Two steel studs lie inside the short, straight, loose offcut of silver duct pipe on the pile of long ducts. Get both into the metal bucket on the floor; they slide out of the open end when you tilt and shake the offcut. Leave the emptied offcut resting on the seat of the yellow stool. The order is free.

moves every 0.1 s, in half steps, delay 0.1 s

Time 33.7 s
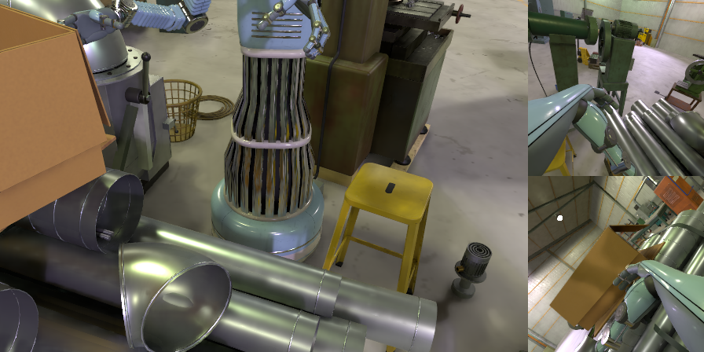C535 R398585522564498423423499436108t516523626i525655627m507655627r489656622l472656603e440608640 L515577493445568451423482561108t516477626i525345627m506345627r489344622l472344603e547479544

hold
R500502500 L500498500
R500506500e501506498 Le505502504
R500512500e501512498 Le509504508
R500518500e503518497 L502498501e512506511
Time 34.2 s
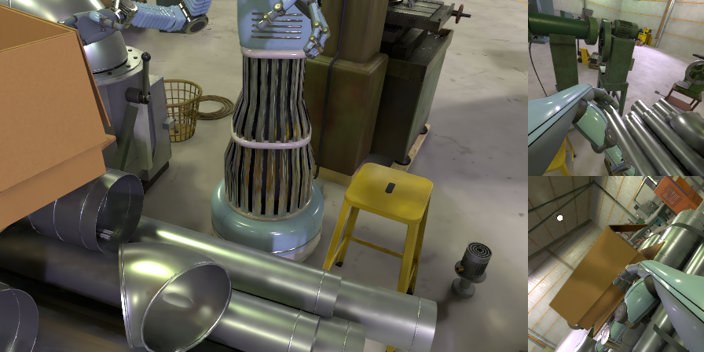C535 R398587522564498423423499436108t516523626i525655627m507655627r489656622l472656603e441608639 L515577493445568451423482561108t516477626i525345627m506345627r489344622l472344603e548479544

R503522500e504522498 Le516508512
R502528501e505528497 Le519512514
R500532500e505532497 L500498500e522516517
R500534500e505534494 Le525518517
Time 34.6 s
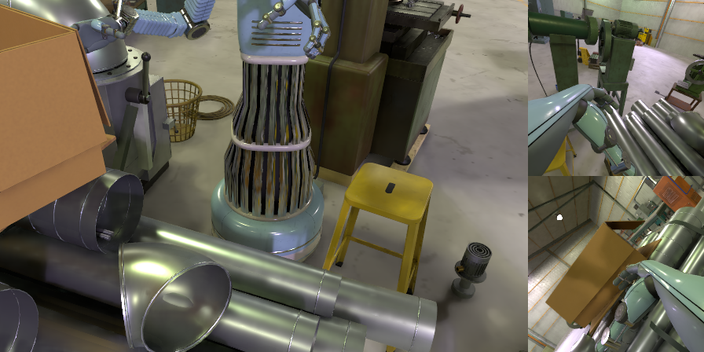C535 R398593521564499423423499436108t516523626i525655627m507655627r489656622l472656603e442613639 L515577493445568451423482561108t516477626i525345627m506345627r489344622l472344603e551481547

R500536500e508536494 Le527520518
R500540500e509538492 Le528524517
R500540500e509540492 Le528526517
R500540500e509540492 Le532530509
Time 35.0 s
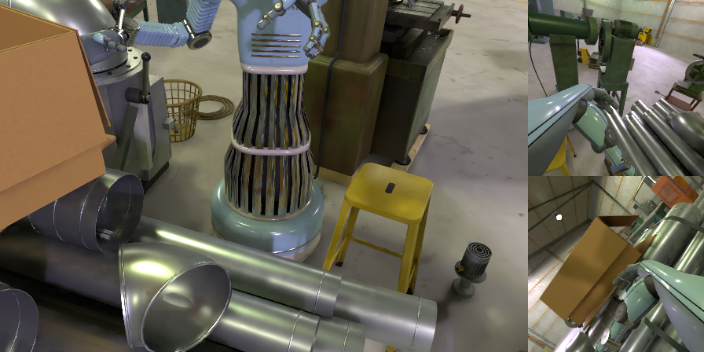C535 R398601521564498423423499436108t516523626i525655627m507655627r489656622l472656603e443622637 L515577493445568451423482561108t516477626i525345627m506345627r489344622l472344603e557485551

R502540501e509538492 Le539538495
R502538501e509538492 Le543544484
R501534498e507536492 Le541546483
R500530500e507534492 L500502500e536544483
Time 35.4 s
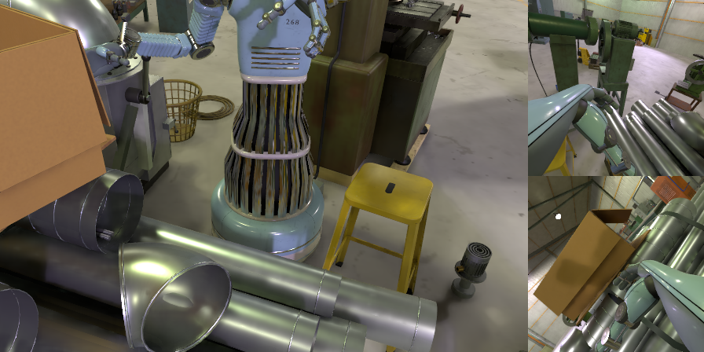C535 R398610521564498423423499436108t516523626i525655627m507655627r489656622l472656603e446630636 L515576493445568451423482561108t516477626i525345627m506345627r489344622l472344603e565494550

R499532502e508530494 Le529538485
R493498502500500500500 L490504499e493498499
Le481502491
R494504500
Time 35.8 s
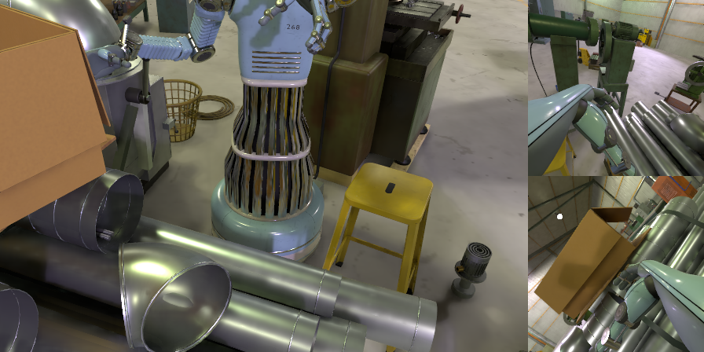C535 R399611521564499424424498436108t516523626i525655627m507655627r489656622l472656603e446633635 L516576493445568451423482561108t516477626i525345627m506345627r489344622l472344603e570497550

hold
R495502503
R500498500
R504494498 L496500502
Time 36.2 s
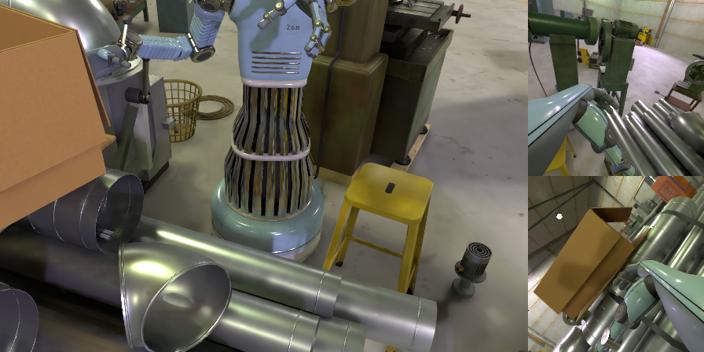C535 R399611521564499423423498436108t516523626i525655627m507655627r489656622l472656603e446633636 L515576493445568451423482561108t516477626i525345627m506345627r489344622l472344603e569497549

R510490498
R514488496
hold
hold
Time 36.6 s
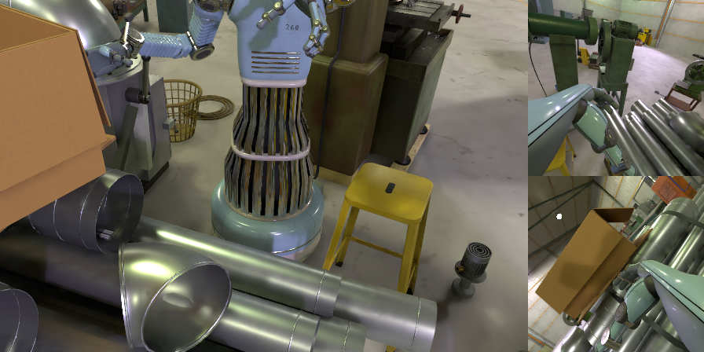C535 R401609521564499423423498436108t516523626i525655627m507655627r489656622l472656603e445631637 L515576493445568451423482561108t516477626i525345627m506345627r489344622l472344603e569497549

hold
R501500498
R504500498t500505500i500494500m500494500r500494500l500497503 L504498501
R519500493500500506500t500509502i500488500m500488500r500488500l500491503e495488512 L514492499500498500500e522508493
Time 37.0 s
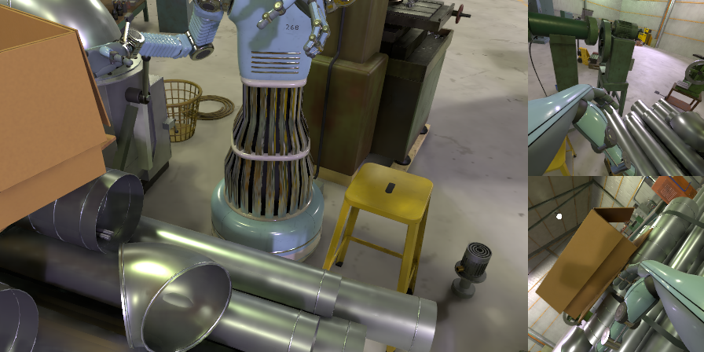C535 R401609520564499423423498436108t516523626i525655627m507655627r489656622l472656603e445631637 L515576493445568451423482561108t516477626i525345627m506345627r489344622l472344603e569497549

R540504482502498513500t500511501i500488500m500488500r500488500e491478519 L530484497500496500500e543516484
R563512465504496522500t500511500i500488500m500488500r500488500l500488500e489488506 L546476493500494500500e565524483
R576520450505492528500t500513500i500488500m500488500r500488500l500489499e491506489 L558470492500492500500e578532486
R580522442505490531500t500509500i500488500m500488500r500488500l500489500 L563470492500490500500e581538489
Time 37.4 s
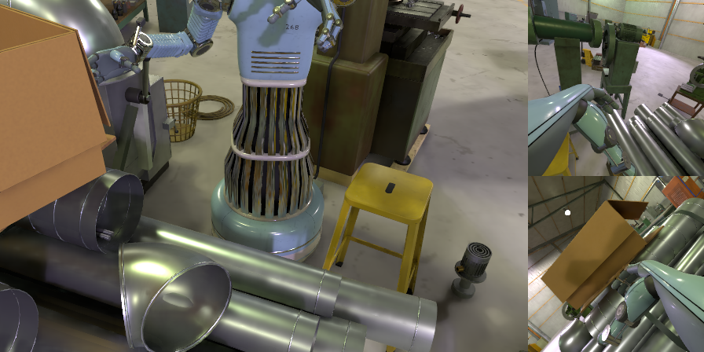C535 R414612513566511426426488433085t516537629i525638627m506638627r489638622l472640607e443630638 L525571492447568449420482558108t516477626i525345627m506345627r489344622l472344603e583502546

R578522438505486531500i500488500m500488500r500488500l500489500 L565468490500490500500e577542491
R577522437503484530500t500505498i500490500m500489500r500490500l500490500 L562468490500490500500e573544495
R577524437503482530500t500507500i500495500m500495500r500495500l500496500 L562468490500490500500e567544500
R575524435505480528500t500512500i500497500m500496500r500497500l500497500 L562468490498490499500e559538506
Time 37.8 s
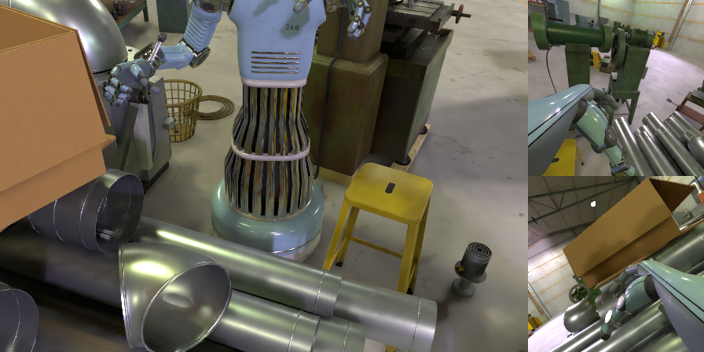C535 R429617501569526433437476426065t516543628i525625627m506625627r489626622l472628606e442635630 L537565490451568446417482552108t516477626i525345627m506345627r489344622l472344603e596510545

R575524433508478528500t500503500i500498500m500499500 L562466490498490499500
R574524434508478528500t500508501i500492500m500495500 L560466492500492500500
R569524436509478526500t500502500i500499500m500499500r500499500 L559468490499492502500
R564524436510480528500t500509500i500496500m500497500 L549474492497492500500
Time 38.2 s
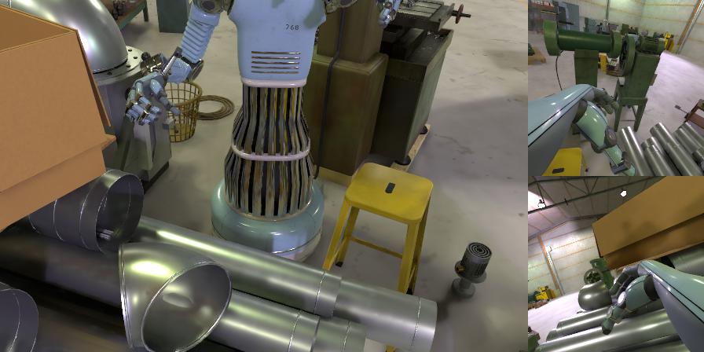C535 R446624487572544446456468416053t516552628i525620627m506622627r489625622l472627606e438643615 L551557487454568443414482547108t516477626i525345627m506345627r489344622l472344603e608517549

R558524437513480527500t500502499i500504500m500502500 L534482495498494499500
R553524440515482529500 L515490498
R547524443515484529500i500503500 L504498498500498500500
R540522445515486529500 L500500500
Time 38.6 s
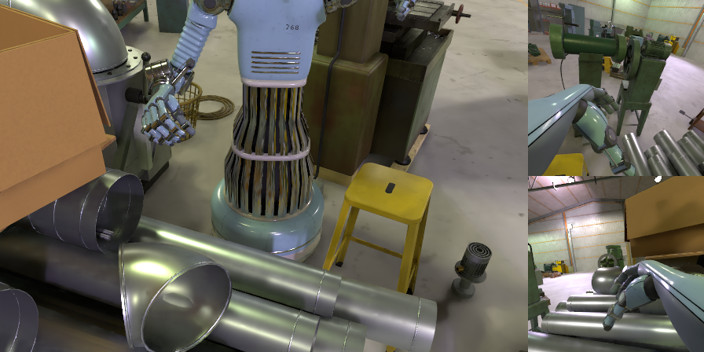C535 R459630474567564462477469408051t516556628i525623627m506623627r489624622l472627606e432647596 L558554486456568441412482544108t516477626i525345627m506345627r489344622l472344603e614520553

R535520448515486532500
R529518451515488532500
R525514453515492532500e491488413
R521510457515494532500
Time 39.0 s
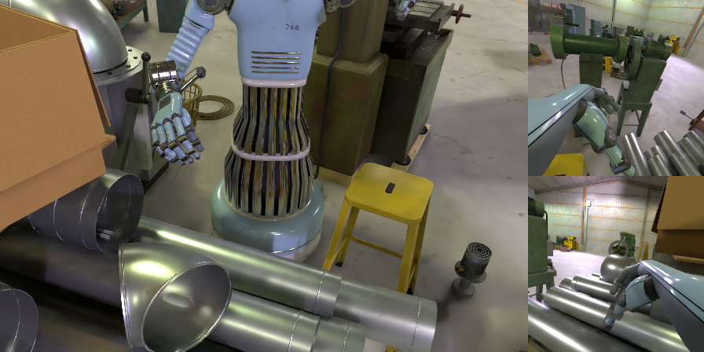C535 R466635463553582476493476403051t516556628i525623627m506623627r489624622l472627606e427645576 L558554486457568440412482544108t516477626i525345627m506345627r489344622l472344603e613520553

R516508461514494533500
R512506465512494535500
R508504470512496535500
R508502473512496535500
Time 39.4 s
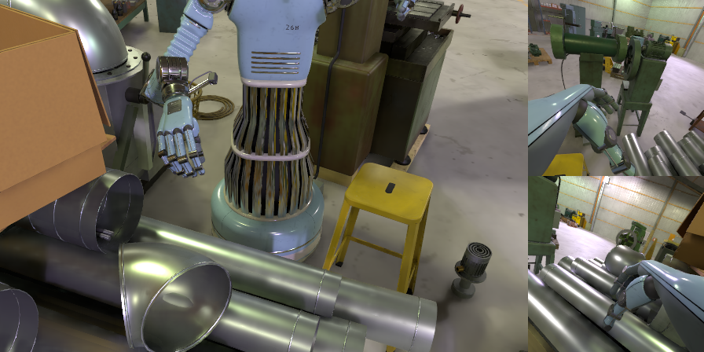C535 R468638455531594487502486401051t516556628i525623627m506623627r489624622l472627606e425640558 L558554486457568440412482544108t516477626i525345627m506345627r489344622l472344603e613520553

R507500477511496533500
R504500480511496533500
R503498481509494535500
R503498484509494535500
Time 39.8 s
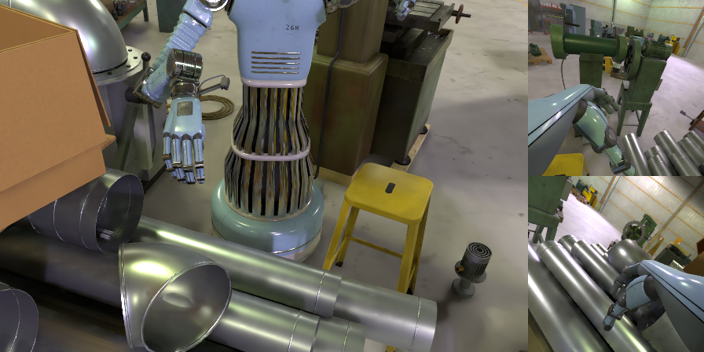C535 R468638449501600497508497400051t516556628i525623627m506623627r489624622l472627606e425631541 L558554486457568440412482544108t516477626i525345627m506345627r489344622l472344603e613520553

R501498487509496535500
R499498489509496535500
R498498490509494535500
R497498492508494533500
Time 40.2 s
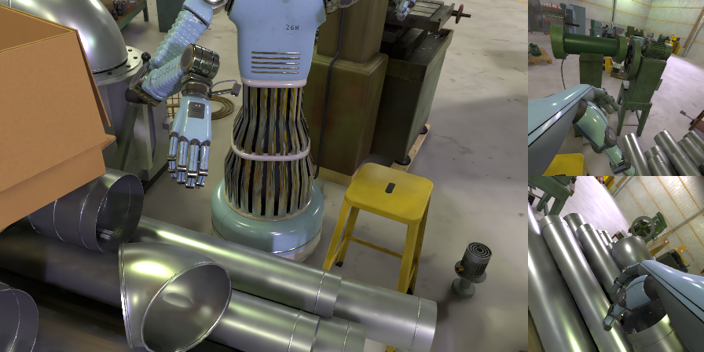C535 R467638447477597504511506401051t516556628i525623627m506623627r489624622l472627606e427626533 L558554486457568440412482544108t516477626i525345627m506345627r489344622l472344603e613520553

R497500492508494533500
R495500493511496533500
R494500495511496533500
R494500495511494533500
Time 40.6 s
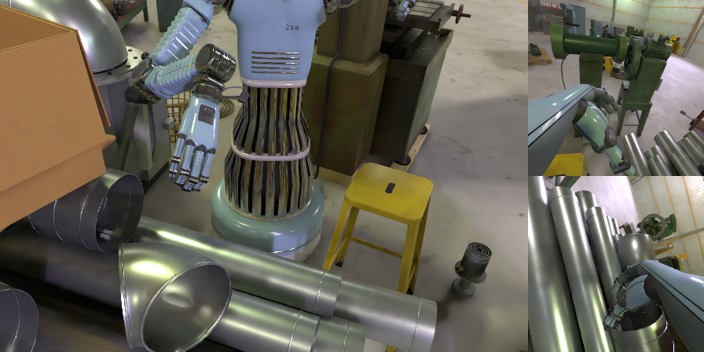C535 R465638446453588509511516402051t516556628i525623627m506623627r489624622l472627606e429620525 L558554486457568440412482544108t516477626i525345627m506345627r489344622l472344603e613520553

R491500495509496535500
R490502494511496533500
R490502494511496533500
R488502492511496533500
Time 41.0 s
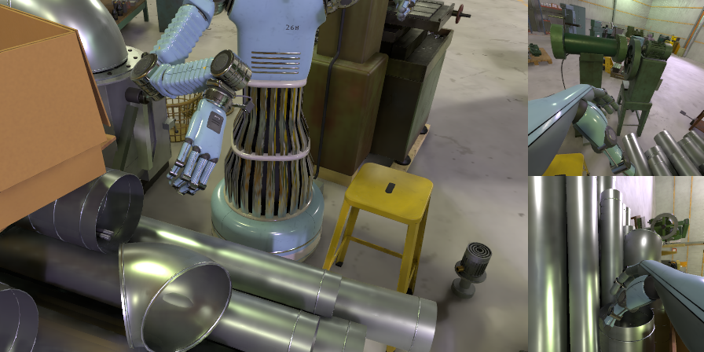C535 R461637444429569514508528404051t516556628i525623627m506623627r489624622l472627606e434613518 L558554486457568440412482544108t516477626i525345627m506345627r489344622l472344603e613520553

R488504492512496535500
R487504491512496535500
R487506491511496533500
R487506491511496533500
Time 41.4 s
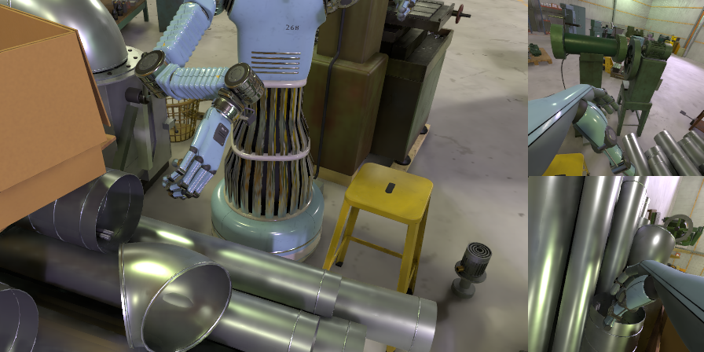C535 R458637442414549517502537407051t516556628i525623627m506623627r489624622l472627606e437610515 L558554486457568440412482544108t516477626i525345627m506345627r489344622l472344603e613520553

R484506491511496533500
R482506487511498533500
R483506486512498535500
R483506486514496533500
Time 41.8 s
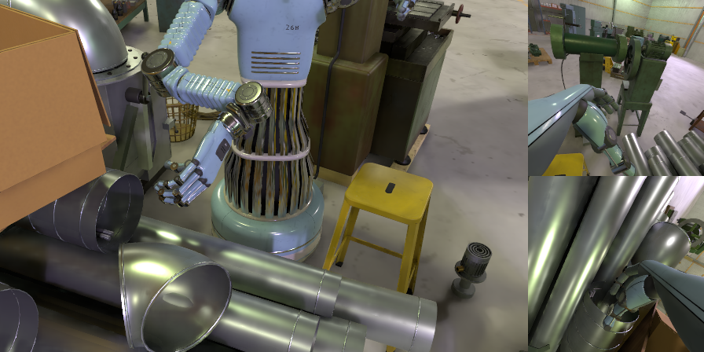C535 R453638440404519519492546412051t516556628i525623627m506623627r489624622l472627606e444607511 L558554486457568441412482544108t516477626i525345627m506345627r489344622l472344603e613520553

R481506486512496532500
R479506484511498533500
R480504483509498535500
R482506481511496533500
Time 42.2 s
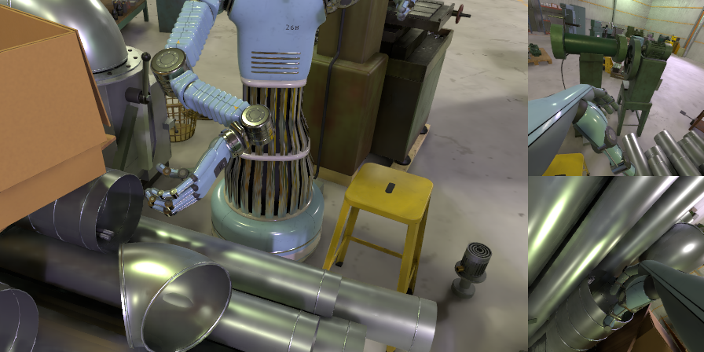C535 R449638436402495518481550415051t516556628i525623627m506623627r489624622l472627606e448607509 L558554486457568441412482544108t516477626i525345627m506345627r489344622l472344603e613520553

R479504482509496532500
R482502484507496525500
R488502489505498518500
R494500495
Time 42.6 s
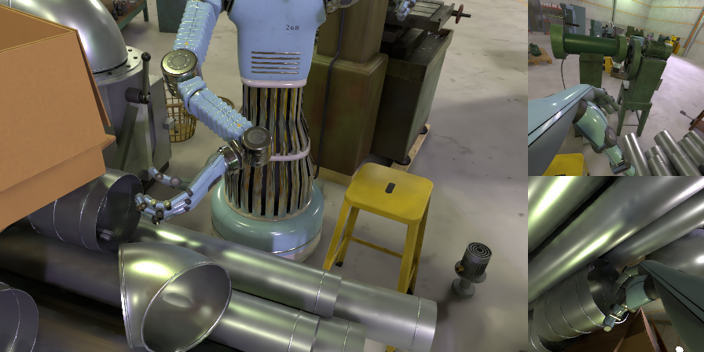C535 R445638432406470515471550418051t516556628i525623627m506623627r489624622l472627606e455607508 L558554486457568441412482544108t516477626i525345627m506345627r489344622l472344603e613520553

R498498499500498503500
hold
hold
R483500507502504501500t500501500r500497500l500497500
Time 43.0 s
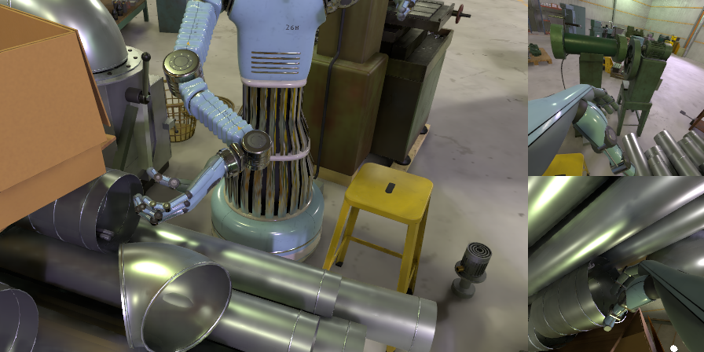C535 R445637432406469514471550418051t516556628i525623627m506623627r489624622l472627606e455607508 L558554486457568441412482544108t516477626i525345627m506345627r489344622l472344603e613520553

R467500514502506501500t500503500i500498500m500499500
R450498518502508504500t500502500i500497500m500497500
R441496522502510507500t500504500m500498500r500497500l500497500
R438496525500512506500t500502500i500497500m500496500
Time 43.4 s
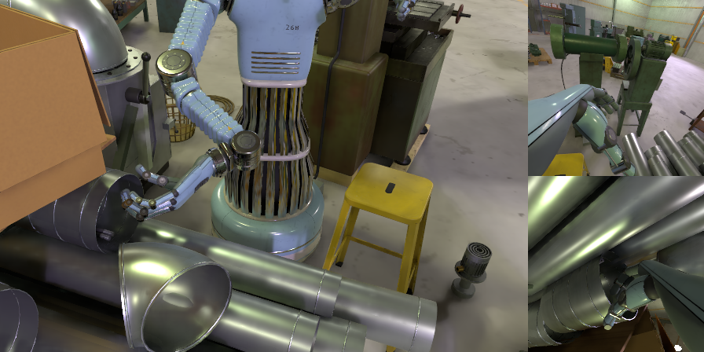C535 R437637435408466519466550420047t516558628i525621627m506622627r489621622l472624606e450607509 L558554486457568441412482544108t516477626i525345627m506345627r489344622l472344603e613520553

R442496524500510506500t500505500i500497500m500498500
R454498519502508504500t500501500i500498500m500498500
R464498514500506503500t500504500i500497500m500499500
R470496513500504503500t500498500i501500500
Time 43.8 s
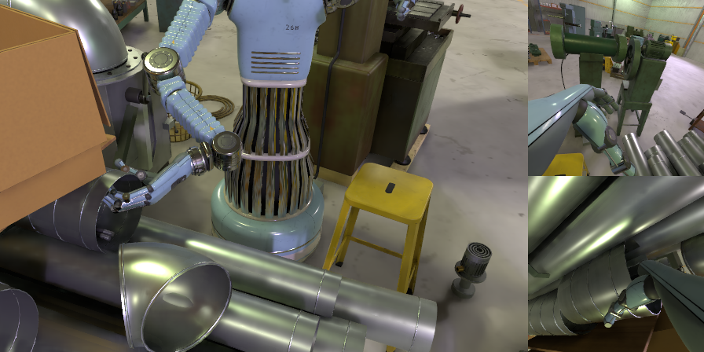C535 R425636440410463525459549423041t516561628i525618627m506619627r489619622l472622606e442607511 L558554486457568441412482544108t516477626i525345627m506345627r489344622l472344603e613520553

R471496512502504501500i500501500
R476498509502504501500i500501500
R482498508
R490500505
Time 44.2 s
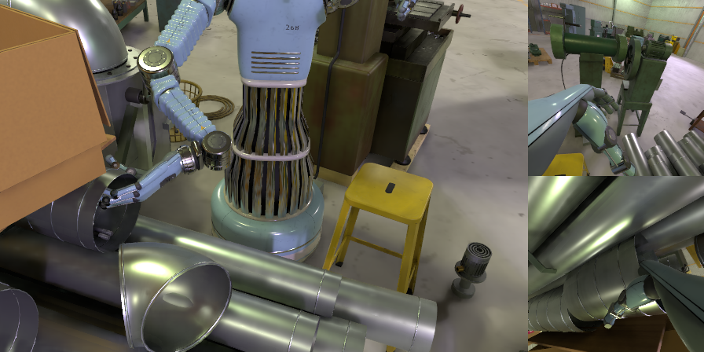C535 R419636442412462527456549425042t516560628i525618627m506619627r489619622l472622606e438607513 L558554486457568441412482544108t516477626i525345627m506345627r489344622l472344603e613520553

hold
hold
hold
hold
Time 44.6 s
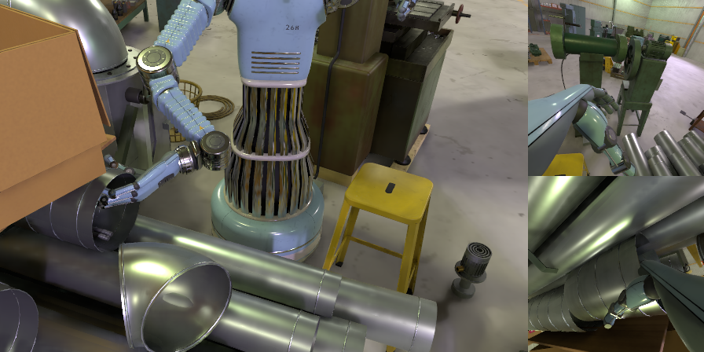C535 R419636442412462527456549425042t516560628i525618627m506619627r489619622l472622606e438607513 L558554486457568441412482544108t516477626i525345627m506345627r489344622l472344603e613520553

hold
R499498502
Rt500504499i500495500m500495500r500495500l500495500
hold
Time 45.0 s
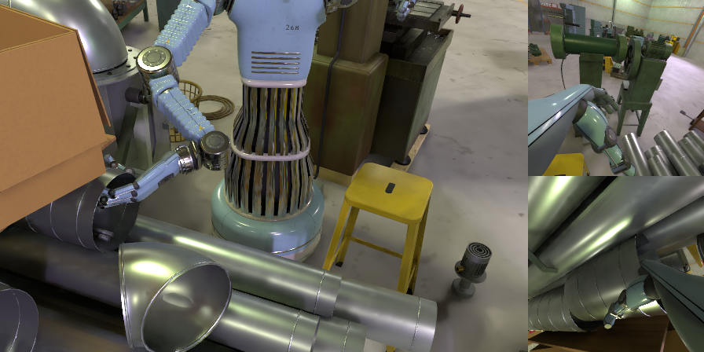C535 R419636442412462527456549425042t516560628i525618627m506619627r489619622l472622606e438607513 L558554486457568441412482544108t516477626i525345627m506345627r489344622l472344603e613520553

Rt500504499i500495500m500495500r500495500l500495500
Rt500505499i500495500m500495500r500495500l500495500
Rt500505500i500495500m500495500r500495500l500495500
R499500502t500505502i500495500m500495500r500495500l500495500
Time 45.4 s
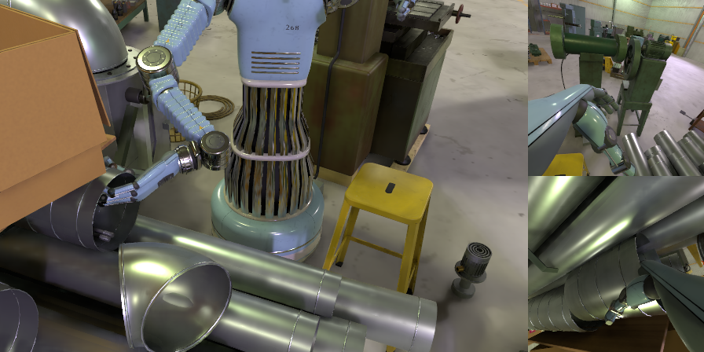C535 R419636442412462527456549425028t516566626i525611627m506611627r489612622l472614606e437607513 L558554486457568441412482544108t516477626i525345627m506345627r489344622l472344603e613520553

Rt500499500i500495500m500495500r500495500l500495500
Ri500495500m500495500r500495500l500495500
Ri500495500m500495500r500495500l500495500
Ri500495500m500495500r500495500l500495500
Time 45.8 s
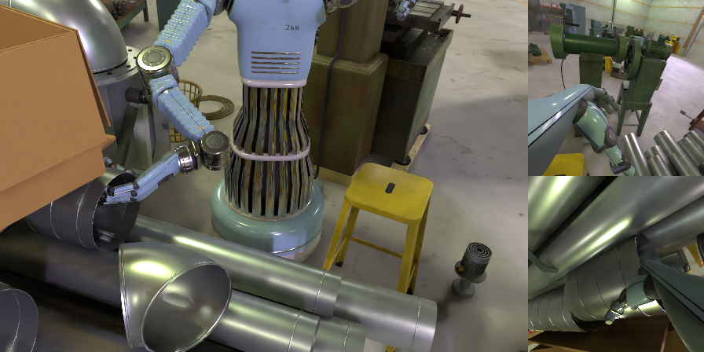C535 R419636442412462527456549425023t516565627i525605627m506605627r489606622l472608606e437607513 L558554486457568441412482544108t516477626i525345627m506345627r489344622l472344603e613520553

Rt500499500i500495500m500495500r500495500l500495500
Ri500495500m500495500r500495500l500495500
Ri500495500m500495500r500495500l500495500
Ri500495500m500495500r500495500l500495500
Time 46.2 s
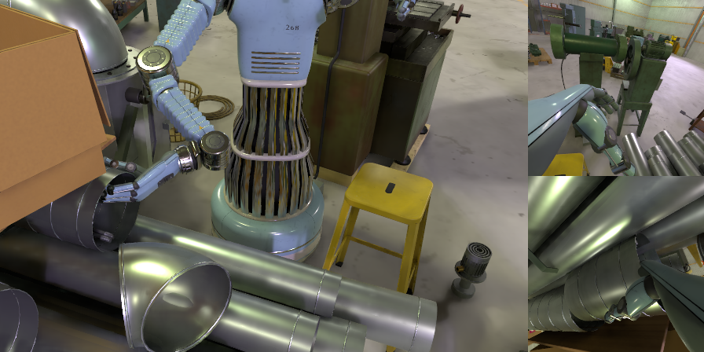C535 R419636442412462527456549425016t516567628i525599627m506600627r489600622l472603606e437607513 L558554486457568441412482544108t516477626i525345627m506345627r489344622l472344603e613520553

Ri500495500m500495500r500495500l500495500
Rt500505502i500499500m500500499r500496500
Rt501516496i499495498m500498499
Rt502525492i498490496m500495498r500497499l501498500
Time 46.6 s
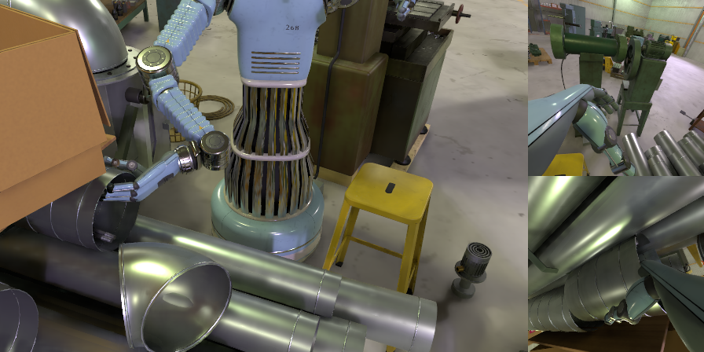C535 R419636442412462527456549425009t516569628i525595627m506596627r489595623l472597606e437607513 L558554486457568441412482544108t516477626i525345627m506345627r489344622l472344603e613520553

Rt502527488i497486495m500492498r500496499l501500500
Rl500496500
R502494501i497487495m499494498
R502488501m499494498
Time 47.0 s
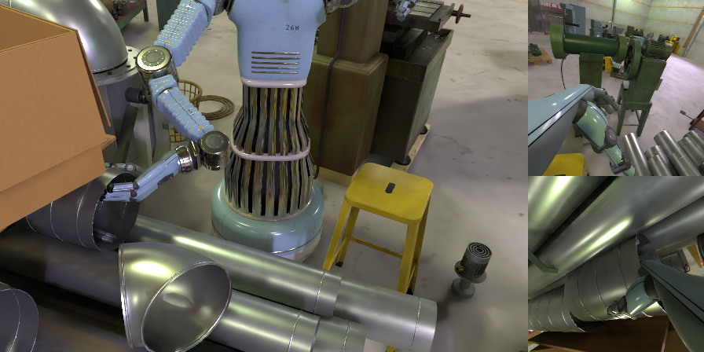C535 R419636442412462527456549425000t517578625i524593626m507593626r489595622l472595607e437607513 L558554486457568441412482544108t516477626i525345627m506345627r489344622l472344603e613520553

R501480498500500503500
R503470497l500497499
R503468497
R501472498495500503500
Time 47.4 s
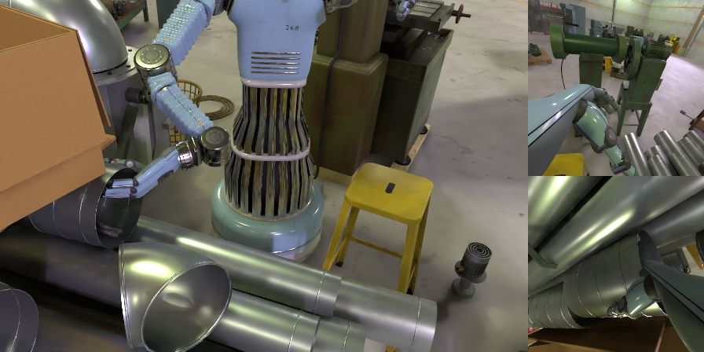C535 R419632442412461526456550426000t516577625i524591626m506594626r489596623l473595607e437606512 L558554486457568441412482544108t516477626i525345627m506345627r489344622l472344603e613520553

R500480500 L500500503
Rt503520490i498489496r500496498
hold
hold
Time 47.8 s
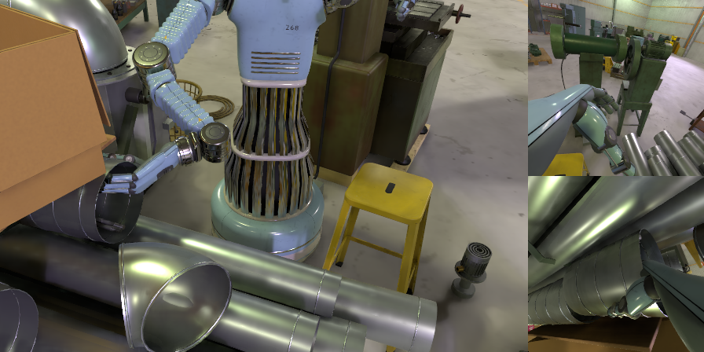C535 R419630441412461527456549425000t515577625i523591626m506594626r489597623l473595606e436604512 L558554486457568441412482544108t516477626i525345627m506345627r489344622l472344603e613520553

hold
R500494503495500503500
R500492503
hold
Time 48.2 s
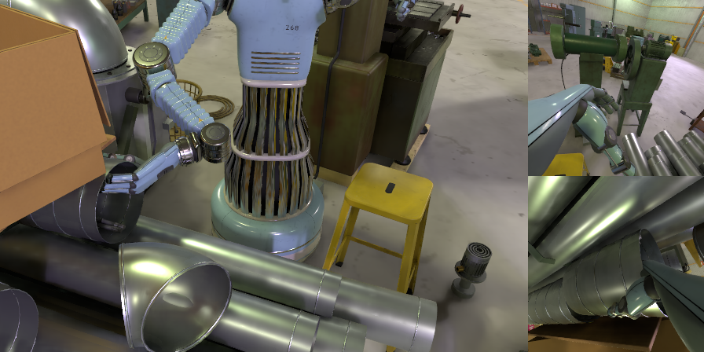C535 R419630441412461527455549425000t515577625i523591626m506594626r489597623l473595606e436604512 L558554486457568441412482544108t516477626i525345627m506345627r489344622l472344603e613520553

hold
hold
R512492513498500506500
R523492525499500510500
R525494530501500508500
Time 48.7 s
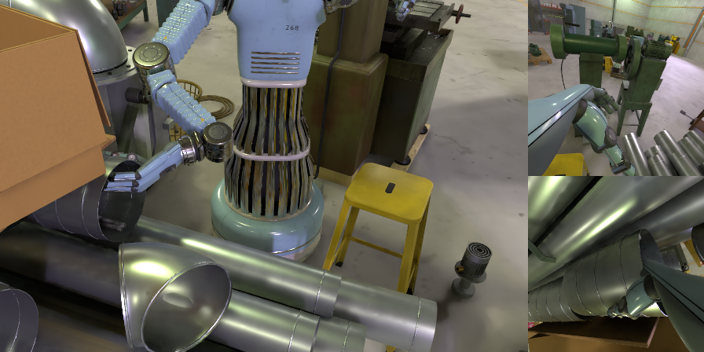C535 R422629444413458526454548425000t515577625i523591626m506594626r489597623l473595606e436605512 L558554486457568441412482544108t516477626i525345627m506345627r489344622l472344603e613520553

R529496525499498504500e507536517
R523492528498500506500e512578537
R517492536498502506500e514578542
R526494555499502504500e521590555
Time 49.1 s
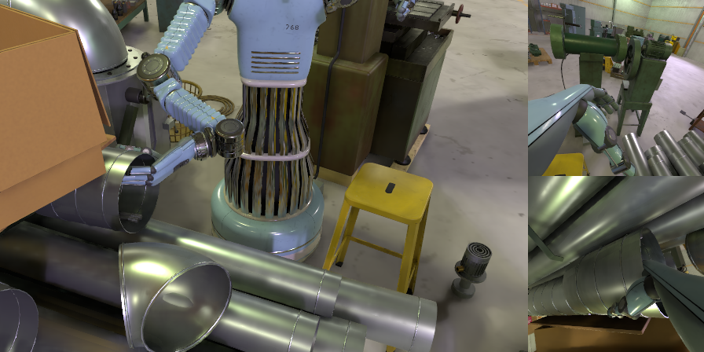C535 R427629449414457525454548426000t515576626i523591626m506594626r489597623l474595606e437613516 L558554486457568441412482544108t516477626i525345627m506345627r489344622l472344603e613520553

R542492579499500504500e536606574
R541500599500502506500e540604588
R532502603500502506500e540584588
R524514603502502501500r500497499l498497500e534572591
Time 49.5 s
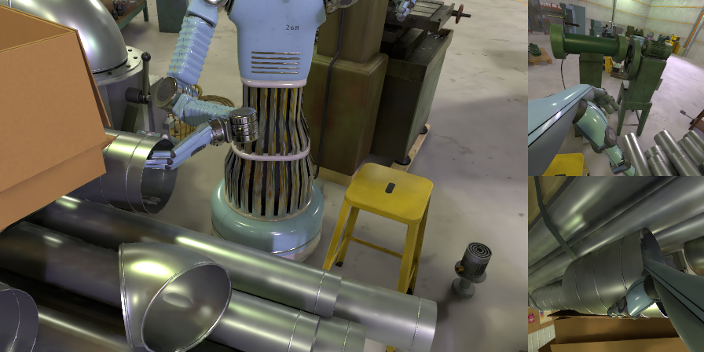C535 R435630470414456524454551427000t515576625i523590626m506594626r489597622l474595606e445639537 L558554486457568441412482544108t516477626i525345627m506345627r489344622l472344603e613520553

R515524601501502498500e534562598
R507534599501502498500e534556607
R499540595501500498500e536548617
R496550590503500500500e531536617
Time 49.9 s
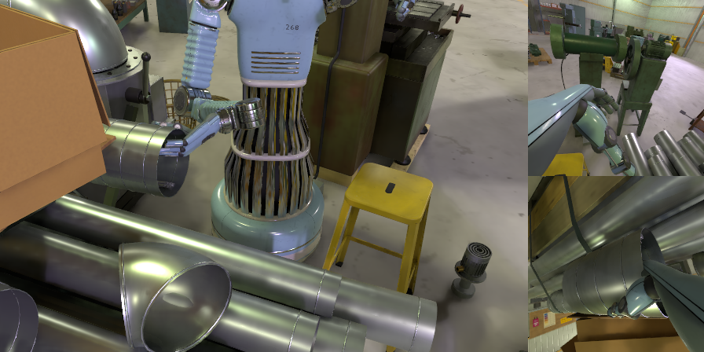C535 R437636489412458523455555430000t515576625i523591626m506594626r489597622l474595606e451649555 L558554486457568441412482544108t516477626i525345627m506345627r489344622l472344603e613520553

R493558584503500503500
R493568578504498501500
R492574573504496501500
R494582564504494501500
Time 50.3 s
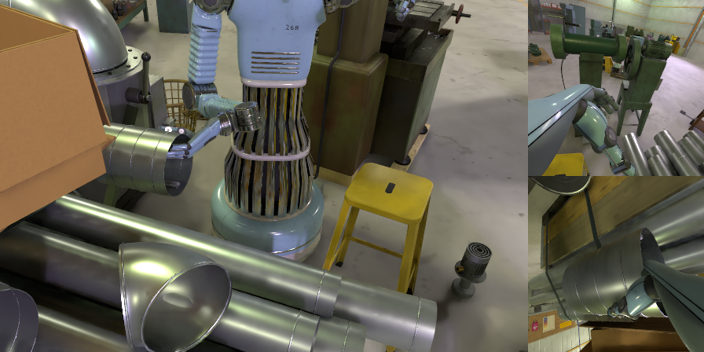C535 R435651507411458520457559432000t515576625i523591626m506594626r489597622l474595606e453654579 L558554486457568441412482544108t516477626i525345627m506345627r489344622l472344603e613520553

R495586557506492500500e473490559
R496590550507490498500e473490546
R494594543508490499500e484490539
R494598534511490499500e491492529
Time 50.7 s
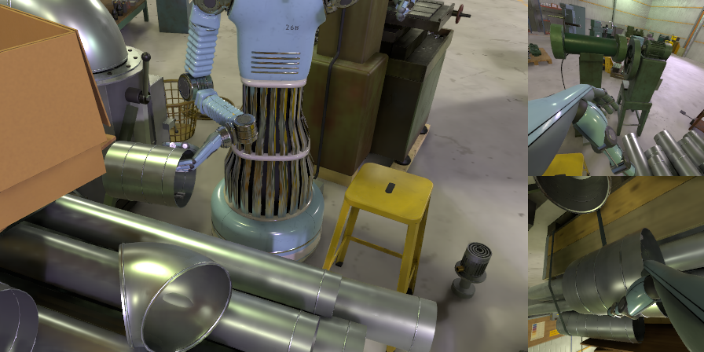C535 R434672519410458510462564433000t515577625i523591626m506594626r489597622l474595606e448652593 L558554486457568441412482544108t516477626i525345627m506345627r489344622l472344603e613520553

R493598526513488498500
R490598521514488496500
R488598514515488498500
R486600509517488499500
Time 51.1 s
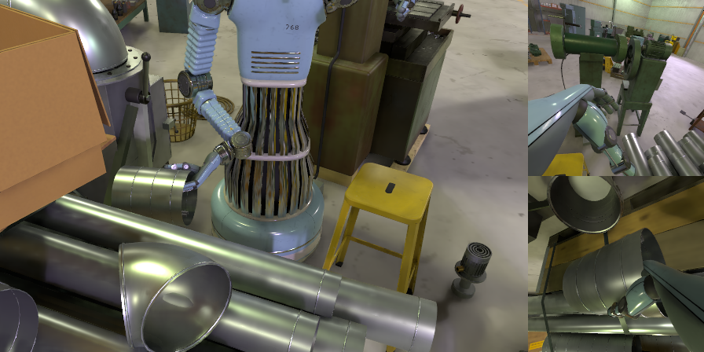C535 R432695524409459497469572438000t515577625i523591626m506594626r489597622l474595606e447651597 L558554486457568441412482544108t516477626i525345627m506345627r489344622l472344603e613520553

R486598507515490498500
R487588502511492499500
R492576501508494499500
R496558499504496498500
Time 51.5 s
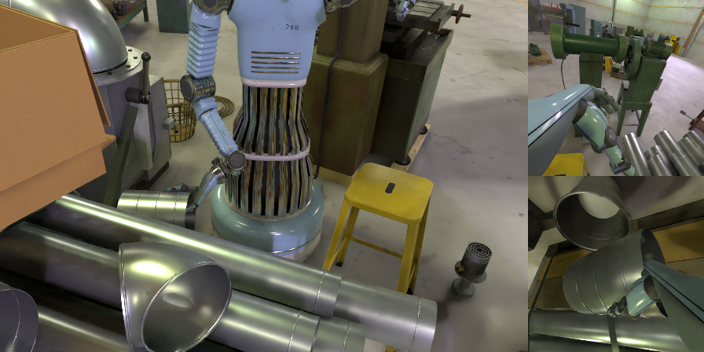C535 R430717524410460486473579445000t515577625i523591626m506594626r489597622l474594606e450653592 L558554486457568441412482544108t516477626i525345627m506345627r489344622l472344603e613520553

R497542500501498498500
R497522500
hold
R500496500
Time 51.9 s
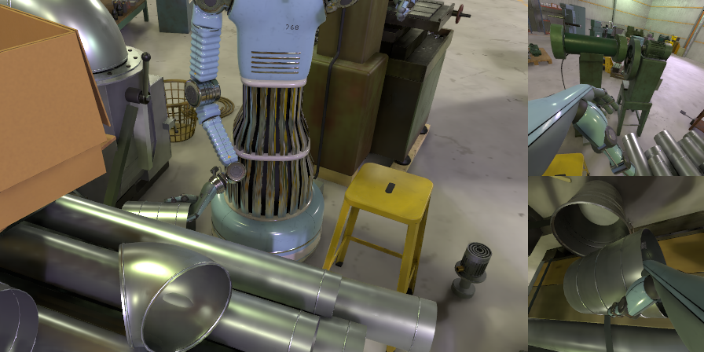C535 R429726524410461484474581447000t515577625i523591626m506594626r489597622l474594606e454654586 L558554486457568441412482544108t516477626i525345627m506345627r489344622l472344603e613520553

hold
hold
hold
R497496500
hold
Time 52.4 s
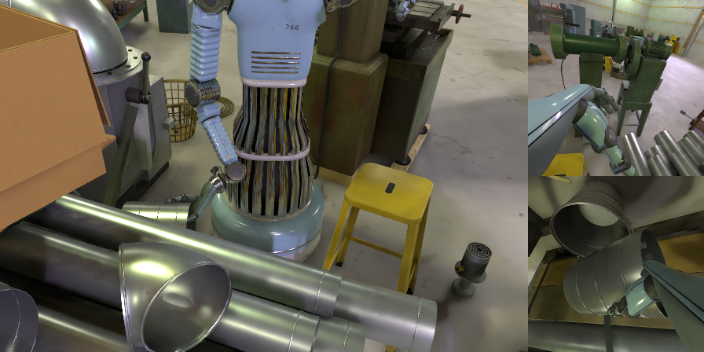C535 R429726524409461484475581447000t515577625i523591626m506594626r489597622l474594606e454654586 L558554486457568441412482544108t516477626i525345627m506345627r489344622l472344603e613520553

R498496499
hold
hold
hold
R496500507498500493500
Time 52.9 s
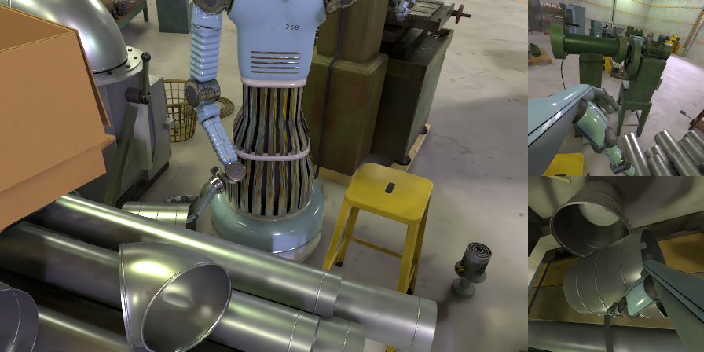C535 R429726524409461484475581447000t515577625i523591626m506594626r489597622l474594606e454654586 L558554486457568441412482544108t516477626i525345627m506345627r489344622l472344603e613520553

R494504516497500482500
R490504521497500476500
R487504521498500475500
R483502520497500473500
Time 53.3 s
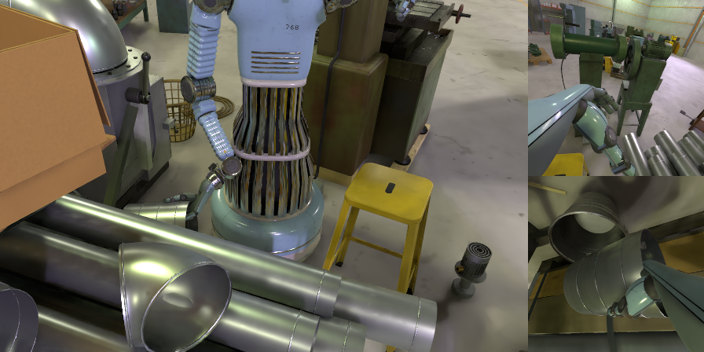C535 R428728527404475484487584447000t515577625i523591626m506594626r489597622l474594606e447652595 L558554486457568441412482544108t516477626i525345627m506345627r489344622l472344603e613520553

R480500520497500473500
R481498515496500478500
R479498511497500482500
R476494506498500490500
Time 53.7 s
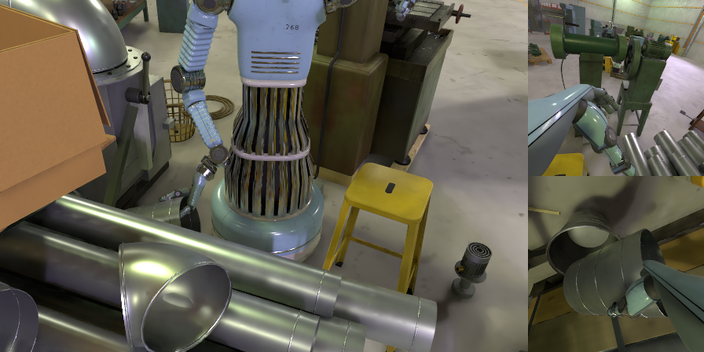C535 R424730531401494484504584447000t515577625i523591626m506594627r489597622l474594606e438648602 L558554486457568441412482544108t516477626i525345627m506345627r489344622l472344603e613520553

R473492503
R496496502
R517500499
R507498498
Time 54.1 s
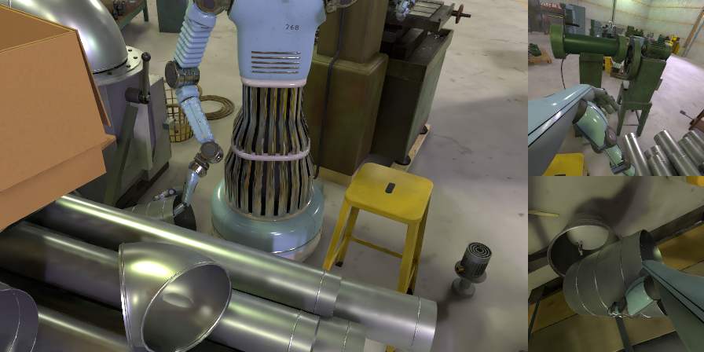C535 R420730532401497484506584447000t515577625i523591626m506594627r489596622l474594606e436647603 L558554486457568441412482544108t516477626i525345627m506345627r489344622l472344603e613520553

R484494500
R494496500
R518500500
R520498499
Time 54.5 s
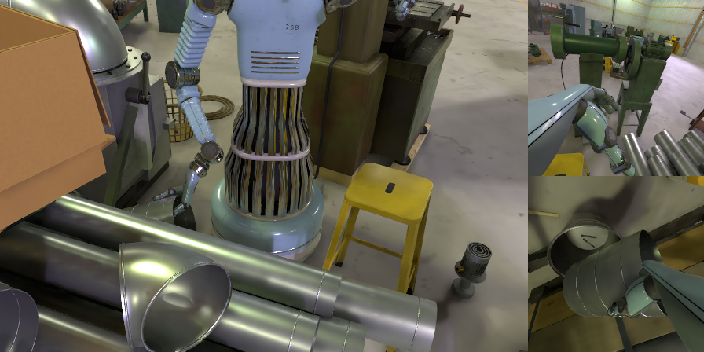C535 R421730532401497484506584447000t516577625i523591626m506594627r489596622l474594606e437647603 L557554486457568441412482544108t516477626i525345627m506345627r489344622l472344603e613520553

hold
R500498500
hold
hold
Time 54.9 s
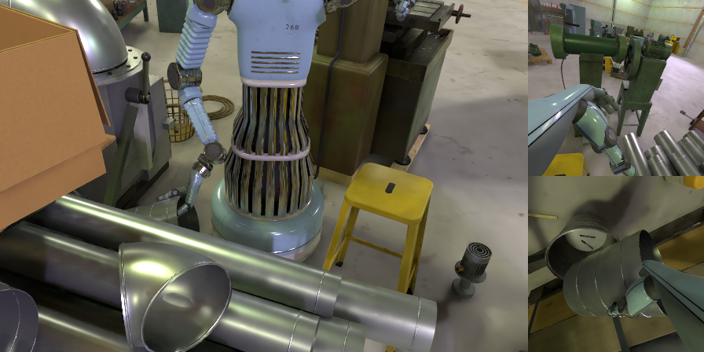C535 R423730532401497484506584447000t516577625i523591626m506594627r489596622l474594606e438647603 L558554486457568441412482544108t516477626i525345627m506345627r489344622l472344603e613520553

R519490490500494497500
R540482479501488496500e491498495
R566474467504480493500
R580470461507476492500
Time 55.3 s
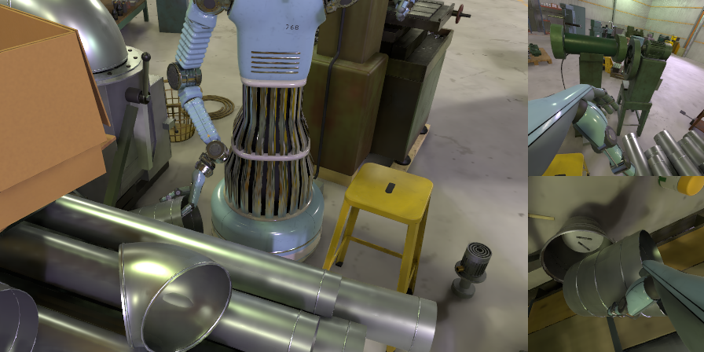C535 R427729529402499480510585448000t516577625i523591626m506594627r489596622l474594606e437647602 L558554486457568441412482544108t516477626i525345627m506345627r489344622l472344603e613520553

R588466457506474490500
R587462459505472488500
R588460460503470487500
R585458463502470489500
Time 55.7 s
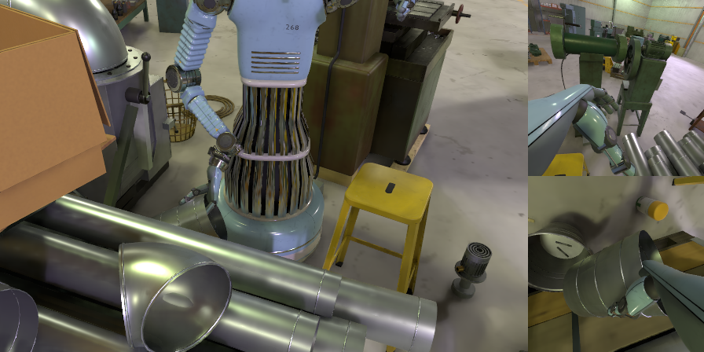C535 R449721518410509458528586458000t516577625i523591626m506594627r489596622l474594606e436648598 L558554486457568441412482544108t516477626i525345627m506345627r489344622l472344603e613520553

R585456463502468489500
R584452467501468490500
R583448469495468490500
R582446473492466491500
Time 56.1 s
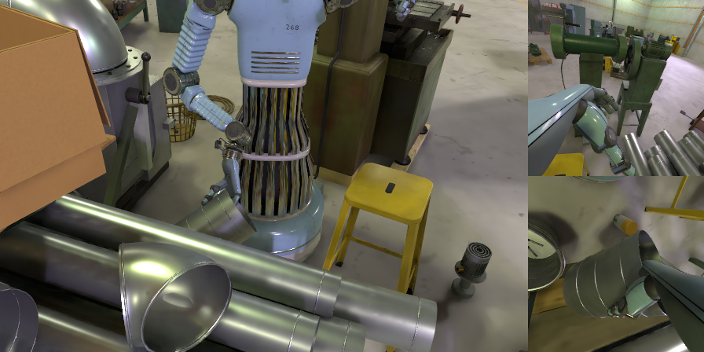C535 R469712509424517438544584469000t516577625i523591626m506594627r489596622l474594606e435648593 L558554486457568441412482544108t516477626i525345627m506345627r489344622l472344603e613520553

R579442476489466491500
R577438479488468492500
R572436481485468492500
R568438485482468490500
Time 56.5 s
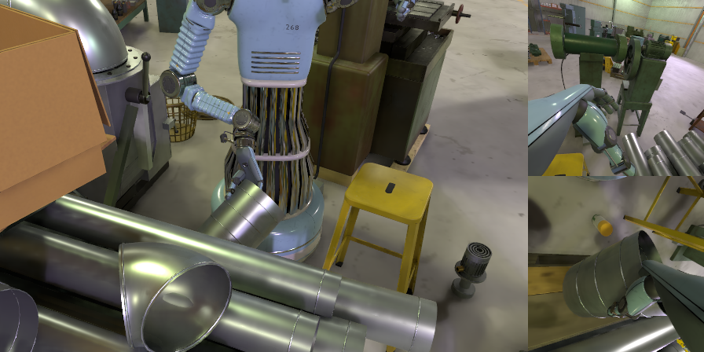C535 R487699504443515419556580476000t516577625i523591626m506594627r489596622l474594606e433648588 L558554486457568441412482544108t516477626i525345627m506345627r489344622l472344603e613520553

R564438487481468489500
R562438490481468489500
R559440490481470489500
R556444493481470489500
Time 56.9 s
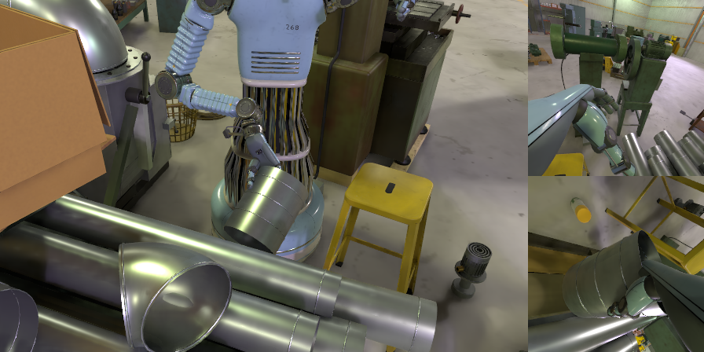C535 R501687501463508407565573480000t516577625i523591626m506594627r489596622l474594606e431647584 L558554486457568441412482544108t516477626i525345627m506345627r489344622l472344603e613520553

R556444496482470487500
R557446499482470487500
R558448500482468487500
R558450500482468487500
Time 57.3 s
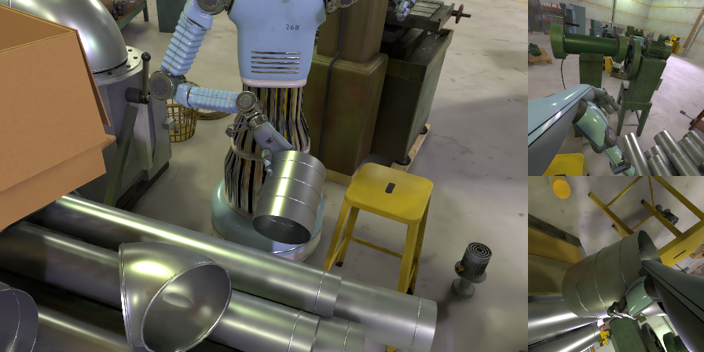C535 R514675499486497401574566487000t516577625i523591626m506594627r489596622l474595606e427645578 L558554486457568441412482544108t516477626i525345627m506345627r489344622l472344603e613520553

R561452503483468486500
R563456504483468486500
R566462507485468487500
R569466510485468487500
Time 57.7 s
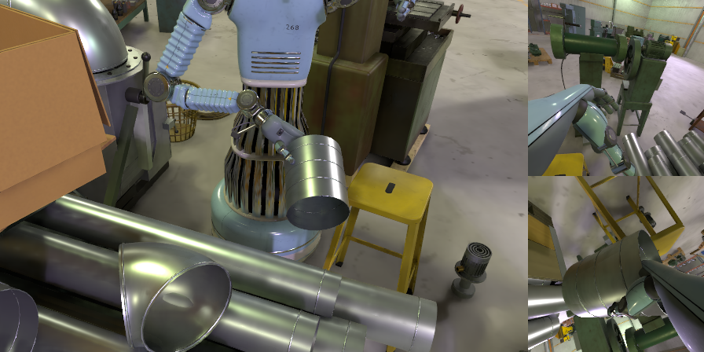C535 R531664500513483402582558501000t516577625i523591626m506594627r489597622l474595606e426643567 L558554486457568441412482544108t516477626i525345627m506345627r489344622l472344603e613520553

R575470512486466488500
R577474512488466489500
R580480512488466489500
R585486516491464489500
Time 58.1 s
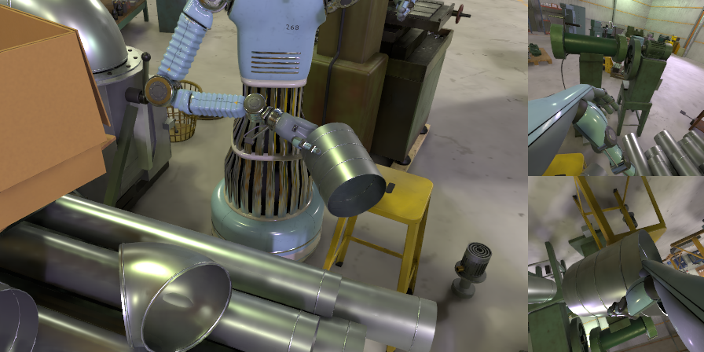C535 R549658504535472411583553516000t516577625i523591626m506594627r489597622l474595606e432642554 L558554486457568441412482544108t516477626i525345627m506345627r489344622l472344603e613520553

R589492517491464489500
R591498518492464491500
R591508518494466492500
R586518517495468493500
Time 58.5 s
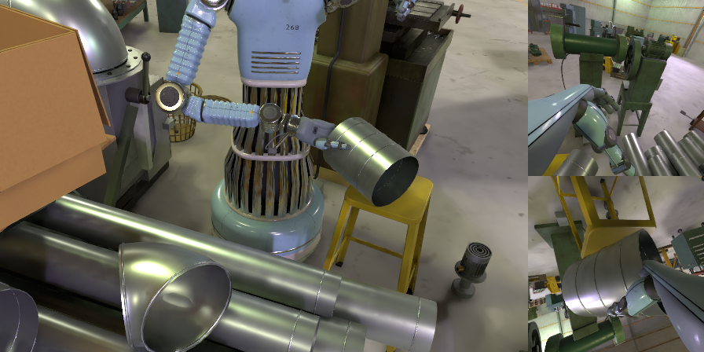C535 R567657508554465424580551533000t516577625i523591626m506594627r489597622l474595606e440641544 L558554486457568441412482544108t516477626i525345627m506345627r489344622l472344603e613520553

R569528512497476495500
R550532509500482494500
R529528507501490496500
R511520502
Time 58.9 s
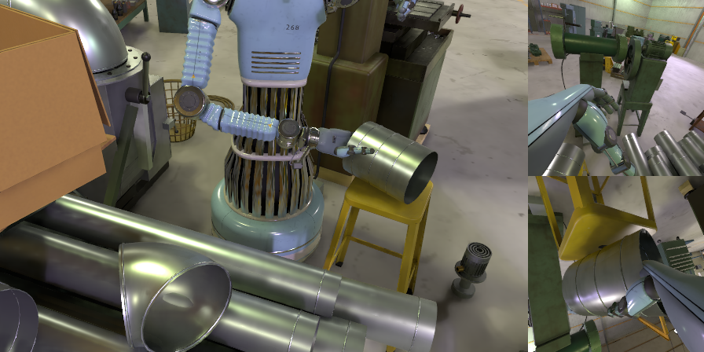C535 R583663511567460437574550546000t515577625i523591626m506594627r489597622l474595606e454642539 L558554486457568441412482544108t516477626i525345627m506345627r489344622l472344603e613520553

hold
R500502500503500497500
R500500500505500497500
R500498500
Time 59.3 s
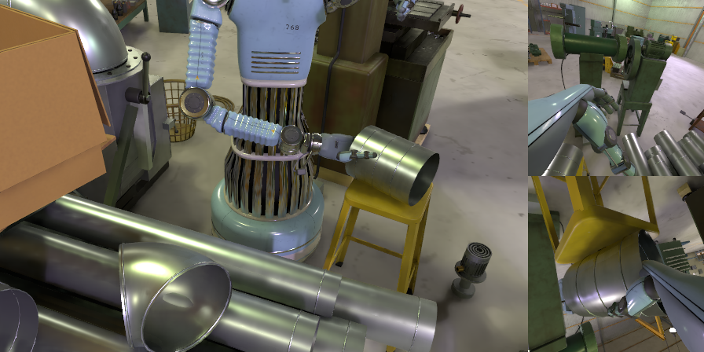C535 R584666512567459438573549547000t516577625i523591626m506594627r489597622l474594606e456643541 L558554486457568441412482544108t516477626i525345627m506345627r489344622l472344603e613520553

hold
hold
R500502500
R500508500
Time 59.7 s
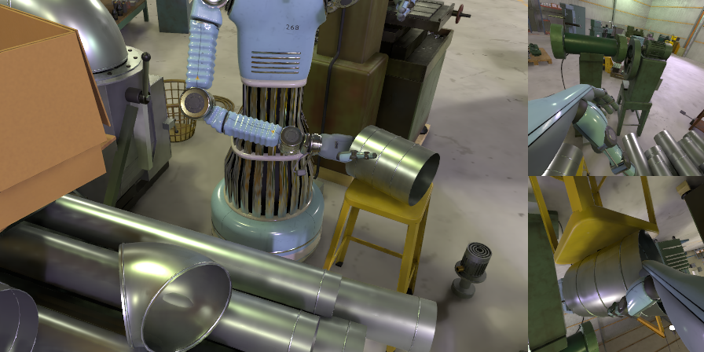C535 R584666512567459438574548548000t516577625i523591626m506594627r489596622l474594606e457644541 L558554486457568441412482544108t516477626i525345627m506345627r489344622l472344603e613520553

R500510500
R500512500
R500494500500500500500
Rt502520491i499488495r500498500
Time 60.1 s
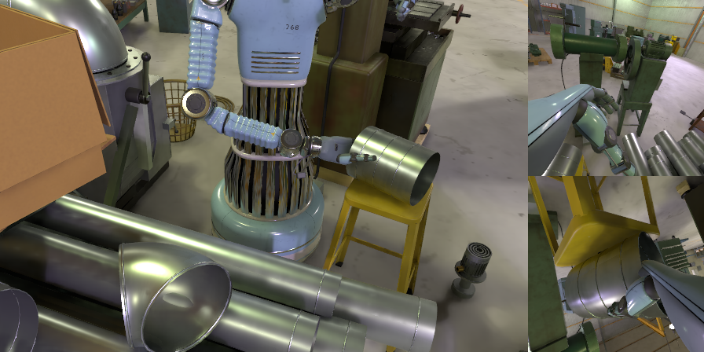C535 R584668512567460437574547548000t516577625i523592626m506593626r489595622l473593606e457644543 L558554486457568441412482544108t516477626i525345627m506345627r489344622l472344603e613520553

R500492500
hold
hold
hold
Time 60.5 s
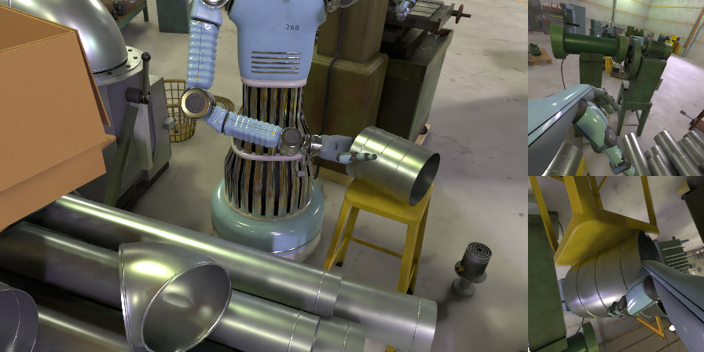C535 R584667512567460438573548548000t516577626i524591626m506593626r489595622l474594606e457644542 L558554486457568441412482544108t516477626i525345627m506345627r489344622l472344603e613520553

R500498500t501512495i498493498m500496499r500498500l499499500
Rt500502499i500499500m500499500r500499500l500499500
Rt500499501i500502500m500502500r500502500l500502500
Rt500495500i500504500m500504500r500504500l500504500
Rt499490501i501512500m500512500r500506500l500508500
Rt501485501i500525501m500517501r500521500l498523499
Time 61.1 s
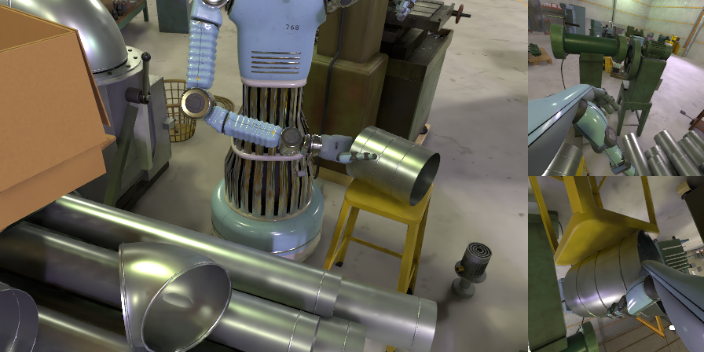C535 R584667512567459437574548548004t516574626i524594626m506596627r489598622l474597606e457644542 L558554486457568441412482544108t516477626i525345627m506345627r489344622l472344603e613520553

R499502502t501487502i500521501m500517501r500518500l499523500
Rt500483500m500513500l499517500
Rt500495501i500504500r500505500
Rt500499499
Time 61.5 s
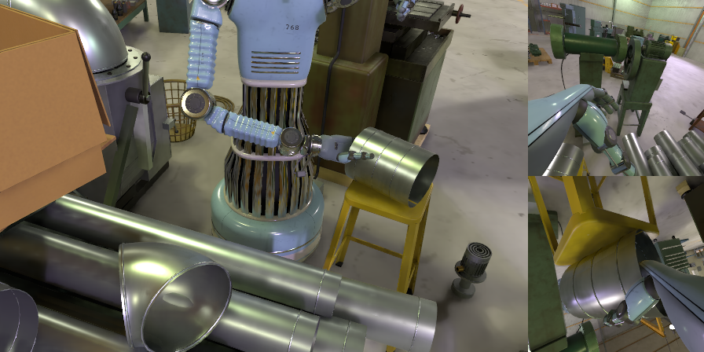C535 R584667512567459437574548548044t516556628i524617628m506615627r489617622l473620606e457644542 L558554486457568441412482544108t516477626i525345627m506345627r489344622l472344603e613520553

Rt501506499
Rt501510497
Rt500506498
Rt500504498
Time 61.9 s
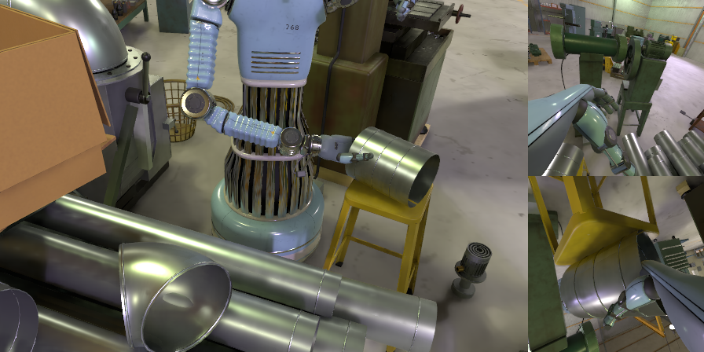C535 R584667512567460437574548548042t516558628i524617628m506617627r489618623l473620606e457644542 L558554486457568441412482544108t516477626i525345627m506345627r489344622l472344603e613520553

R496502505t500490499i500511500m500511500r500511500l500508500
R489502512t500475499i500520500m500520500r500518500l500517500
R480500523t500471498r500518499l500515500
R471500530t499480499r500511499
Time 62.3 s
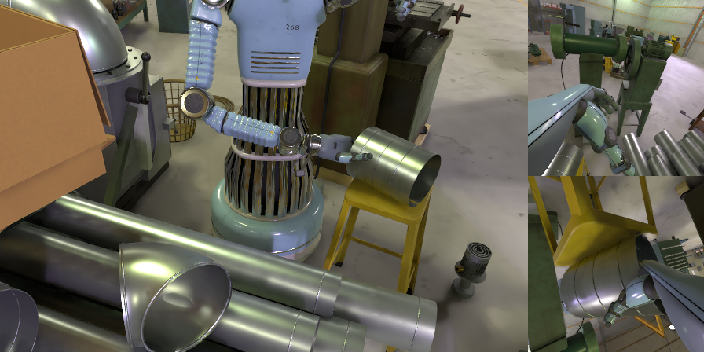C535 R583667514567460437574548548063t517551628i525631628m506631628r489631623l473632607e454644543 L558554486457568441412482544108t516477626i525345627m506345627r489344622l472344603e613520553

R467500535t499493500l500505500
R466502536t499499500m500501500l500504500
R463502539
R455500546
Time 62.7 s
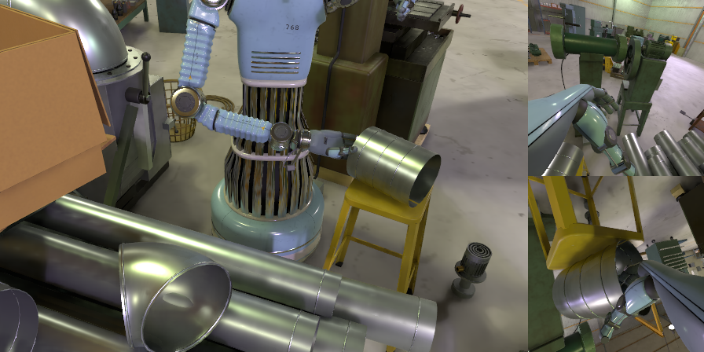C535 R576667520567460437574548548081t516539627i525637628m506637627r489638622l473640607e448645548 L558554486457568441412482544108t516477626i525345627m506345627r489344622l472344603e613520553

R445500553t500501500
R442500558
R446500556
R458500545
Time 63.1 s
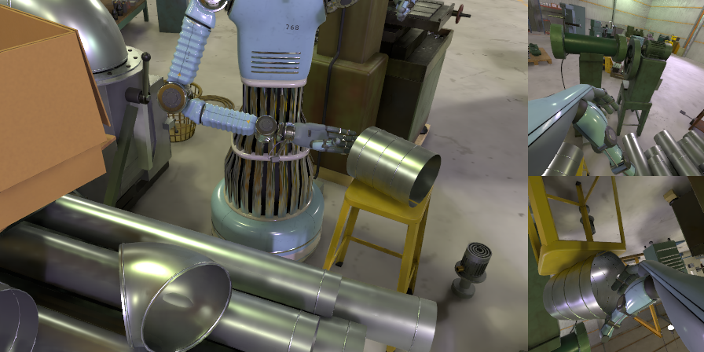C535 R564668532567460437574548548080t516540627i524637628m506637627r489638622l473641606e436645558 L558554486457568441412482544108t516477626i525345627m506345627r489344622l472344603e613520553

R472500529
R487500512
hold
hold
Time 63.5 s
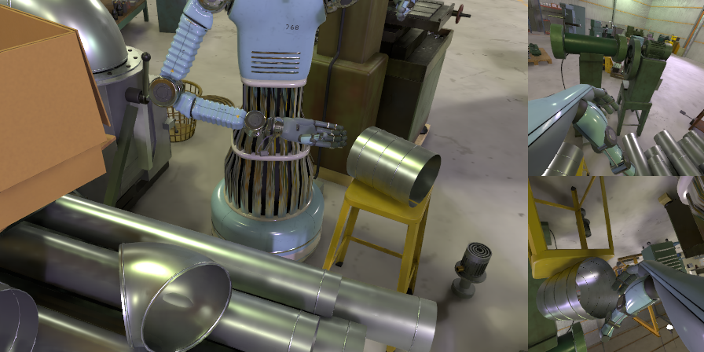C535 R558668539567460437574548548080t516541627i524637628m506637627r489638622l473641606e430645565 L558554486457568441412482544108t516477626i525345627m506345627r489344622l472344603e613520553

hold
hold
hold
hold
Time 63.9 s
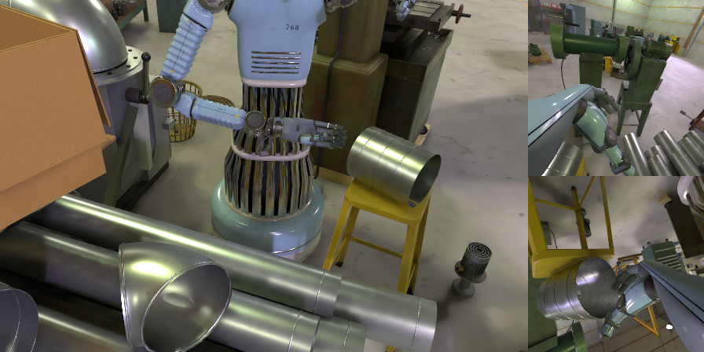C535 R558668538567459437574548548080t516541627i524637628m506637627r489638622l473641606e430645565 L558554486457568441412482544108t516477626i525345627m506345627r489344622l472344603e613520553

hold
hold
hold
hold
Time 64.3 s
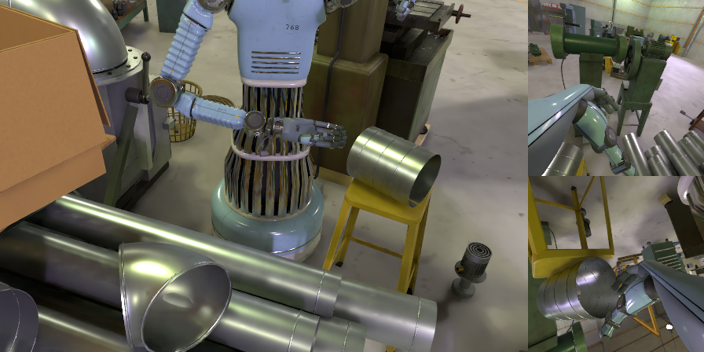C535 R558668538567459437574548548080t516541627i524637628m506637627r489638622l473641606e430645565 L558554486457568441412482544108t516477626i525345627m506345627r489344622l472344603e613520553

done
